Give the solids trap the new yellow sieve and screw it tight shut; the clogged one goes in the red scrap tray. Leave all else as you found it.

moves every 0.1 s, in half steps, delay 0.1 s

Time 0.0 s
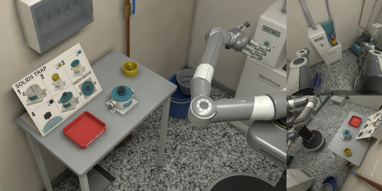C547 R645769608579540546542520411153t500408676i530590678m500590678r470590678e566761482

hold
B504500500
B513500501
B525500503
B537500504
B547500505
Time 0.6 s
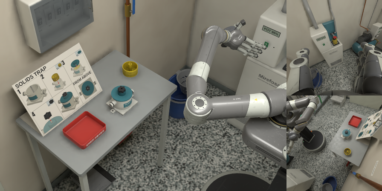C547 R636768614579540547542520412153t500408676i530590678m500590678r470590678e559761488

B554500506
B559501507
B562501508
B562500506
B559500505
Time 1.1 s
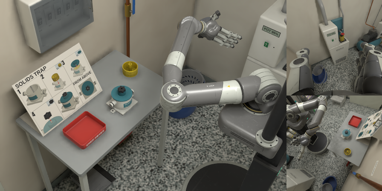C547 R605769636578540549545520413153t500408676i530590678m500590678r470590678e533761506

B554500506
B546500506
B536500504
B524500503
B512500501
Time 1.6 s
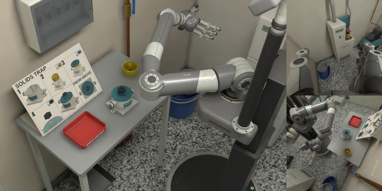C547 R586769648577540550546520413153t500408676i530590678m500590678r470590678e515761518

hold
hold
hold
hold
R500500500i500501500r500501500
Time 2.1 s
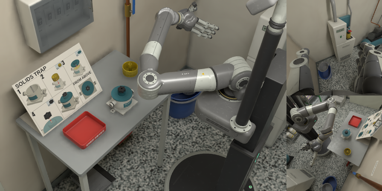C547 R587769647577540550546520413153t500408676i530590678m500590678r470590678e515761518

Ri500508497r500508497
Ri500517491r500517491
Ri500528483r500528483
Ri500523485r500523485
Ri500517488r500517488
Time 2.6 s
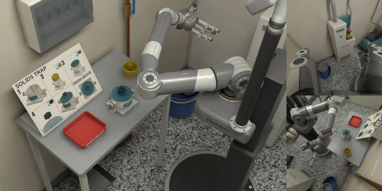C547 R587769647577540550546520413153t500407676i530618662m500590678r470618662e515761518

Ri500508493r500508493
hold
hold
R488510496497500502500t500506500m500494500
R470524489493500507500t500512500m500488500
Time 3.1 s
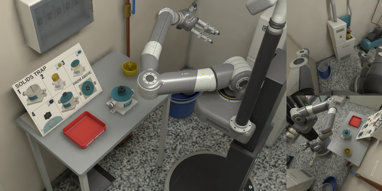C547 R585770647576542549546519413152t500411676i530624657m500586679r470624657e515760518

R448540478488498514500t500511500m500489500
R429554469482498520500t500510499m500490499
R418558465480498524500t500508499m500490499
R413558461480496524500t500507500m500489500
R411556458479496522500t500506500m500488500
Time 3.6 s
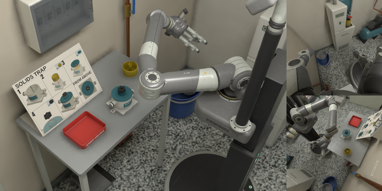C547 R566784638567560544545514412122t500425676i530624657m500569678r470624657e517752510

R410554453479498522500t500507500m500488500
R409550452480498524500t500507500m500488500
R409546452482496523500t500508499m500488500e512456479
R410544449482496523500t500508499m500488500
R407540446480496524500t500509500m500488500
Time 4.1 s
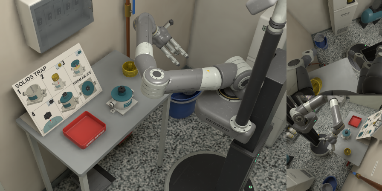C547 R538799623550581532546507412090t500436676i530624657m500549678r470624657e520742503

R409536444482496523500t500509500m500488500
R409534442482496523500t500510500m500488500
R408532440482496523500t500510500m500490500
R410530439483496522500t500510500m500495500
R409524437485496523500t500512500m500496500
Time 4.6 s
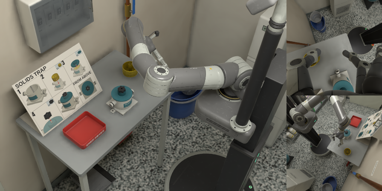C547 R515808607533592521548503412065t500448676i530624657m500535678r470624657e523736499

R409522434485494523500t500512500m500498500
R411518433483494522500t500512500
R411516433483496522500t500502499m500495499
R411514433485496523500t500508498i500495504m500485496r500495504
R413512432486496522500t500501500i500501500m500499500r500501500
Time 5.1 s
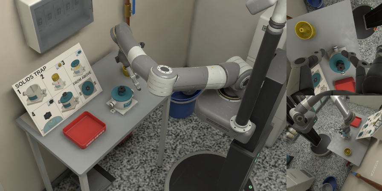C547 R487813586512599507552500415041t500461675i530622659m500525676r470622659e526732495

R420508436487496519500t500509499i500498502m500493498r500498502
R433504444488496518500t500502501i500502498m500509502r500502498
R455502464492498513500i500501499r500501499
R477502482496498508500
R491500494
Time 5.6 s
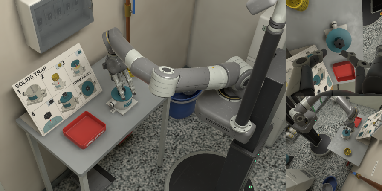C547 R474815575501600500554500416046t500464676i530624657m500533678r470624657e527731493

Rm500501500
hold
R501500502
R503502500
R514504500
R525506497
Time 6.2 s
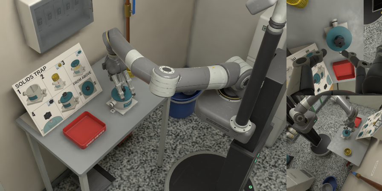C547 R474815575500600500554500416047t500464676i530625657m500534678r470625657e527730493

R534514496
R535524495
R522532497
R506534498
R501528502
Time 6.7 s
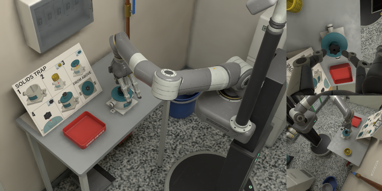C547 R481821574500600500554500416047t500464676i530625657m500534678r470625657e528732489

R501518502
R502508499
hold
R500500500
hold
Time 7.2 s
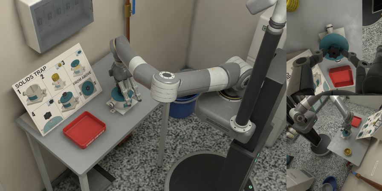C547 R481824574500600500554500416047t500464676i530625657m500534678r470625657e528734489

Rt500504500m500496500
Rt500512500m500488500
Rt500505500m500496500
R502500499500498500500t500506499i500498502m500491498r500498502
Rt500513495i500494505m500480492r500494505
R500500497500496500500t500521492i500493506m500468487r500493506
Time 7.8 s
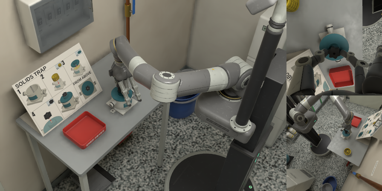C547 R482824574500600500555500417034t500470676i530623659m500527677r470623659e528734489

R500498497500488500500t500522492i500492506m500469487r500492506
R502498499500466500500t500524492i500492506m500468487r500492506
R502498499500440500500i500492506r500492506
R502498499498414501500i500492505r500492505
R502498499498396501500i500492505r500492505
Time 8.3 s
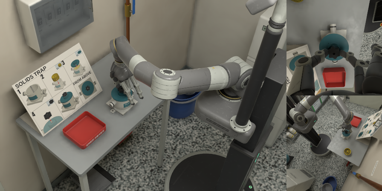C547 R482824574500600500585500448032t500470676i530610668m500526677r470610668e529726492

R502498499500390500500i500492505r500492505e511444529
R502498499500390500500i500492505r500492505
R502498499500388500500i500492504r500492504
R501498502500384500500
R501498502500384500500i500495502r500495502e515448541
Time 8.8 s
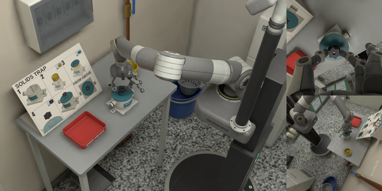C547 R482824574500600500592500540032t500471676i530599674m500526677r470599674e532710502

R500498500500384500500
R500498500500384500500
R500498500500384500500
R500498500500386500500e515462548
R498498501500386500500
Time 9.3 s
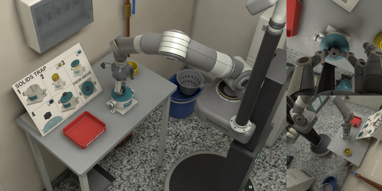C547 R482824574500600500503500600032t500471676i530596676m500526677r470596676e537698515

R498498501498386501500
R498498501497386500500e516472550
R497498500500386500500
R499498498500386500500
R499498498500386500500
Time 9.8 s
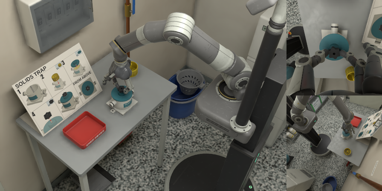C547 R481824574500600501412500548032t500471676i530596676m500526677r470596676e541690529

R499498498499386498500e513484542
R498498497499384498500
R498498497498384501500
R500498497498386501500
R499498496500386500500e513492535
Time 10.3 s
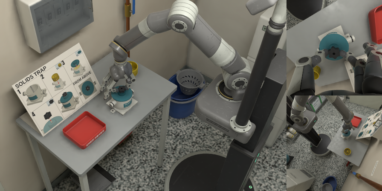C547 R481824574500600500419500442032t500471676i530596676m500526677r470596676e545686542

R499498496500386500500
R499498496499386498500
R500498497499386498500
R500498497500384500500e512496534
R500498497500384500500
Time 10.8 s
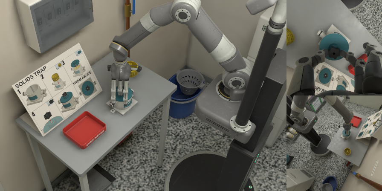C547 R482824574500600500516500401032t500471676i530596676m500526677r470596676e548685552

R502498499500388500500
R502498499497402500500e516502547
R502498499497422500500e517504554
R502498499500454500500e513504540
R500498497500484500500
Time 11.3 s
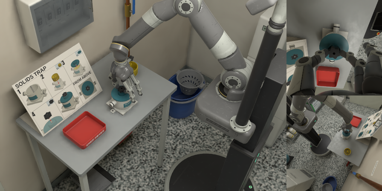C547 R482824574500600500589500454032t500471676i530596676m500526678r470596676e552686564

hold
hold
Rt500514495m500480493
R502498499500502500500t500502499m500496499e506498508
R502496499500504500500t500499500m500501500e506500513
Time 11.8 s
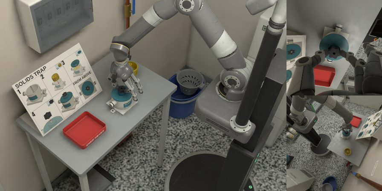C547 R482824574500600500589500454035t500469676i530596676m500527678r470596676e552686565

Rt500498500m500502500e505500511
R502498499500506500500t500497500m500503500
R502498499500512500500t500496500i500505498m500505500r500505498e504500509
R500500500500534500500t500496500i500515492r500515492
R501502502500560500500i500520488r500517490
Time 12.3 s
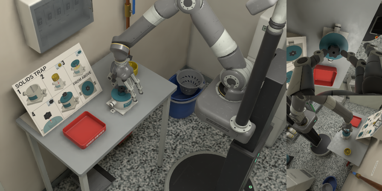C547 R482823574500600500582500442044t500465676i530602673m500532678r470602673e553686567

R500500500500584500500t500499500i500518488r500516490
R499498498500602500500i500514490r500514489
R499498498500610500500i500509493r500511492
R498500501500614500500i500505496r500507494
R498500501500614500500i500502498r500504497
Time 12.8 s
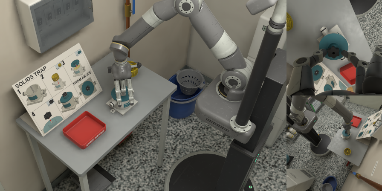C547 R481824574500600500488500401046t500464676i530623658m500533678r470623658e550685559

R500500500502614499500
R500500500502614499500
R500500500500614500500i500503497
R500500500500614500500
R501500502500614500500
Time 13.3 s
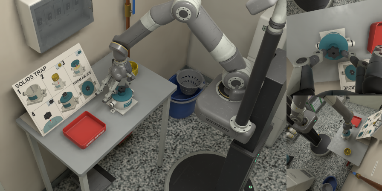C547 R481824574500600500410500457046t500464676i530622659m500533678r470625657e547685549

R501500502500614500500e488506455
R501500502500614500500
R500500500502614499500
R501500502502614499500
R501500502500614500500
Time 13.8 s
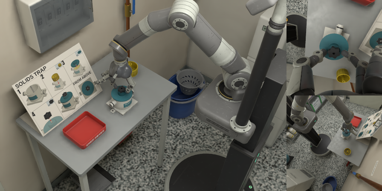C547 R481824574501600500422500562046t500464676i530622659m500533678r470625657e544687537

R501500502501614502500
R503500500500614500500
R502500499500614500500e483520448
R500500500500614500500
R502500499502614499500
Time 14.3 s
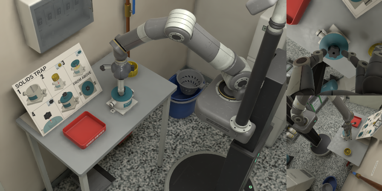C547 R482823574500600499532500595046t500464676i530622659m500533678r470625657e540692525

R503500500502612499500
R502500499500612500500
R500502497500614500500
R500502500502614499500
R500500500502614499500
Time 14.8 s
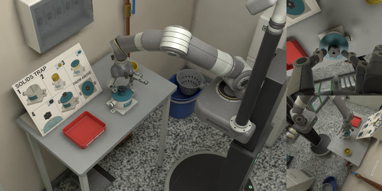C547 R482824574500600500597500525046t500464676i530622659m500533678r470625657e536701511

R500500497500614500500e483550446
R500500497500614500500
R500502500502612499500
R498502501502596499500e486560456
R500500500500574500500
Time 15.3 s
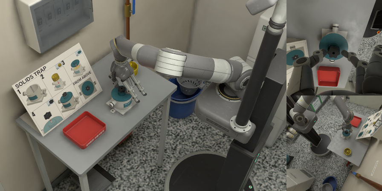C547 R482824574500600500564500423046t500464676i530622659m500533678r470625657e531716497

R500500500500542500500
hold
hold
hold
Rt500504500i500502498m500497500
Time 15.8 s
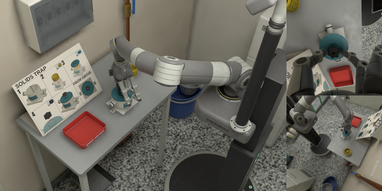C547 R482824574500600500554500416046t500464676i530622659m500533678r470625657e531719496

Rt500512500m500488500
R500500500500498500500t500506498i500502498m500492498r500499501
Rt500501500i500503497m500498500r500500499
R502500499500496500500t500508498i500502498m500491497r500499500
R502500499500488500500t500517495i500499500m500478493r500497503
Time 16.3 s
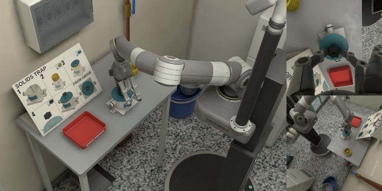C547 R482824574500600500556500417036t500468676i530621660m500527678r470621660e531719496

R502500499500466500500t500525491i500496503m500467486r500495504
R501498502500440500500t500525491i500494505m500467486r500494505
R501498502498412501500i500495504r500492506
R503498500498392501500i500496503r500492506
R503498500500386500500m500467486
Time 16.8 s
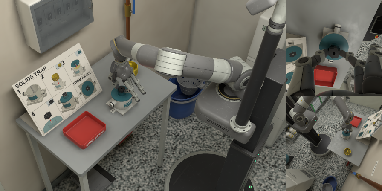C547 R482824574500600500598500479032t500470676i530611668m500525677r470611668e533709503

R501498502500384500500i500497502r500496503
R501498502500384500500e515456546
R501498502500384500500
R500498500500386500500
R500498500498386501500i500499501
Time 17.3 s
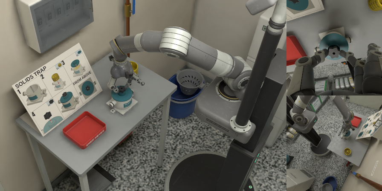C547 R482824574501600500561499579032t500470676i530608670m500526677r470608670e537697516

R500498500498386501500
R498498501500386500500
R498498501500386500500e514478544
R498498501498384501500
R498498501498386501500
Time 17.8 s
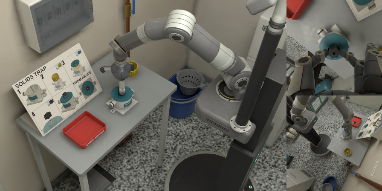C547 R481824574500600500456500590032t500470676i530606672m500526677r470608670e541690530

R499498498500386500500
R499498498500386500500
R499498498499386498500
R499498498499386498500e509492537
R499498498500386500500
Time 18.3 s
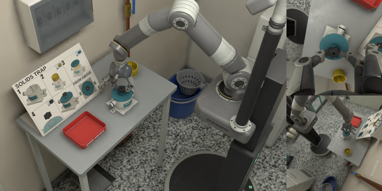C547 R481824574500600501400500501032t500470676i530606672m500525677r470608670e545686542

R499498498500384500500
R499498498499386498500
R499498498499386498500
R500498497500386500500e513498535
R500498497500386500500
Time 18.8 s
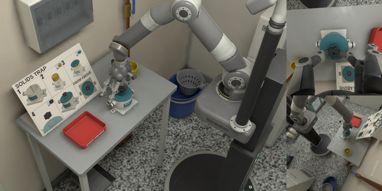C547 R481824574500600501455500411032t500470676i530606672m500525677r470608670e549685553

R502498499499386498500
R502498499499384498500
R502498499500386500500e510502532
R502498499500388500500
R502498499500392500500
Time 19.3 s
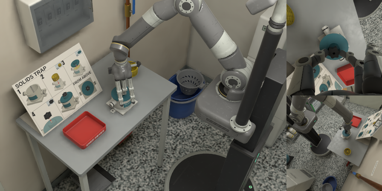C547 R482823574500600500559500420032t500470676i530606672m500526677r470608670e552685563

R502498499500406500500
R502498499500426500500
R500498500500458500500
hold
hold
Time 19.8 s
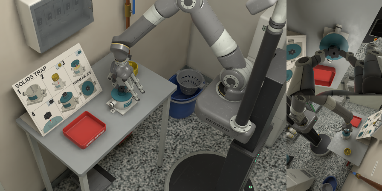C547 R482823574500600500589500454032t500470676i530606672m500526677r470608670e553686569

R500498500500500500500
hold
Rt500513496m500481494
R502498499500502500500t500501500i500501500m500498500e507502510
Rt500499500m500501500e508502514
R500498500500502500500t500498500m500502500
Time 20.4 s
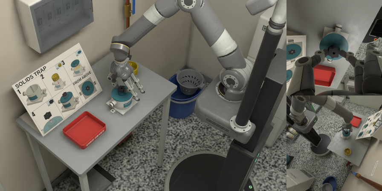C547 R482823574500600500589500454036t500468676i530606672m500528678r470608670e554687571

R500500500500504500500t500497499i500500501m500503499
R500500500500506500500t500496500i500504498m500505500r500504497
R500500500500518500500t500496500i500510493m500505500r500508494
R500498500500544500500t500498500i500513491r500510492
R502500499501570502500i500509493r500509494
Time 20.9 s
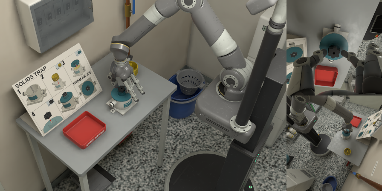C547 R482823574500600500574500433046t500464676i530615665m500533678r470612667e554687569

R500500500501592502500i500505496r500507495
R499500498500606500500i500505496r500510491
R497498500500610500500i500506495r500508493
R500500500500610500500
R500500500500610500500i500505496r500503497
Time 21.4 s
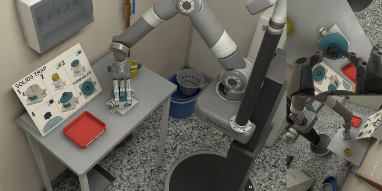C547 R482823574500600500481500402046t500464676i530618663m500533678r470624658e551685561

R500500500500612500500
R498500501500614500500
R500500500500614500500i500505496
R501500502500614500500i500504496
R501500502500614500500
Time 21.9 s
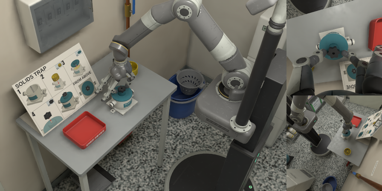C547 R481823574500600500404500473046t500464676i530624658m500533678r470624657e548685551

R500500500500614500500
R501500502500614500500
R501500502500614500500e485508454
R501500502500614500500
R500498500500614500500
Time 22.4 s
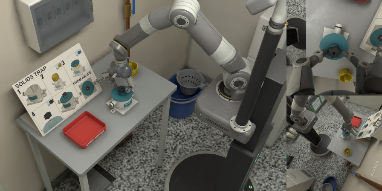C547 R481823574500600500426500567046t500464676i530625657m500533678r470624657e545686540

R503500500500614500500
R501500502502614499500
R500500500502614499500
R502500499500614500500
R503500500500614500500
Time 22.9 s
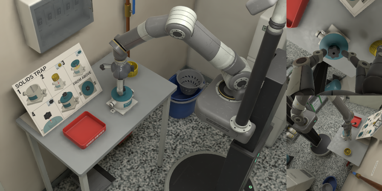C547 R482823574500600500528500596046t500464676i530625656m500533678r470624657e541690528

R503500500500614500500e483526446
R500500497500614500500
R500502497502612499500
R500502500502612499500
R500500500500614500500
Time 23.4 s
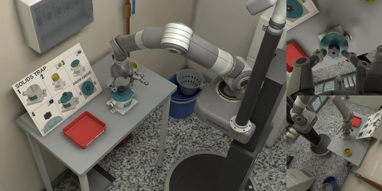C547 R482823574500600500600500507046t500464676i530625656m500533678r470624657e536699513

R500500497500614500500
R500500497502614499500
R500502500502608499500e483556448
R500502500500590500500e485556454
R500500500500566500500
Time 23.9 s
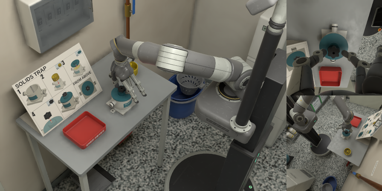C547 R482823574500600500566500425046t500464676i530625656m500533678r470624657e532712500

R500500500500532500500
R500500500500508500500
hold
hold
Rt500506500m500494500
R501500502500498500500t500512500m500488500
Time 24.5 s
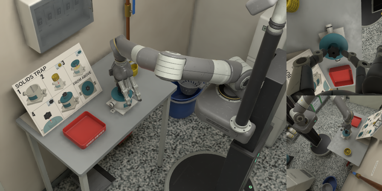C547 R482823574500600500554500416041t500467676i530625656m500531678r470624657e532715498

Rt500502500i500500501m500497500
R500500500500496500500t500508497i500496504m500489496r500497503
R502500499500494500500t500515494i500493506m500477491r500495505
R502500499500490500500t500522492i500491508m500469487r500493506
R500498500500466500500i500491507r500492506
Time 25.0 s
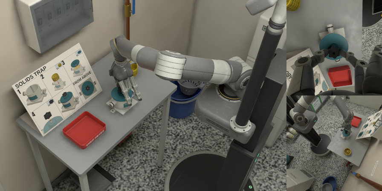C547 R482823574500600500561500421033t500470675i530616664m500525677r470619662e532714498

R500498500500438500500t500523492i500493505m500469487r500492506
R501498502500414500500i500494504r500492506
R501498502500394500500t500523492i500494504r500492505
R503498500500386500500i500493504r500492505
R501498502500386500500r500492505
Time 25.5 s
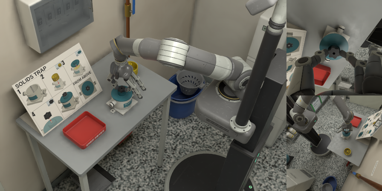C547 R482823574500600500600500491032t500470675i530607671m500526677r470607670e535703508

R501498502500386500500i500495503r500492505
R501498502500386500500i500495503r500492504
R501498502499386498500
R501498502499384498500r500496502
R500498500498386501500r500496501
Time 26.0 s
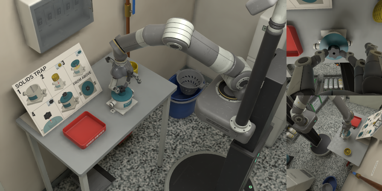C547 R482823574501600500552499585032t500470675i530600674m500526677r470598675e540693523

R500498500498386501500
R498498501500386500500e513482542
R498498501500386500500
R498498501500386500500
R498498501497386500500
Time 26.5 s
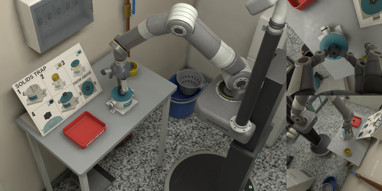C547 R481823574500600501447500585032t500470675i530600675m500526677r470594676e544687536

R499498498499386498500
R499498498500386500500
R499498498498386501500
R499498498498386501500e511494536
R499498498500386500500
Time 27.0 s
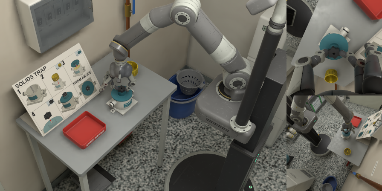C547 R481823574500600500401500490032t500470675i530600675m500526677r470594676e547685547

R499498498500386500500
R499498498499384498500
R499498498499384498500
R502498499500386500500
R502498499500386500500
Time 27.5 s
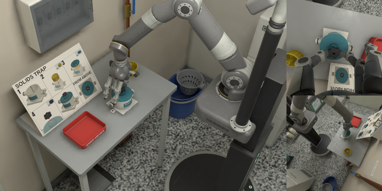C547 R481823574500600500466500406032t500470675i530600675m500526677r470594676e550685558

R502498499500388500500
R502498499500390500500e510504527
R502498499500392500500
R502498499500392500500
R500498500500406500500
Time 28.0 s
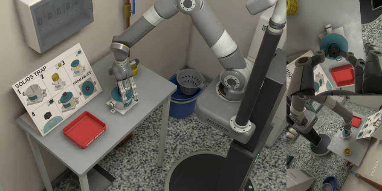C547 R482823574500600500573500431032t500470675i530600675m500526677r470594676e553686567

R500498500500424500500
R500498500500454500500
R500498500500484500500
hold
hold
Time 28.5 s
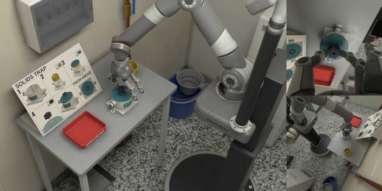C547 R482823574500600500589500454032t500470675i530600675m500526677r470594676e554687571

hold
hold
R502496499
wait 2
Rt500514496m500480494
Rt500502499m500496499
R500496500500502500500t500499500m500501500
Rt500498500m500502500
R500498500500504500500t500497500m500503500
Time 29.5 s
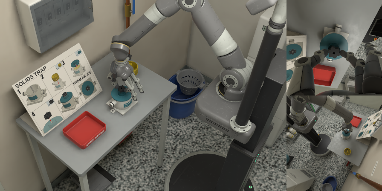C547 R482823574500600500588500453038t500468676i530600675m500529678r470594676e554687571

R502498499500512500500t500497500
R502500499500534500500t500497500i500503498m500503500r500504498
R499500498500560500500i500512493m500503500r500513493
R499500498500584500500i500518488r500522488
R499500498500602500500i500517488m500502500
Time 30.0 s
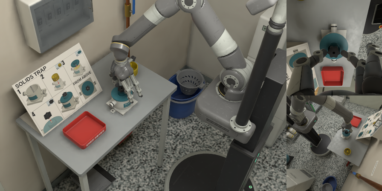C547 R482823573500600500551500414044t500465676i530614666m500532678r470611667e553686567

R500500500500608500500i500510492r500512492e487492460
R500500500500610500500i500509493r500510492
R499500498500612500500
R498500501500612500500i500504497r500506495
R500498503502612499500
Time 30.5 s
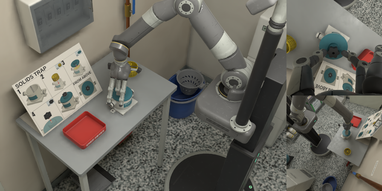C547 R481823574500600500458500409045t500465676i530624658m500533678r470623658e550685557

R500500500502614499500
R500500500500614500500
R501500502500614500500i500501499
R501500502500614500500e488504455
R500500500500614500500
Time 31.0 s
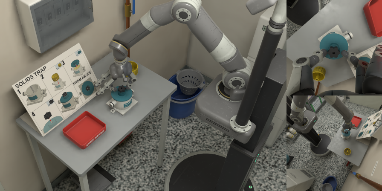C547 R481823574500600500400500498045t500465676i530623658m500533678r470624657e547685546

R500500500500614500500i500502498
R501500502500614500500
R501500502502614499500
R501500502502614499500
R502500499500614500500
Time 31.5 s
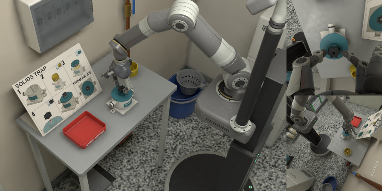C547 R481823574501600500454500589045t500465676i530623659m500533678r470624657e543688535

R503500500500614500500
R503500500500614500500e485520447
R502500499503614500500
R502500499502614499500
R500500500500614500500
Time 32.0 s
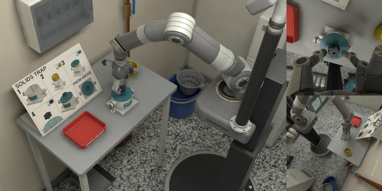C547 R482822574500600500560500580045t500465676i530623659m500533678r470624657e539693521

R500502500500612500500
R502502499502612499500
R500500497502614499500
R500500497500614500500
R500500500500614500500
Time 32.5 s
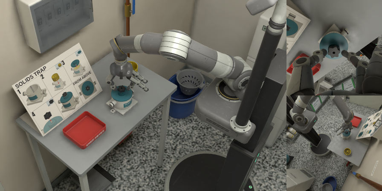C547 R482822574500600500596500472046t500465676i530623659m500533678r470624657e535703508

R500500500502612499500
R499502498502598499500
R500502500500578500500
R501500502500546500500
R501500502500516500500
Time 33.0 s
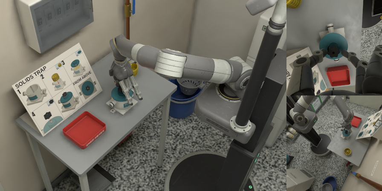C547 R482822574500600500554500416046t500465676i530623659m500533678r470624657e532714499

hold
R500500500
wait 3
R501502502
hold
hold
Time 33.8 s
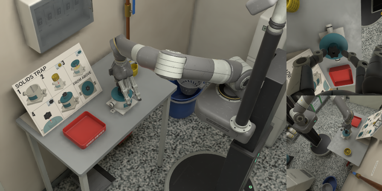C547 R482823574500600500554500416046t500465676i530623659m500533678r470624657e532714499

hold
Rt500506500i500502498m500494500
R500500500500498500500t500505500m500496500
Rt500506499i500501499m500491498r500498502
R500500500500498500500t500513496i500498502m500481494r500493506
R502500499500496500500t500520493i500494504m500470488r500493506
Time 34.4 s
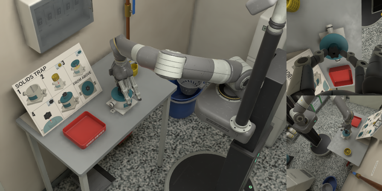C547 R482823574500600500555500417034t500469675i530620661m500526677r470621660e532714499

R502498499500488500500t500522493i500492506m500470488r500492506
R500498500500466500500t500523492i500492506m500469487r500492506
R500498500500440500500i500496503r500492506
R500498500500412500500r500492505
R501498502498392501500i500500499r500492505
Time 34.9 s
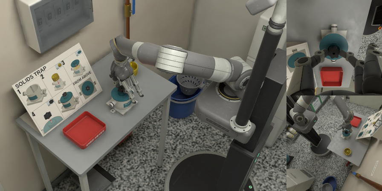C547 R482823574501600500591500459032t500470675i530609670m500525677r470608669e533708504

R501498502498386501500r500492505
R501498502500384500500r500492505
R500498500500386500500i500503498r500493504
R500498500500386500500e515466546
R500498500498386501500
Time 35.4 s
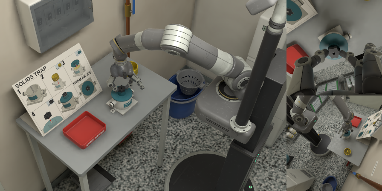C547 R482823574500600500577500563032t500470675i530604673m500525677r470599675e538696517

R500498500498386501500
R500498500500384500500
R500498500500384500500r500498500
R500498500500386500500
R500498500498386501500r500498501
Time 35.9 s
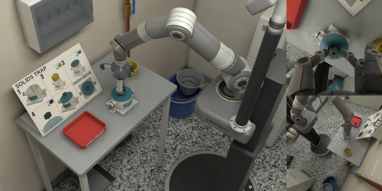C547 R481823574500600501477499597032t500470675i530605672m500526677r470596675e542689531

R500498500497386500500e513486542
R500498500499386498500
R500498500500386500500
R500498500498386501500
R499498498500386500500
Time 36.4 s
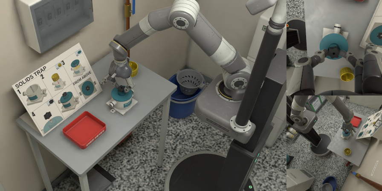C547 R481823574500600500406500533032t500470675i530605672m500526677r470596676e546686543

R499498498500386500500
R499498498499386498500
R500498500499386498500
R500498500500386500500e512498531
R502498499500386500500
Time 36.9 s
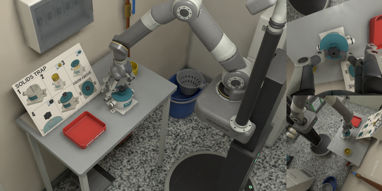C547 R481823574500600500437500423032t500470675i530605672m500525677r470596676e549685554

R502498499500386500500
R500498500499386498500
R502498499499388498500
R502498499500390500500
R503496500500390500500
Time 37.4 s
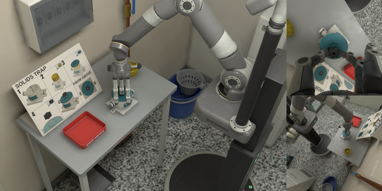C547 R482822573500600500529500404032t500470675i530605672m500526677r470596676e553685564

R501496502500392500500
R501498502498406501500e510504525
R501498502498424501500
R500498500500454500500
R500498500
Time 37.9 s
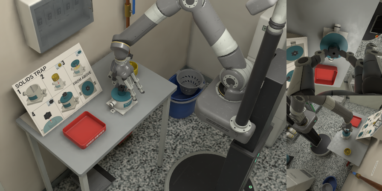C547 R482821574500600500589500455032t500470675i530605672m500526677r470596676e555686570

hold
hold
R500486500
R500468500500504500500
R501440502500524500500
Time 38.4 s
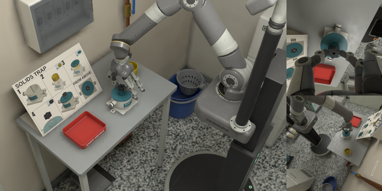C547 R482818574500600500588500453032t500470675i530605672m500526677r470596676e557684569

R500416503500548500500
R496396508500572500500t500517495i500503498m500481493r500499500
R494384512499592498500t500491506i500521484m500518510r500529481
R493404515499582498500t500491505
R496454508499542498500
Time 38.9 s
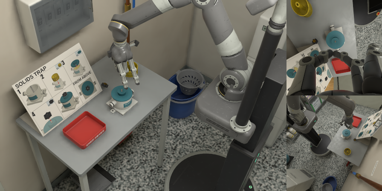C547 R481791576499600500541500409011t500481674i530618663m500514676r470618663e567675560

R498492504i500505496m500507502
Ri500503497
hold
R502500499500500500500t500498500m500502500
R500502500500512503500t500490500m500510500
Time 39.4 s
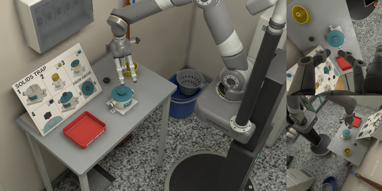C547 R480790576500600499535500406023t500476676i530625657m500522678r470624658e566675560

R502506499498528504500t500484500m500516500
R503512498496552508500
R505520497496576512500
R507522495496588515500
R507522495496588515500
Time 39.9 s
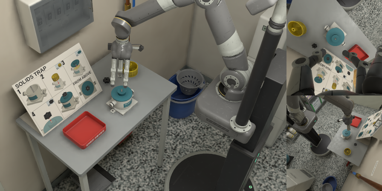C547 R481795576489599500472497404053t500461676i530625656m500537678r470624658e569673557

R505522497496586515500
R505522497493584515500
R504520495492584516500
R505522497487588516500
R505526497479594519500
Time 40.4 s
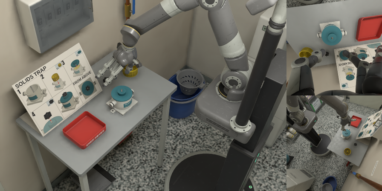C547 R482801575477597505411481458054t500461676i530625656m500537678r470624658e571671551

R503528498475598523500
R505526497474600526500
R505526497473600524500
R504528495473600524500
R503528498472590522500
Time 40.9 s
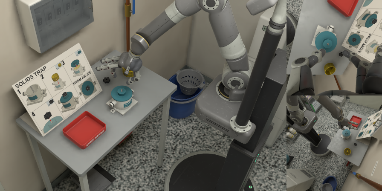C547 R483809574462592510424463553054t500460676i530625656m500537678r470624658e570670545

R503522498469578522500
R504520499466570522500
R503518500469558519500
R502516499476548517500
R502514499477546516500
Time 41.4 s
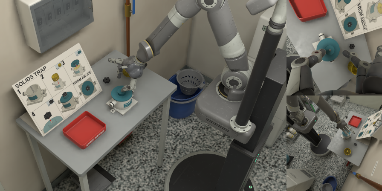C547 R483814574452587511476475594054t500460676i530625656m500537678r470624658e570672554

R502514499476548515500e508510553
R500514500473554517500e504514554
R500518497471560521500e501520560
R499526498474552519500
R499548498485528510500
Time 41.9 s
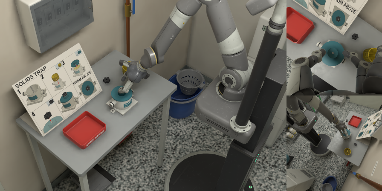C547 R483820574445582516526498597054t500460676i530625656m500537678r470624658e570676569

R499558498493510505500
R499544498
R500522500
hold
hold
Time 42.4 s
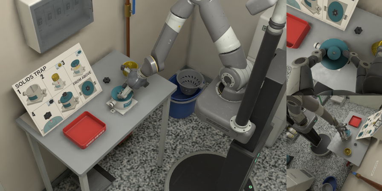C547 R483828574445582516528500596054t500460676i530625656m500537678r470624658e564684578

hold
Rt500502500m500498500
R501500502t500511500m500489500
Rt500512500m500488500
Rt500511500m500489500
Rt500502499i500498502m500496498
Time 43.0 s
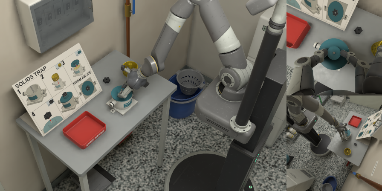C547 R483828574445582516528500596037t500469676i530625656m500529679r470624658e565684578

R501500502500502500500t500506498i500493506m500488496r500497503
Rt500511496i500493506m500480493r500493506
R500496500t500513496i500492506m500481493r500491508
R500480500t500515496i500492506m500479493r500492507
R500462500i500492506r500491506
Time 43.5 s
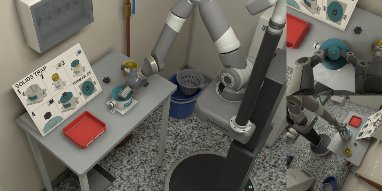C547 R483825574445582516529501596035t500469676i530614665m500527677r470614666e566683577

R502444499i500492505r500493505
R505436504i500492505r500493504
R518450519i500492505r500493504
R537472538i500492505
R558498562500502500500i500492505r500494503e545490522
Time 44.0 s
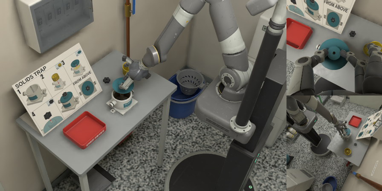C547 R487814578445582516529500596035t500469676i530603672m500527678r470604672e577673568

R576518579500504500500e542500539
R583536586500504500500r500495503e538514561
R582552584500504500500i500499500r500495502e536530582
R568576572500504500500e520554601
R553598553500504500500
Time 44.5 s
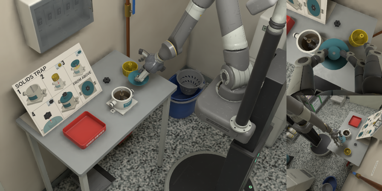C547 R509829602446582518532500595035t500469676i530598675m500527678r470596676e587679588

R529598531i500498501r500498501
R513584511
R504558502502502499500
R502532499
R502512499
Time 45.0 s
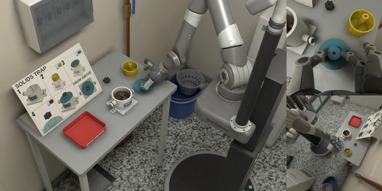C547 R512846604446582519533500594035t500469676i530596676m500527678r470594677e582696605

R500502500
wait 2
R500502500t500508498m500488497
Rt500501500m500499500
Rt500498500m500501500
Rt500497500m500502500
R500500500500502500500t500496500m500503500
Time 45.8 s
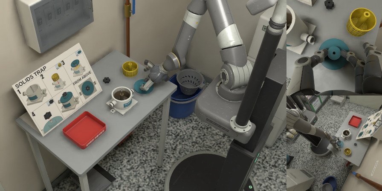C547 R512846604446582519534500594040t500467676i530596676m500530678r470594677e582697605

R500498500t500496500m500503500
R500484500500500500500t500496500m500503500
R498462497t500498500i500513493m500503500r500514493
R485434486499498498500i500520488r500519489
R468414469499496496500i500520487r500522486
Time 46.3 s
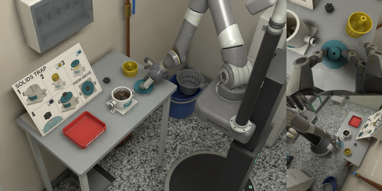C547 R510835602446582519534500594047t500464676i530610668m500534678r470609669e584689598

R447416447498496494500i500514490r500516489
R433428430498496494500i500510492r500512491
R429446431498496494500i500507494e467460408
R434458434498494494500r500503497e471476428
R440468440e471484435
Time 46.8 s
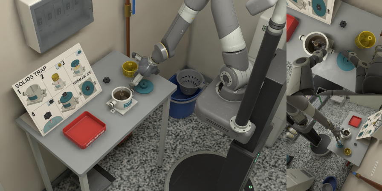C547 R493819584450585515530500595048t500464676i530623658m500534678r470623659e577674572

R444478442499496496500i500501499r500502498e468490442
R447486447i500501499r500504496e465496447
R463500462499498498500e470504472
R482516481e478512503
R495516496e488510514
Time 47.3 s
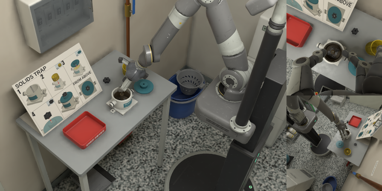C547 R483818574452586514528500596048t500464676i530624657m500534678r470622659e569675562

Re497504510
hold
hold
hold
hold
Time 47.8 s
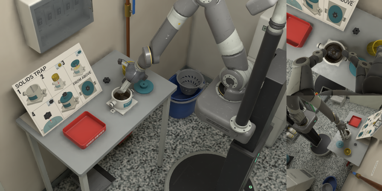C547 R483819574452586514528500596048t500464676i530625657m500534678r470622659e568675563

R500512500t500506500m500493500r500503497
R500522500t500501500m500498500
R498530501t500504499i500498502m500493498r500501499
R500534500t500503500i500500501m500496500r500503497
R502536499t500504500m500496500
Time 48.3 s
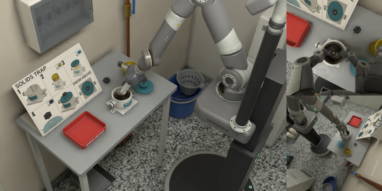C547 R483825574452586514528500596038t500467675i530624657m500528677r470621661e565680570

R500534500t500504501m500497501
R499532498t500504500m500496500
R500528500t500504500
R501520502t500503499m500495498
R500514500t500508498i500499501m500487496r500501499
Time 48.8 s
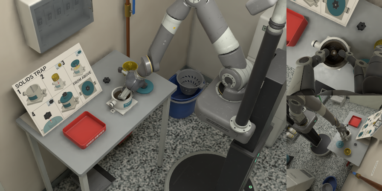C547 R483834574452586514528500596026t500473675i530623659m500522677r470621661e560686577

R500508500t500501500i500502498m500498500r500504496
R500504500t500506498i500499500m500493498r500502498
Rt500499501i500503497m500507502r500505496
Ri500505496m500506502
Rt500496502i500505495m500505503r500505495
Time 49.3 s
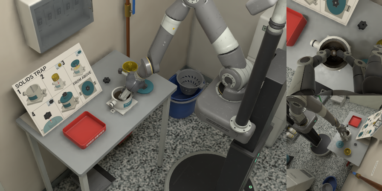C547 R483835574452586514528500596020t500476675i530621660m500519677r470621660e560687578

Rt500498501m500499502
Rm500497500
Ri500501499m500495500
Rt500501500m500498500
Rt500507498i500498502m500491497r500503497
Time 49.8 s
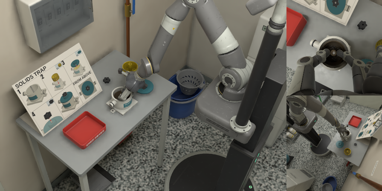C547 R483835574452586514528500596019t500474676i530624657m500517678r470619662e560687578

R498498501t500513496i500494505m500484493r500499500
R500490500t500514495i500493506m500480491r500496503
R500480500i500492506r500495504
R500460500t500513495i500492506m500480491r500496503
R500442500i500492506
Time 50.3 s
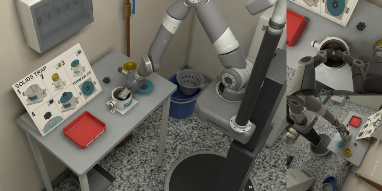C547 R483828574451586514528500596013t500478675i530614665m500514677r470610669e562683574

R502430499i500492505r500498501
R502426499i500492505r500498501
R500440500499502498500i500492505r500498501
R500464500i500492505r500495503e516478450
R500480500i500492504r500495503e509488471
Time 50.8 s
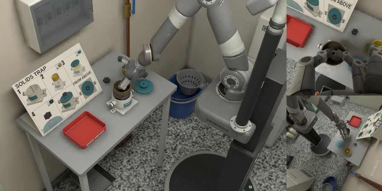C547 R483814574452587514529501596013t500478675i530603672m500514677r470607671e571672557

R501486502i500493503r500495503e504492468
R500482500i500494503e503492459
R500482497e500492456
R500482500e500492451
R500482500e498496450
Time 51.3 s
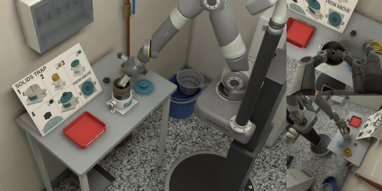C547 R483809574452587514529501596013t500478675i530595676m500514677r470602673e572669546

R490480490500498500500e497498448
R481480479e494500450
R469484470502496499500e488504455
R449496448502494499500e472514454
R430508429500492500500e457524447
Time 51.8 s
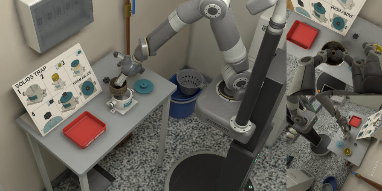C547 R475805567452587512525501597013t500478675i530594677m500514677r470602673e569670533

R422518421501490502500e447532447
R420522419501488502500e448534451
R423522420500486500500e449538455
R423524420500486500500
R422530421501488502500
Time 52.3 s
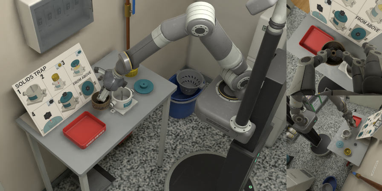C547 R454811544451587507514500599013t500478675i530594677m500514677r470602673e554681517

R425536426501490502500
R436542435498492501500
R452546450498492501500
R473540475
R490528493500498503500
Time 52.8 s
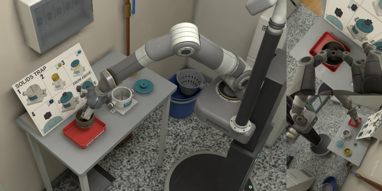C547 R439822528451587504507499600013t500478675i530594677m500514677r470602673e542694509

R498512501
hold
hold
hold
R500516500
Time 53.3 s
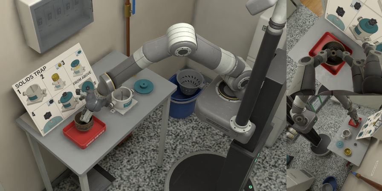C547 R438824528450586503506500600013t500478675i530594677m500514677r470602673e541694511

R500536500
R501550502
R501552502
R500538500
R500522500
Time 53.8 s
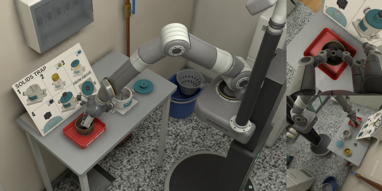C547 R438836528450587504506500600013t500478675i530594677m500514677r470602673e535700517

R502508499
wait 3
Rt500509497m500485494r500499500
Rt500503499m500495498
Rt500499500m500501500r500501500
Rt500498500m500502500
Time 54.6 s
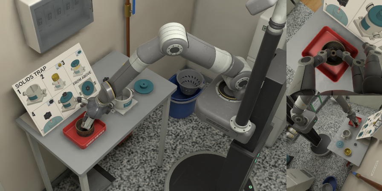C547 R438837528450587503506500600015t500477675i530594677m500515677r470602673e534700518

Rt500497500m500503500
R501498502t500496500m500504500
R500482500t500493500i500515492m500509500r500507495
R501462504498502501500t500496500i500522487r500516489
R511448522498504501500t500499501i500522486r500515489
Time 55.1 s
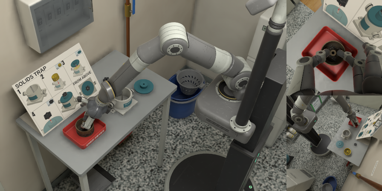C547 R438834528450586503506500600027t500472675i530602673m500522677r470606671e537698517

R524446547500506500500i500515489m500503501
R540458580502510499500i500510492r500505496
R553472605499512498500i500506495r500506495
R558484616499514498500r500505496
R557492619500516500500i500502498r500505496
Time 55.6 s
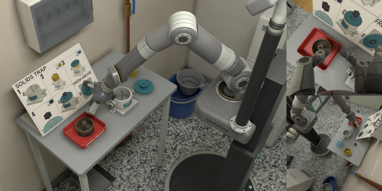C547 R450823552450586508517500599032t500472676i530623658m500527678r470619662e545687530

R559496615500516500500r500505496
R559494618500516500500t500499500r500504496
R559494618499518498500r500503497
R558496616499518498500
R557496614500518500500
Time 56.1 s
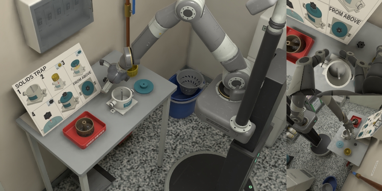C547 R465821584452586516533501595033t500471676i530625657m500527678r470624657e553681554

R560496619500518500500
R559494618500518500500
R558494616500516500500
R558498616502516499500
R558502616502514499500
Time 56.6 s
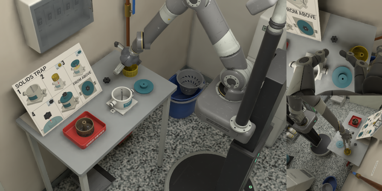C547 R482820617456586524548500588033t500471676i530625657m500527678r470624657e563681570

R553512605500512500500
R545522588500510500500
R527528555500506500500
R509528520
R500516503
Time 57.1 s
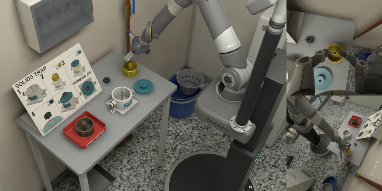C547 R491826636458587526554500584033t500471676i530625657m500527678r470624657e568686584

hold
R500500500
hold
R500502500t500502499m500498499
R503514500t500505499i500497503m500493498r500497502
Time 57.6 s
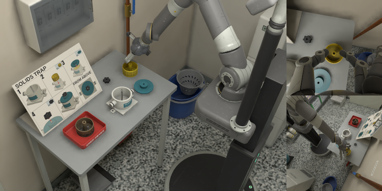C547 R491827636458587527554500584033t500471676i530625657m500527678r470624657e568686585

R504530499t500501500i500500501m500499500r500501500
R504542499t500503499i500499501m500496499r500499501
R503544500t500499500i500501499m500502501r500502499
R500534500e513530542
R500520500i500504496e511520529
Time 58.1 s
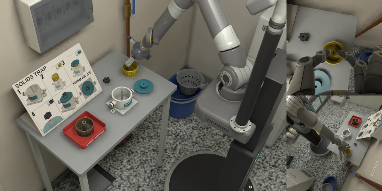C547 R492836636458587527554500584026t500474675i530622660m500523678r470625657e570694596

R500510500
hold
hold
Ri500504496
Rt500503500i500503497m500496500
R502500499500502500500t500511500m500489500
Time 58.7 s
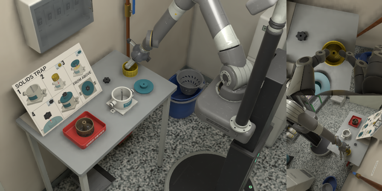C547 R492838636458587527554500584027t500473675i530622660m500524678r470625657e571695598

Rt500508501m500493500
Rt500503499i500502498m500494498r500499501
R500498500t500506497i500499501m500487494r500496504
Rt500512495i500496504m500480491r500492507
R500496500t500513495i500493505m500481492r500491507
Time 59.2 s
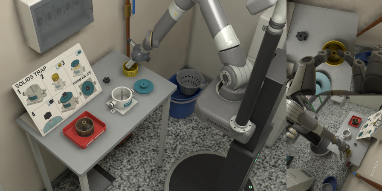C547 R492838636458587527555500584014t500479675i530620662m500516677r470622659e571695598

R500484500t500513495i500492506m500481492r500492507
R499466496t500513495i500492506r500492506
R495442472500496500500i500492505r500492505
R493426446500492500500i500494504r500492505
R489426419500488500500
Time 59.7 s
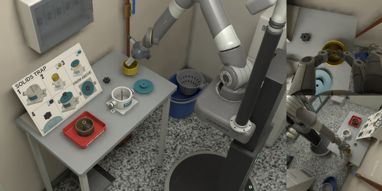C547 R491828632457586526553500585013t500480675i530607670m500516677r470609670e571685586

R487436402500486500500i500495503r500493504
R484448394499484498500i500496502
R484456391499484498500
R484458388500484500500i500498501r500496502
R486460390500484500500i500497501
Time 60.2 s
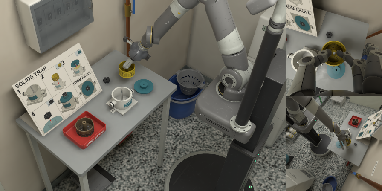C547 R487812604454586520541500591013t500480675i530602673m500516677r470601674e573672561

R485466393499484498500e510478417
R483472397500486497500i500497501r500498501e512484430
R487488413500490497500i500496502r500498501e505490452
R490504431500494500500e495498469
R494514460498496501500e490504493
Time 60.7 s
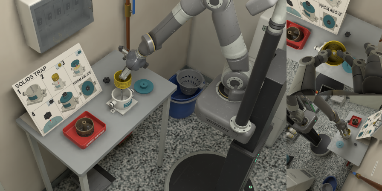C547 R483806576452586515529499596013t500480675i530596676m500516677r470597676e574668545

R496516488e490504510
R500510500e494504512
Re500502507
hold
hold
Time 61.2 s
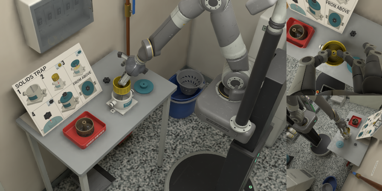C547 R483808574452586514528500596013t500480675i530596676m500516677r470597676e573669546

R498502501
R497506500
R497506500
R498506501
R500506500
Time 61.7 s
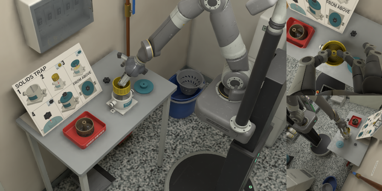C547 R482809574452586514528500596013t500480675i530596676m500516677r470597676e572670548

R500508500
R501508502
R500508500
hold
hold
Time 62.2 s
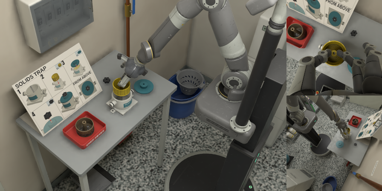C547 R482812574452587514528500596013t500480675i530596676m500516677r470597676e571671550

hold
R503514500
R503530500
R500546500
R500554500
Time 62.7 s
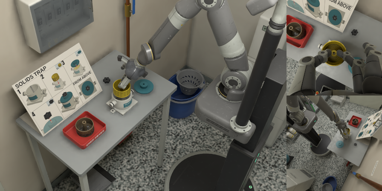C547 R483818574452587514528500596013t500480675i530596676m500516677r470597676e567674557

R500558500
R500558500
R500552500
R502542499
R502530499
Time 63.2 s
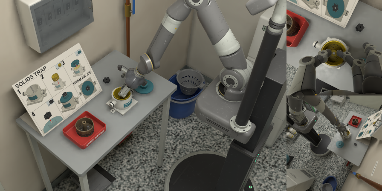C547 R483833574452587514528500596013t500480675i530596676m500516677r470597676e559684570

R502518499t500514494i500499500m500482493r500499500
R500508500
hold
Rt500513495r500499500
hold
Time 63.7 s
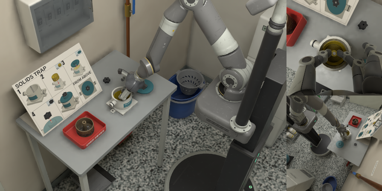C547 R483835574452586514528500596013t500480675i530594676m500516677r470595676e557686572

Rt500510497m500486495
Rt500503499m500495499
Rt500499500m500501500r500501500
Rt500498500m500502500
Rt500497500m500503500
Rt500496500m500505500
R501496502t500487500i500514492m500516500r500514492
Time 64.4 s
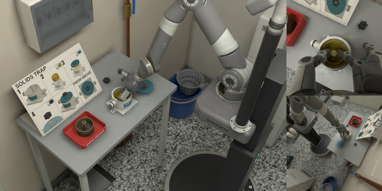C547 R483835574452586514528500596018t500477675i530594676m500518677r470596676e557686572

R501480502t500482500i500520489m500526500r500517490
R501462502t500486500i500520488m500528500r500516490
R500438500i500517488m500514500r500515490
R503424500i500511491m500501500r500512491
R518440514500502500500i500507494m500495501r500509493
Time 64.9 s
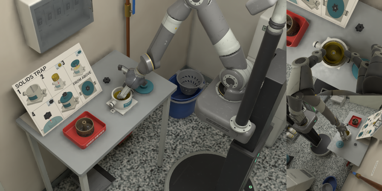C547 R483824574451586514528500596061t500460676i530619662m500544677r470618662e565676562

R533466533501502502500i500504497m500495501
R546492551501502502500r500504496
R552508556501502504500r500502498e538500549
R555514557501502504500r500502498e534506552
R568524567502504506500e536512561
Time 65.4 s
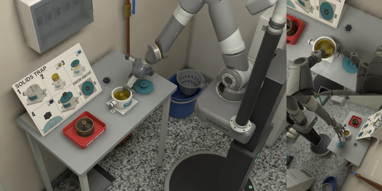C547 R494819585450585516530500595056t500460676i530625657m500539678r470622659e577674570

R578536579502506506500e536520568
R575548574502504506500e528532578
R560556560502502506500r500503497e516542582
R534552534e502540565
R514540512500502500500
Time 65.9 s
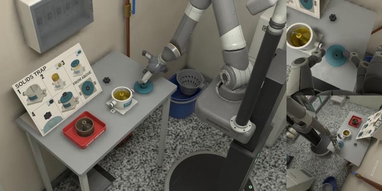C547 R512831604446582519533500594056t500460676i530625657m500539678r470623659e583682590

R504520502
hold
hold
hold
R498516501m500499500r500502498
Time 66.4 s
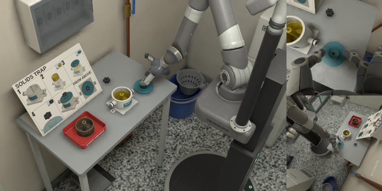C547 R512835605446582519534500594056t500460676i530625657m500539678r470622659e581684592

R498530501t500503500i500499501m500494499
R498540501t500500501i500500499m500499500
R500542500t500504500i500499501m500494499r500502498
R502534499t500500501i500502498m500501500r500505496
R500520500t500499500
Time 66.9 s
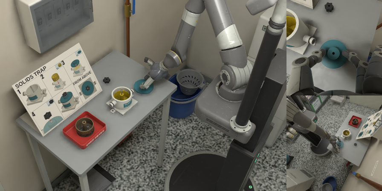C547 R512844605446582519533500594050t500462676i530622660m500534678r470621660e576693599

R500508500t500499500i500503498r500503497
hold
Ri500501499
hold
Rt500505500m500496501
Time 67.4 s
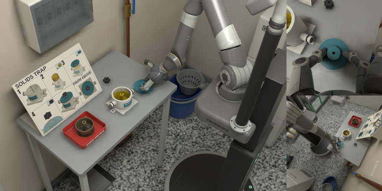C547 R512846605446582519534500594052t500461676i530625657m500536678r470624657e575694599

Rt500512500m500489501
Rt500512500m500488500
Rt500504499i500499501m500495498r500499501
Rt500506498i500496503m500491496r500495504
R500502500500502500500t500510496i500493506m500483494r500493506
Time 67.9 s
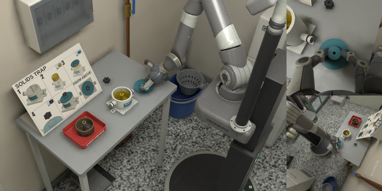C547 R512846605446582519534500594037t500468676i530623658m500529678r470623658e575694599

R500500500i500493506m500485495r500492506
Rt500510497i500492506m500483495r500492506
R500496500t500509498i500492506m500485496r500492506
R500482500t500504499i500492506m500492498r500492505
R499464498i500492505r500492505
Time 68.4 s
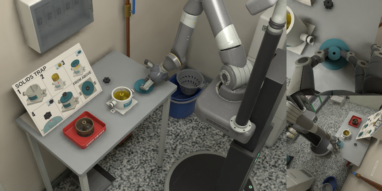C547 R512844605446582520534500594036t500469676i530612667m500528678r470611668e576692598

R494432492500498500500i500492505r500492505
R487406485t500505499m500491498r500492505
R471400469500496500500t500507498i500494503m500489497r500492505
R452408450500494500500t500509497m500487496r500493504
R438428436t500510497i500495502m500485495
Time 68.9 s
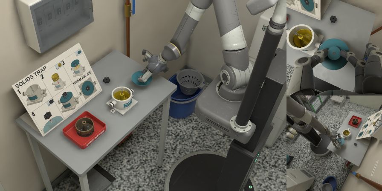C547 R504819596446582518532500595036t500469675i530601674m500528678r470598675e584675578

R429448428500496500500t500511496i500495502m500483494r500498501
R422466421500494500500t500513496i500495502m500480493r500499500e468488437
R422478421m500481494r500499500e462498453
R435496433501496502500t500514496m500479493r500499500e457506467
R452510450r500498500e456512480
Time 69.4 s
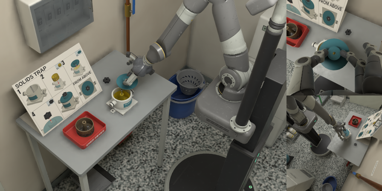C547 R485814576445582516528500596035t500470675i530595676m500528677r470596676e575672561

R474516474
R493516493
hold
R503502500
hold
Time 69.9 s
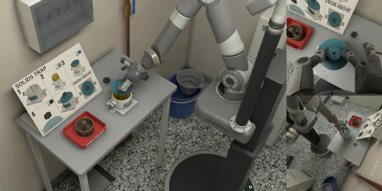C547 R483816574445582516528500596035t500470675i530595676m500528677r470594676e570674561

hold
R500502500
R497504500
R496506498
R499508498
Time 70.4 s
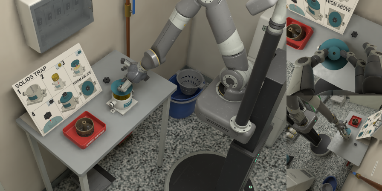C547 R483818574445582516528500596035t500470675i530595676m500528677r470594676e569674562

R500512500
R500514500
R500514500
R502512499
R503508500
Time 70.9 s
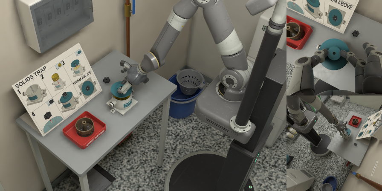C547 R483821574445582516528500596035t500470675i530595676m500528677r470594676e566677565

R501502502
hold
hold
R500510500
R500520500
R500524500
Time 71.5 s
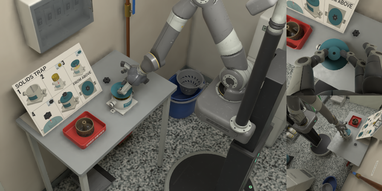C547 R483823574445582516528500596035t500470675i530595676m500528677r470594676e564679567

R500524500
R502520499
R500514500
R500508500
hold
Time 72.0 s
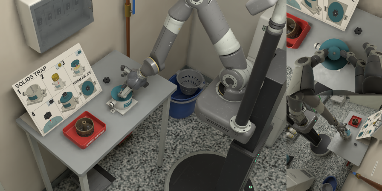C547 R483828574444582516528500596035t500470675i530595676m500528677r470594676e561682570

hold
Re497498492
Re491496477
Re486494463
Re485494459
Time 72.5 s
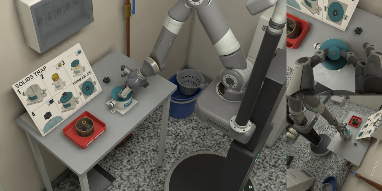C547 R483828574444581516528500596035t500470675i530595676m500528677r470594676e560681566

Re487494460
Re485496462
Re487496460
Re487498460
Re487498460
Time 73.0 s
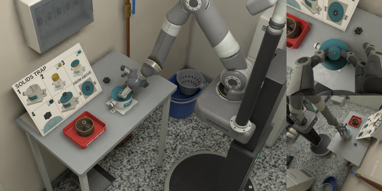C547 R483828574444581516528500596035t500470675i530595676m500528677r470594676e557680557

Re488500462
Re488500462
Re487500460
Re487502460
Re488504462
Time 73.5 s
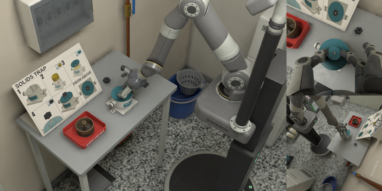C547 R483828574444582516528500596035t500470675i530595676m500528677r470594676e554680547

Re487504460
Re487504460
Re485506459
Re487508458
Re487510458
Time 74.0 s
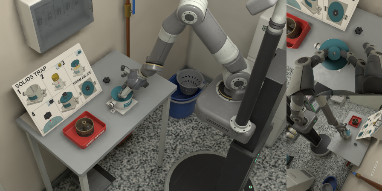C547 R483828574444582516528500596035t500470675i530595676m500528677r470594676e551681538

Re488510455
Re486512453
Re486514453
Rt500507498m500489497e489512461
Rt500500501m500499500
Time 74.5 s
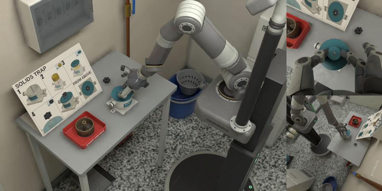C547 R483828574444582516528500596035t500470675i530595676m500528677r470594676e548684527

Rt500498500m500501500
R501502502499500498500t500497500m500502500
Rt500496500m500503500
Rt500496500i500502499m500504500r500502499
R500496500t500496500i500504498r500504498
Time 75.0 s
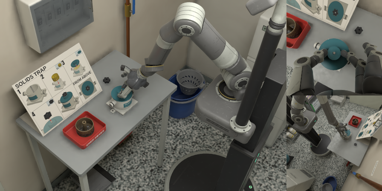C547 R483828574445582515528501596041t500467675i530595676m500531678r470594676e549684528

R500488500t500496500m500503500
R500472500t500498500i500511494r500511495e524482495
R500456500i500515491r500518490
R496454505508488497500i500516490m500501500
R490464517517466490500i500513491r500514490e528478519
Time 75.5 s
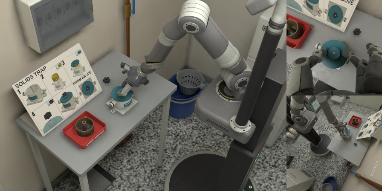C547 R483820574445582516524498597048t500463675i530611667m500535678r470612667e556678529

R486472525524452485500i500510493r500511492e518486529
R485480528528446485500i500508494r500509493
R485486528528442485500i500506495r500505496
R484492529530440484500r500502498e485510503
R480494531533432481500e470522475
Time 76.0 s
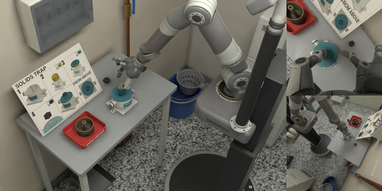C547 R478815582450586511471472592049t500463675i530624658m500535678r470624658e557677534

R478496531540420477500e461530469
R478496538544414476500e461530476
R479496539544410476500
R479498537540408477500
R478498535535406480500
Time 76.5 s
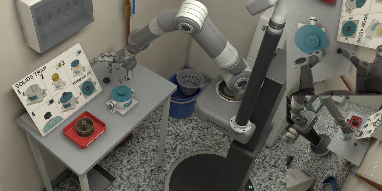C547 R473814590461592509414460532049t500463675i530624657m500535678r470624657e547684530

R478500535529404482500
R479500537526402481500
R479502537526402481500
R479504532526404481500
R479504532526404481500
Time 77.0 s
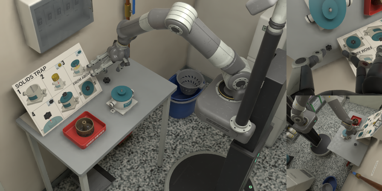C547 R467815601474597503429484431049t500463675i530624657m500535678r470624657e540692538

R480506534524402483500
R480512534520400486500e481528546
R479516537512400486500e483530559
R481520536508400487500
R480528531506398488500
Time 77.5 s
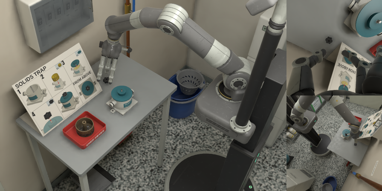C547 R462817609486599501508502400049t500463675i530624657m500535678r470624657e533701551

R481536526506398488500
R485544520506398488500
R490552514507408490500
R496560508506428491500
R498556501504454495500
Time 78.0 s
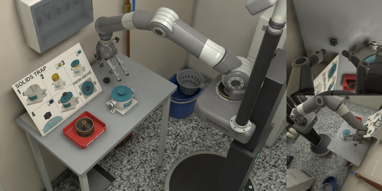C547 R458830615498600499585501448049t500463675i530624657m500535678r470624657e527715562

R498544501502480499500
R500524500e499510508
R502510499
hold
hold
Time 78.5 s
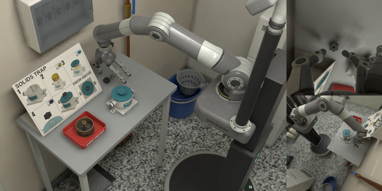C547 R458838615500600500592500461049t500463675i530624657m500535678r470624657e526719563

hold
R501514502t500501500m500498500
R500530503t500506499i500496504m500491498r500496503
R500542503t500502500i500500501m500496499r500500501
R500544500t500507499i500495504m500489498r500496504
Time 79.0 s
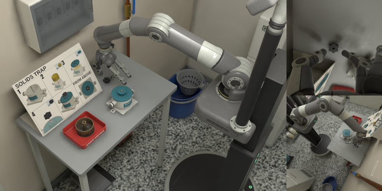C547 R458842615500600500592500460042t500466675i530623658m500530677r470622659e524722564

R502534499t500498501i500501499m500504502r500503498
R500520500i500504497
Ri500503497m500507502
Ri500504497m500503500
hold
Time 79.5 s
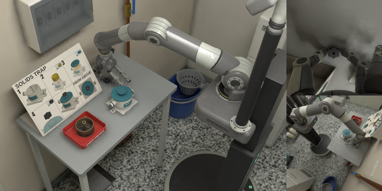C547 R458849615500600500592500460046t500465676i530622659m500534678r470625657e523726564

hold
Rt500504500m500495500
Rt500512500m500488500
R501500502t500505499i500499501m500493498r500499501
Rt500501500i500501500m500498500r500500499
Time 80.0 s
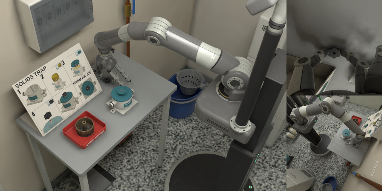C547 R458849616500600500592500460037t500469676i530624657m500529678r470624657e523726564

R501500502500502500500t500507498i500497503m500487496r500498501
R500496500t500515495i500493506m500477492r500495504
R500482500t500520493i500490508m500471488r500494505
R500460497i500491507m500472489r500494504
R505428489i500494504m500471489r500495503
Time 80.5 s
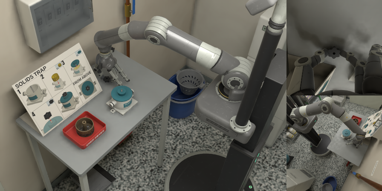C547 R458843615500600500592500460034t500470675i530610669m500527677r470611668e524723564

R514402478500502500500t500519494i500498502r500497502
R528396453500504500500r500501500e538408461
R541408429499504498500i500501499r500502499
R550432411499504498500
R554454400i500497502
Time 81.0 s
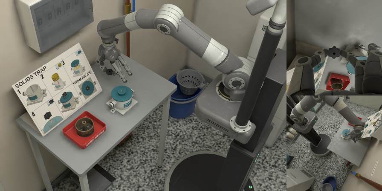C547 R468819598499600500590501457034t500470675i530608670m500527677r470608670e535699551

R560470394500504497500i500496503
R560480394
R551498410498502497500i500499500
R539512431498502497500i500502498
R521520463
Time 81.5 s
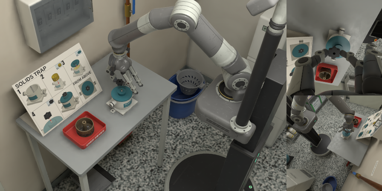C547 R482818574499600500589501454034t500470675i530602674m500527677r470608670e547685536

R506518488
R502512499
hold
hold
R497502500
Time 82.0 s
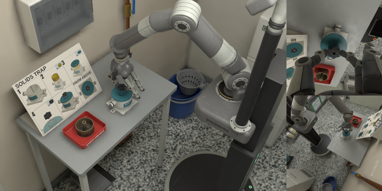C547 R482820574500600500589500454034t500470675i530601674m500527677r470608670e546686535

R496504501
R498506501
R501506502
R501506502
R500508500
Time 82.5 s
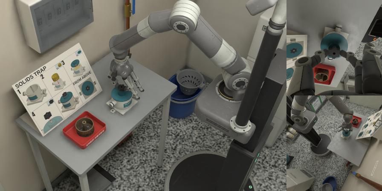C547 R482821574500600500589500454034t500470675i530601674m500527677r470608670e545687536

R500510500
R502508499
hold
R500500500
hold
hold
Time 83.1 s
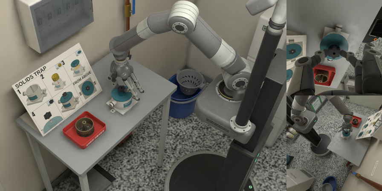C547 R482823574500600500589500454034t500470675i530601674m500527677r470608670e544687536

R500500500500504500500t500522492m500467487
R500500500500512500500t500523492m500466486e501498502
R500502500501536502500
R500502500501560502500
R500500500500582500500
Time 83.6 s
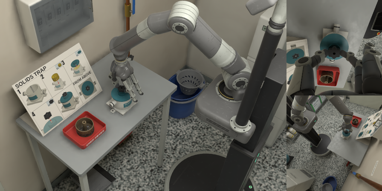C547 R482823574500600500568500427034t500470675i530601674m500527677r470608670e544688534

R500502500500598500500
R500502500500604500500
R500502500500606500500e491512474
R500502500500604500500
R500502500500604500500
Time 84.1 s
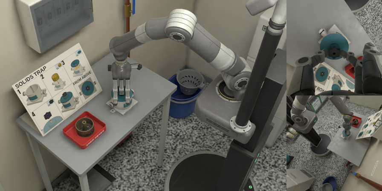C547 R482823574500600500475500403034t500471675i530601674m500527677r470608670e541691526

R500502500500604500500
R500502500500602500500
R500502500500600500500
R500502500499600498500e479538446
R500502500499600498500e470564420
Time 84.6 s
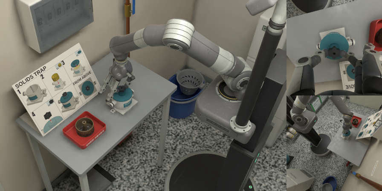C547 R482823574500600500409500459034t500471675i530601674m500527677r470608670e537697515

R500504500502598499500e470578413
R500502500500596500500e473578428
R500502500500590500500
R501502502500580500500e493522483
R501502502500558500500
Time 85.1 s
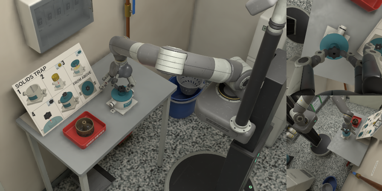C547 R482823574500600500410500544033t500471675i530601674m500527677r470608670e532712500

R500502500500528500500
hold
hold
Rt500518494i500506497m500472490
Rt500507498i500502499m500489497
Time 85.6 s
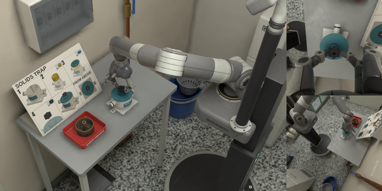C547 R481823574499600500417499555034t500471675i530602674m500527678r470608670e532712500

Rt500499500i500499500m500501500
R498502501499496498500t500498500m500502500
R498502501499492498500t500497500i500498501m500503500
R500502503500488500500t500497500m500503500
R500502500500468500500t500497500i500505498m500503500r500503498
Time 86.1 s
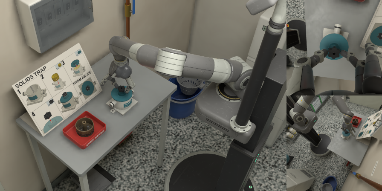C547 R481823574500600500414500551041t500467676i530602674m500531678r470608670e532712500

R500500500500442500500
R500500500500422500500i500509494r500507495
R502500499500412500500i500508494m500501500r500510492e507484510
R502500499500406500500i500514490r500510492
R502498499500404500500i500511492r500509492
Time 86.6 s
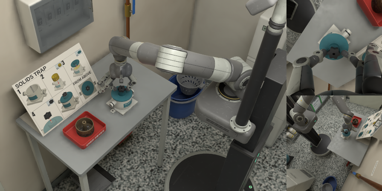C547 R481823574500600500402500479045t500465676i530610669m500533678r470616664e533709503

R500498500500406500500i500509493r500508493
R500500500500406500500i500505496r500505496
R502500499500406500500i500505496r500505496
R502500499501406502500r500504496
R502500499501406502500i500505496
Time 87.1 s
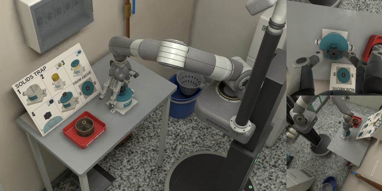C547 R481823574500600500457500410045t500465676i530620661m500533678r470623659e534706505

R502500499500404500500i500504496r500503497e502492506
R501500502500406500500r500503497
R501500502500406500500i500504496
R501498502500406500500
R501498502500404500500
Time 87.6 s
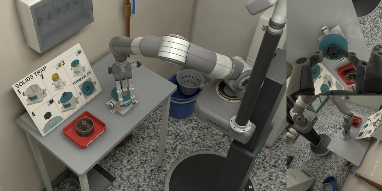C547 R482823574500600500546500411045t500465676i530621660m500533678r470621660e535703509

R500500500501404502500r500503497
R500500500501402502500
R501500502500402500500
R501500502500402500500i500505496r500503497
R501500502500402500500
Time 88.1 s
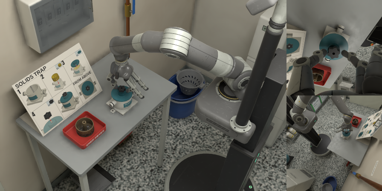C547 R482824574500600500600500495045t500465676i530624658m500533678r470619662e537698514

R500498500500400500500i500503497r500503497e506488515
R500498500500400500500r500503497
R500500500500402500500r500506494
R500500503500402500500
R500500503500400500500
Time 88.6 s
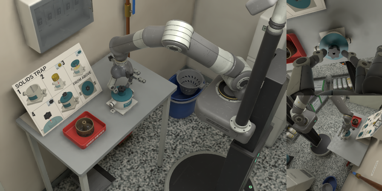C547 R482823574500600500561500579045t500465676i530625656m500533678r470618662e538695520

R500498500500396500500
R500500500500396500500
R500500500498398501500i500499501
R497500500498398501500
R500498500500400500500
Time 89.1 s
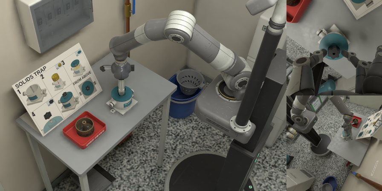C547 R481823574500600500466500594045t500465676i530625657m500533678r470619662e541690528

R500498500500414500500
R500500500500436500500
R500500500500466500500
hold
hold
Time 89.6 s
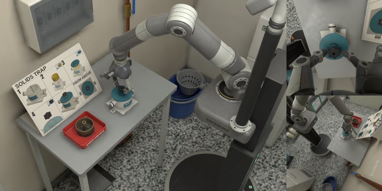C547 R481823574500600500432500573045t500465676i530624657m500533678r470619662e542689532

R500500500
Rt500504500m500495500
Rt500511500m500488500
Rt500506499i500498502m500491498r500505496
R500500500500502500500t500499500i500501500m500498500r500506495
R500500500500504500500t500507498i500498502m500489497r500504496
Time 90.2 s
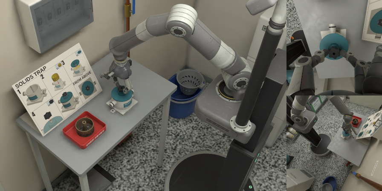C547 R481823574500600500432500574036t500469676i530624658m500528678r470621660e542689532

R500500500500506500500t500516495i500496504m500476491r500498501
R500500500500512500500t500524491i500492507m500466485r500493506
R501500502500534500500t500523492i500491507r500492506
R501498502500560500500i500492506r500492506
R501498502500582500500i500492505m500467486r500492506
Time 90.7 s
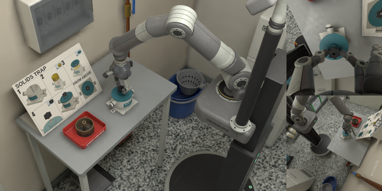C547 R481823574500600500455500589032t500470675i530614666m500526677r470614666e542690530

R501498502500598500500i500492505r500492505
R503498500500604500500i500492505r500492505
R503498500500604500500i500492505r500493504
R503498500500604500500i500492504r500492504
R503500500500604500500
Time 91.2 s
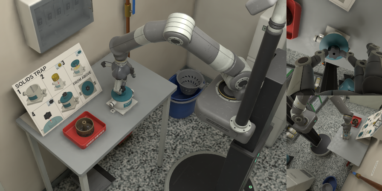C547 R482824574500600500549500587032t500470675i530602673m500526677r470603673e539693522

R502498499500602500500i500496502r500494503
R502498499500600500500i500495502r500494503e489522464
R502500499500598500500
R502500499500598500500
R502498499500598500500
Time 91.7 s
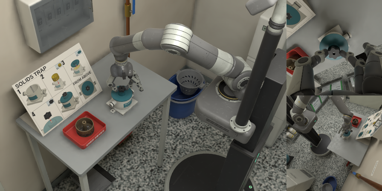C547 R482824574499600500600501508032t500470675i530595676m500526677r470595676e537698514

R502498499500598500500
R502500499500598500500
R502500499500600500500
R500498497500600500500
R500498497500596500500
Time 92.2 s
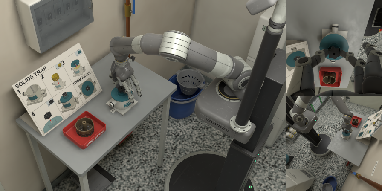C547 R482824574500600500557501418032t500470675i530595676m500525677r470595677e536702509

R499500498500594500500
R499500498500594500500e494518485
R499498498498596501500
R500498500500596500500
R500500500500594500500
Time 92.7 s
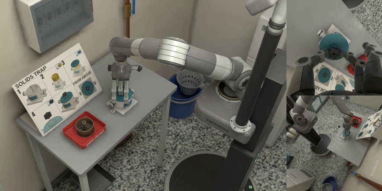C547 R482824574500600500478500403032t500470675i530595676m500526677r470595677e534706505

R500500500500594500500e491522484
R500500500500594500500e487542468
R498500501500594500500e488538472
R500498500500596500500
R500500500498596501500
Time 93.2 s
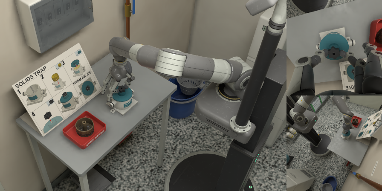C547 R481824574500600501409500459032t500470675i530595676m500525677r470595677e532713500

R498500501498594501500
R501498502500594500500e498510497
R501500502500592500500
R501500502500580500500
R501498502500560500500
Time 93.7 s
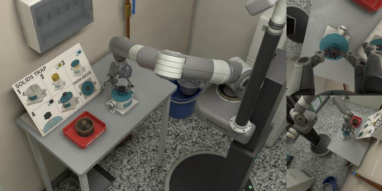C547 R481824574500600500409500542032t500470675i530595676m500526677r470595677e532714499

R500498500500532500500
hold
hold
Rt500521493m500470488
Rt500509498m500486496
R500500500500498500500t500499500m500500501
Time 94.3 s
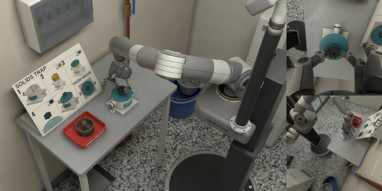C547 R481824574500600500416500554033t500470676i530595676m500526678r470595677e532714499

Rt500498500m500501500
R500500500500496500500t500497500m500503500
R500500500500488500500t500497499m500503499
R500500500500466500500t500497500m500503500
R500500500500444500500t500498500i500505497m500503500r500506497
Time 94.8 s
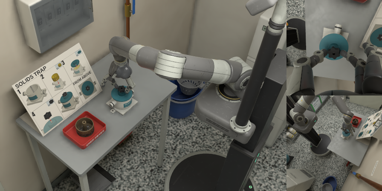C547 R481824574500600500410500543041t500466675i530595676m500530678r470595677e532714499

R500500500500424500500i500516492m500503500r500517491e500500500
R500500500500410500500i500517491r500520488
R502500499500406500500i500519488m500502500r500519487
R502498499500406500500i500514489r500513490
R503498500500406500500i500511491r500510492e500498500
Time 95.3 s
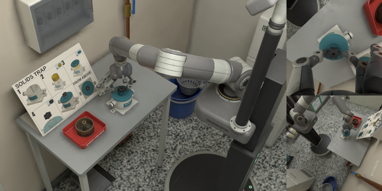C547 R481824574500600500408500462045t500465675i530618663m500533678r470618662e532712500

R500500500500406500500
R502502499500406500500i500504497e506478515
R502500499500406500500e512460531
R501498502500404500500r500501499
R500498500501404502500
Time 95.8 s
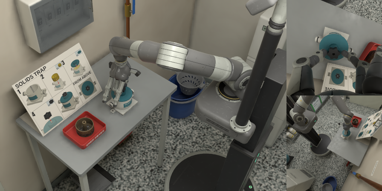C547 R482824574500600499475499403045t500465675i530625657m500533678r470624657e534707505

R499500498501406502500
R503500500502406499500
R502498503500406500500
R501500502500406500500
R502500499500404500500
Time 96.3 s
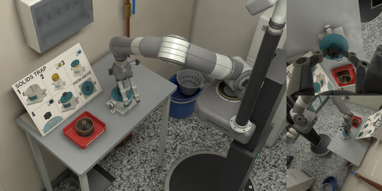C547 R482824574500600500568500427045t500465675i530625657m500533678r470625657e535703508

R500498500500402500500
R501500502500402500500
R501500502500402500500
R500500500500400500500
R501500502500402500500
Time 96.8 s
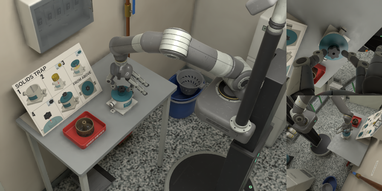C547 R482824574500600500599500515045t500465675i530625657m500533678r470625657e536699513

R501498502498402501500
R500498503498402501500
R500500500500400500500e507488517
R500500500501398502500
R500500500500398500500
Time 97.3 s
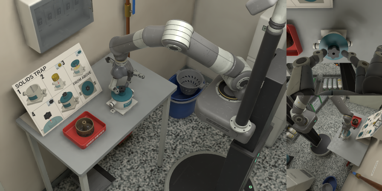C547 R482824574500600500544500590045t500465675i530625657m500533678r470625657e539695520

R498498501500398500500
R498500501500396500500
R500500500500396500500
R500498500500402500500
R500498500500416500500
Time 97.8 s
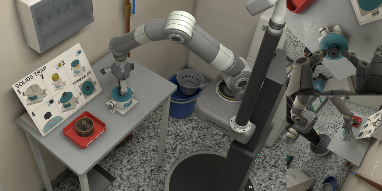C547 R481824574500600500450500587045t500465675i530625657m500533678r470625657e541691528

R499500498500436500500
R500500500500466500500
hold
hold
hold
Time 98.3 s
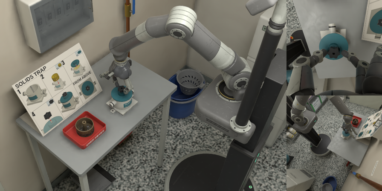C547 R481824574500600500432500573045t500465675i530625657m500533678r470625657e542689531

Rt500508500m500491500
Rt500501500m500497500
R500500500t500509498i500497502m500487496r500496504
R500500500500502500500t500515495i500494505m500477491r500493506
R500500500500506500500t500522492i500493506m500469487r500493506
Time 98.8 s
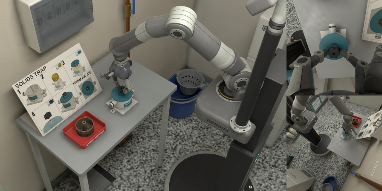C547 R481824574500600500433500574035t500469675i530621660m500527677r470622660e542690530

R500498500500512500500i500492506m500471488r500492506
R500498500500532500500t500522493i500492506m500469488r500492506
R500498500500556500500t500522493i500492506r500492506
R500498500500580500500i500492505r500492505
R501500502500598500500i500492505r500492505
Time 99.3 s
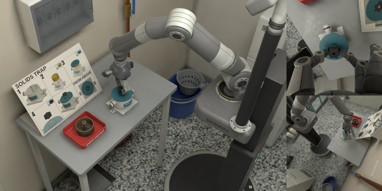C547 R482824574500600500479500598034t500470675i530608670m500526677r470608670e541691527

R501500502500604500500i500492505r500492505
R501500502500604500500i500492504r500492504
R503500500500604500500
R503500500500604500500
R503500500500602500500i500495502r500496502e490520465
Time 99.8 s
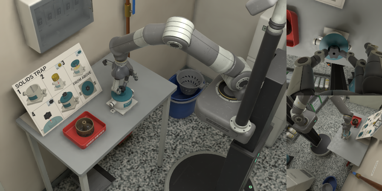C547 R482824574500600500571500570034t500470675i530599674m500526677r470599674e538695520

R502500499500600500500
R502500499500598500500
R502500499500598500500
R502500499500598500500
R502500499500598500500
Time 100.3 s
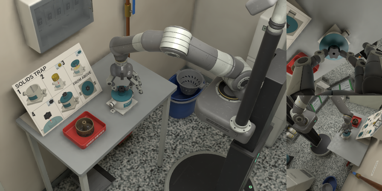C547 R482824574500600500598500482034t500470675i530595676m500526677r470596676e536700512

R502500499500598500500
R502500499500598500500
R502500499500596500500
R500500500500594500500e493518480
R500500500500594500500
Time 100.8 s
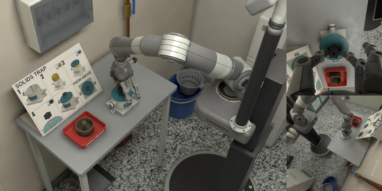C547 R482824574500600500544500410034t500470675i530595676m500526677r470596676e535704508

R500500500500594500500
R500500500500594500500
R500500500500596500500
R500500500500596500500
R500500500500594500500
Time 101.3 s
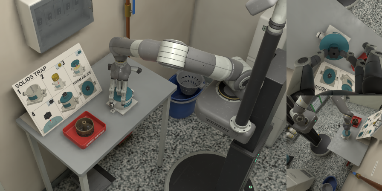C547 R481824574500600500455500411034t500470675i530595676m500526677r470596676e534707504

R500500500500594500500
R500500500500594500500
R500500500498594501500
R500500500498596501500e496514491
R500500500500596500500
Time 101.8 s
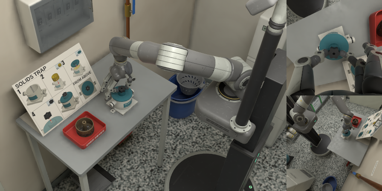C547 R481824574500600500402500481034t500470675i530595676m500526677r470596676e533710502

R500500500500594500500e492520486
R500500500500592500500
R500500500500582500500
R500500500500566500500
R498500501500538500500
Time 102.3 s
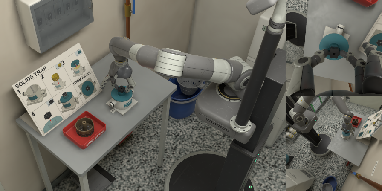C547 R481824574500600500414500550034t500470675i530595676m500527677r470596676e532713500

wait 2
Rt500517495m500476492r500499500
Rt500506499m500492498
Rt500499500m500501500r500501500
R500500500500496500500t500498500m500502500r500501500
R500500500500494500500t500497500m500503500
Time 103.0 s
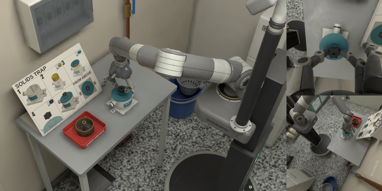C547 R481824574500600500416500554038t500467676i530595676m500528677r470596676e532713500

R500500500500488500500
R500500500500468500500
R500500500500444500500i500504498m500502500r500503498e500502503
R500500500500424500500i500515492m500502500r500516491
R502500499500410500500t500499500i500520489m500502500r500520488
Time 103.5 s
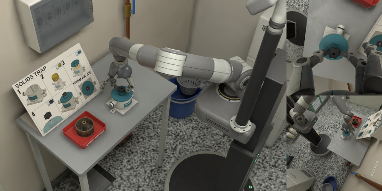C547 R481824574500600500401500515043t500466676i530600674m500531677r470601674e532713500

R502500499500406500500i500519488r500516490e505482514
R500500500500406500500i500515489m500501500r500514490
R500498500500406500500t500499500i500510492r500510492
R502498499500406500500r500507494
R502500499502404499500i500503497
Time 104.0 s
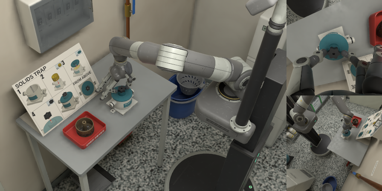C547 R481824574500600500427499431045t500465676i530623658m500533678r470623659e533708504

R500500500502404499500
R500500500500406500500r500501499e501494504
R503500500500406500500
R503500500500406500500
R503500500500406500500
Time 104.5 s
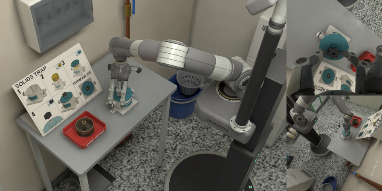C547 R482824574500600500502500400045t500465676i530624657m500533678r470624657e534706506

R501500502500406500500
R501498502500406500500
R500498500500406500500
R500500500500406500500
R501500502500404500500e505490511
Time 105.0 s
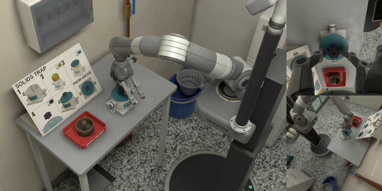C547 R482824574500600500581500441045t500464676i530624657m500533678r470625657e535702510

R501500502501402502500
R500500500498402501500
R500498500500402500500
R500500503500402500500
R500500500500402500500
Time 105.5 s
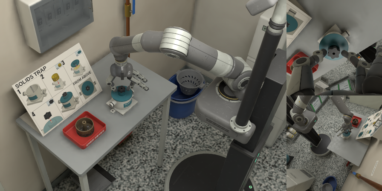C547 R482824574500600500595500531045t500464676i530624657m500533678r470625657e537698515

R501498502500402500500
R501498502500402500500e506486518
R498500501500400500500
R499500498500400500500
R500500500500398500500
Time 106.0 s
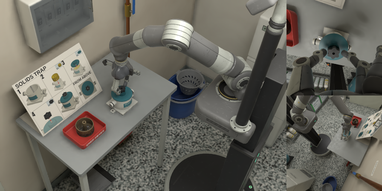C547 R482824574500600500528500596045t500464676i530624657m500533678r470625657e539694521

R500500500500396500500
R498500501500398500500
R498498501500412500500
R500498500500432500500
R502500499500460500500
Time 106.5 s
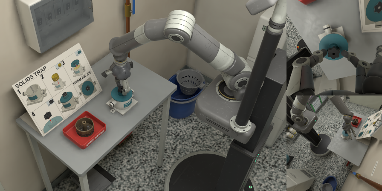C547 R481824574500600500436500577045t500464676i530624657m500533678r470625657e541690528

R502500499
R500500500
hold
Rt500503500m500498500
Rt500511500m500489500
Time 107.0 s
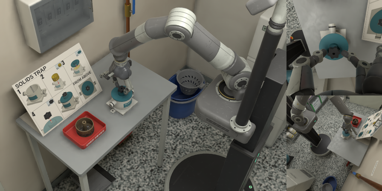C547 R481824574500600500432500573045t500465676i530624657m500533678r470625657e541690529

Rt500511500
R500500500500502500500t500504499i500499502m500494499r500498501
Rt500511496i500495504m500484494r500493506
R498500501500504500500t500519492i500493506m500472487r500493506
R500500500498510501500t500521492i500492506m500470487r500492506
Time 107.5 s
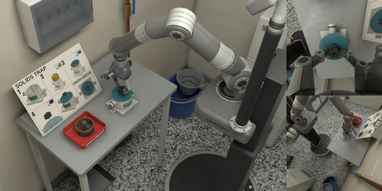C547 R481824574500600500434500575033t500470675i530619661m500526677r470618662e541690529

R500500500498530501500t500524491i500492506m500468486r500492506e496506488
R501498502500554500500t500523492i500492506r500492506
R500498500500580500500i500492505r500492505
R501498502500596500500i500492505r500492505
R501498502500602500500i500492505r500492505
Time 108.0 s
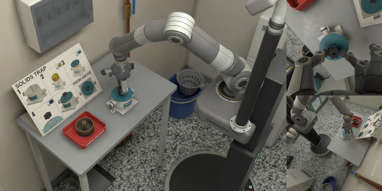C547 R482824574500600500497500600032t500470675i530607670m500526677r470606670e540693524

R501498502500604500500i500492505r500492505
R503498500500602500500i500492504r500492504
R503500500500600500500i500492504e488524462
R503498500500600500500
R502498499500600500500i500496502m500468487r500497501
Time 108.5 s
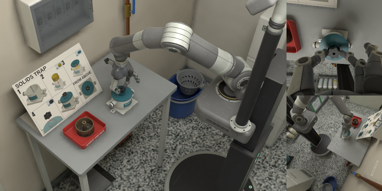C547 R482824574500600500575500566032t500470675i530597675m500526677r470597675e537698515

R502500499500598500500
R502498499500598500500
R502498499500600500500
R502500499500600500500
R502498499500598500500
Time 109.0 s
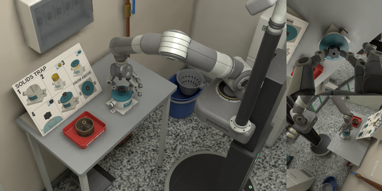C547 R482824574500600500594500467032t500470675i530595676m500526677r470595676e535702510

R502498499500596500500
R502500499500596500500
R502498499500594500500e494516485
R500498500500594500500
R499500498500596500500
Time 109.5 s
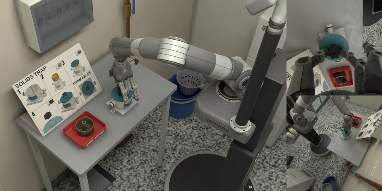C547 R482824574500600500530500405032t500470675i530595676m500526677r470595676e534706506

R500500500500594500500
R500498500500594500500
R499498498500596500500
R499500498500594500500
R500500500500594500500
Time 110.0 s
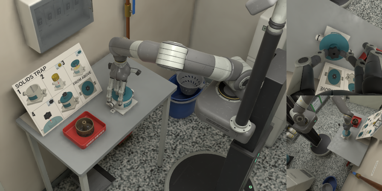C547 R481824574500600500443500418032t500470675i530595676m500526677r470595676e533709504

R500498500500594500500e496514488
R500498500500596500500
R500500500500596500500
R500500500500594500500
R500498500500594500500e496514488
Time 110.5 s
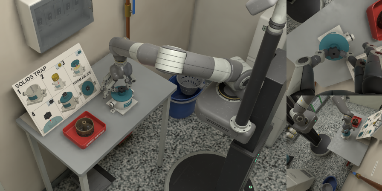C547 R481824574500600500400500495032t500470675i530595676m500526677r470595676e532711502

R500500500500594500500
R498500501500584500500e497512492
R500498503500570500500
R500498500500544500500
R500500500500516500500
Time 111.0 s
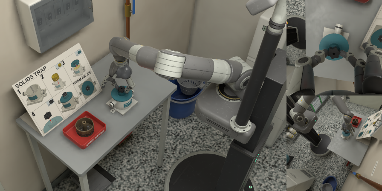C547 R481824574500600500416500555032t500471675i530595676m500526677r470595676e532714500

hold
R500498500500500500500
Rt500520493m500472489
Rt500508498m500488497
Rt500499500m500501500
R498500501500498500500t500498500m500502500
Rt500497500m500502500
R500500500500496500500t500497500m500503500
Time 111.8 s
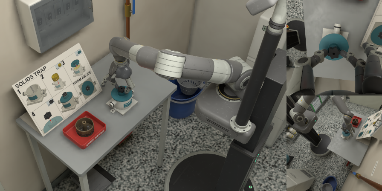C547 R481824574500600500416500554038t500467676i530595676m500528678r470595676e531714500

R500500500500492500500
R500500500500472500500t500498500
R500500500500448500500i500513493m500502500r500513493
R502500499500426500500i500520489m500503500r500520489e502498499
R502500499500412500500i500520488r500520488
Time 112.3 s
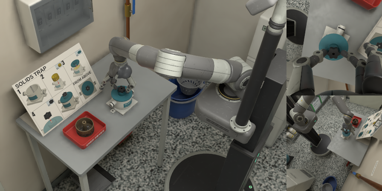C547 R481824574500600500402500519044t500465676i530606671m500532678r470606670e532713500

R502500499500406500500i500515489r500516489
R500500500500406500500i500511492r500511492
R502500499500406500500i500508494r500507494e507476517
R502498499500406500500r500504497e511464529
R502498499502406499500
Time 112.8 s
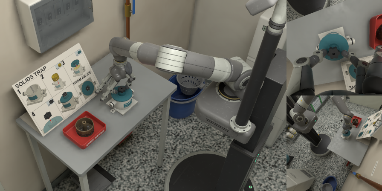C547 R481824574500600500425500434045t500465676i530624657m500533678r470623658e533708504

R500498500502406499500
R500500497500406500500i500501498
R502500499500406500500
R502500503500406500500i500503497
R501500502500404500500i500503497
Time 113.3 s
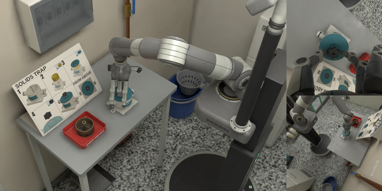C547 R482824574500600500507500400046t500465676i530620661m500533678r470625657e534704508

R500500500500402500500i500503497
R502498499500402500500i500503497
R501498502500402500500i500503497
R501500502500402500500i500503497
R501500502498402501500
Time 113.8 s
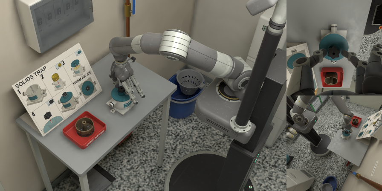C547 R482824574500600500585500448046t500465676i530618662m500533678r470624657e536700512

R501500502498402501500i500506494
R501498502501402502500
R501500502501402502500
R500500500500400500500
R500500503500398500500
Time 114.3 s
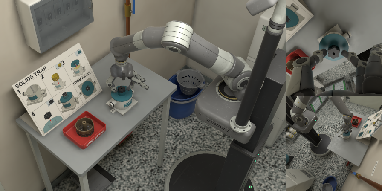C547 R482824574500600500587500549046t500465676i530619662m500533678r470624657e538695519

R498500501500396500500
R500498500500396500500
R500498500500398500500e508488521
R500500500500398500500
R500500500500396500500
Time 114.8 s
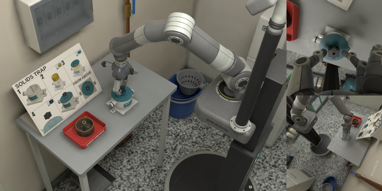C547 R482824574500600500515500599046t500465676i530619662m500533678r470624657e540692526

R498500501500396500500
R498498501500402500500
R500500500500416500500
R500500500500436500500
R500498500500466500500
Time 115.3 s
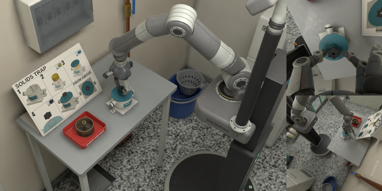C547 R481824574500600500433500574046t500465676i530619662m500533678r470624657e542689534

R500498500500490500500
hold
hold
Rt500505500m500496500
R502500499500502500500t500511500m500489500
Rt500511500m500489500
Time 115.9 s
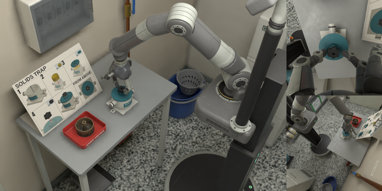C547 R481824574500600500432500574038t500468676i530619662m500529678r470624657e543689534

R498500501500502500500t500503499i500505496m500495499r500499501
R498502501500506500500t500510495i500502499m500483493r500496504
R500502503500512500500t500519492i500497502m500471487r500493506
R500500500500534500500t500521492i500492506m500471487r500492507
R500498500500560500500t500524492i500492506m500469487r500492506
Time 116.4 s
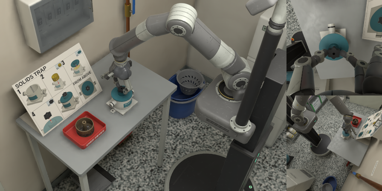C547 R481824574500600500443500582034t500469675i530617664m500526677r470618663e542689533

R501498502500582500500i500492506r500492506
R501498502500598500500i500492505r500492506
R501498502500604500500i500492505r500492505
R501498502500604500500i500493504r500495503e489516461
R503498500501604502500i500493504
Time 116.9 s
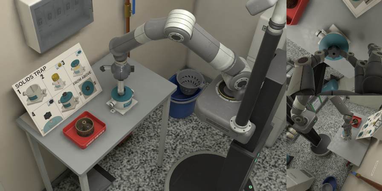C547 R482824574500600500530500595034t500470675i530605672m500526677r470606671e540693525

R502498499500604500500i500494503r500496502e489518461
R503498500500604500500
R502500499500602500500i500496502r500495503
R502498499500600500500i500496502r500495502
R502498499500600500500
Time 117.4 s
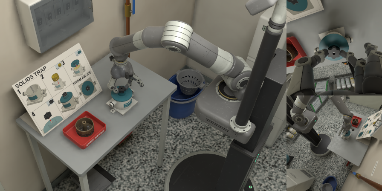C547 R482824574500600500593500536034t500470675i530598675m500526677r470602674e537697516

R502498499500600500500
R502498499500598500500r500496502
R502498499500598500500
R502498499500598500500
R500498500500598500500
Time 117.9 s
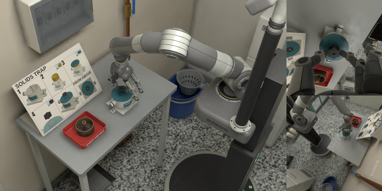C547 R482824574500600500577500436034t500470675i530596676m500526677r470595676e536701511

R500498500500596500500
R500498500500596500500
R499498498500596500500
R499498498500596500500
R500498500500596500500
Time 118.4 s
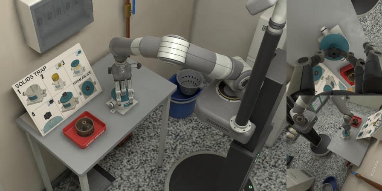C547 R481825574500600500504500400034t500470675i530596676m500526677r470595677e534705507

R500498500500594500500
R500498500500594500500
R500500500500596500500e489534471
R500498500500596500500e486546463
R500498500500596500500
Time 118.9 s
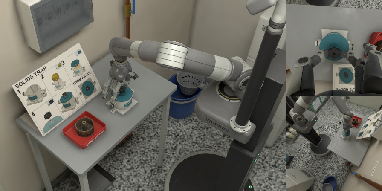C547 R481825574500600500423500436033t500470675i530596676m500526677r470595677e532712501

R500498500500596500500
R498498501500594500500e498508497
R498500501500590500500
R500500500500586500500
R500500503500576500500
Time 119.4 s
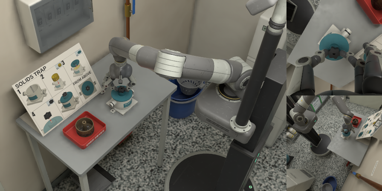C547 R481824574500600500403500526033t500470675i530596676m500526677r470595677e531714500

R498500501500562500500
R498500501501542502500
hold
R494500495498506501500
hold
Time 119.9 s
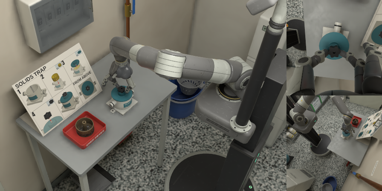C547 R482824575500600500416500554032t500470675i530596676m500526677r470595677e531714500

hold
Rt500512497m500484495
R494498495t500500499m500499500
Rt500499500m500501500
R497500495500500500500t500498500m500502500
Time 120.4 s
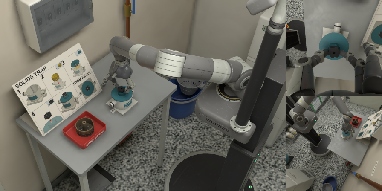C547 R481824574500600500416500555037t500468676i530596676m500527677r470595677e531714500

R499500498t500497500m500503500
R500498500500498500500t500492500i500508496m500508500r500509496
R501486502500492500500t500483500i500517490m500517500r500517491
R501468502501486502500t500482500i500517490m500520501r500517490e510488490
R505442504509478509500i500516489r500514491
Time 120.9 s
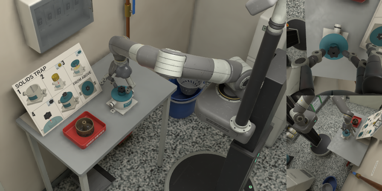C547 R481821574499600500413499549065t500454676i530610668m500543678r470609669e533712499

R513424508517470517500i500513490r500512491
R526418523523468525500i500510492r500510491
R537424542525468529500r500508493
R546440561524472527500i500503497
R553454571523474525500e538460502
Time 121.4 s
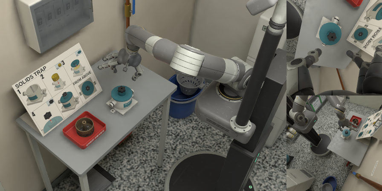C547 R488801584474595516406471520080t500448676i530624658m500550678r470624657e548698491

R554468572521478522500e524464517
R550478567518482519500e515466531
R539486551514486512500e506476530
R526492533507492507500e501488522
R510498515
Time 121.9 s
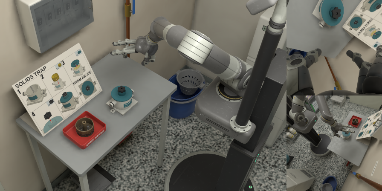C547 R500795599456587523411455500080t500447676i530624657m500550678r470625657e552690498

hold
R500500500
hold
hold
hold
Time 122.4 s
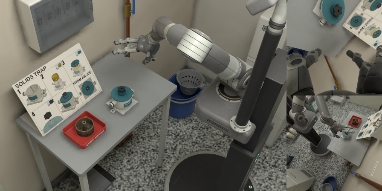C547 R500795600456587524411455500080t500447676i530624657m500550678r470625657e552690498

hold
hold
hold
hold
hold
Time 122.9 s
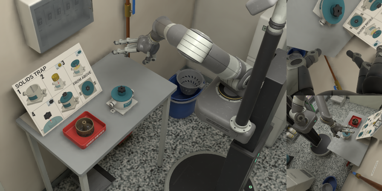C547 R500795600456587524411455500080t500447676i530624657m500550678r470625657e552690498

hold
hold
hold
hold
hold
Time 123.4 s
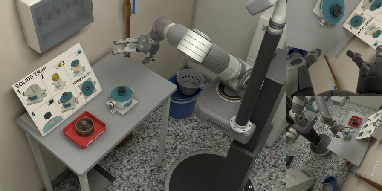C547 R500795600456587524411455500080t500447676i530624657m500550678r470625657e552690498

done
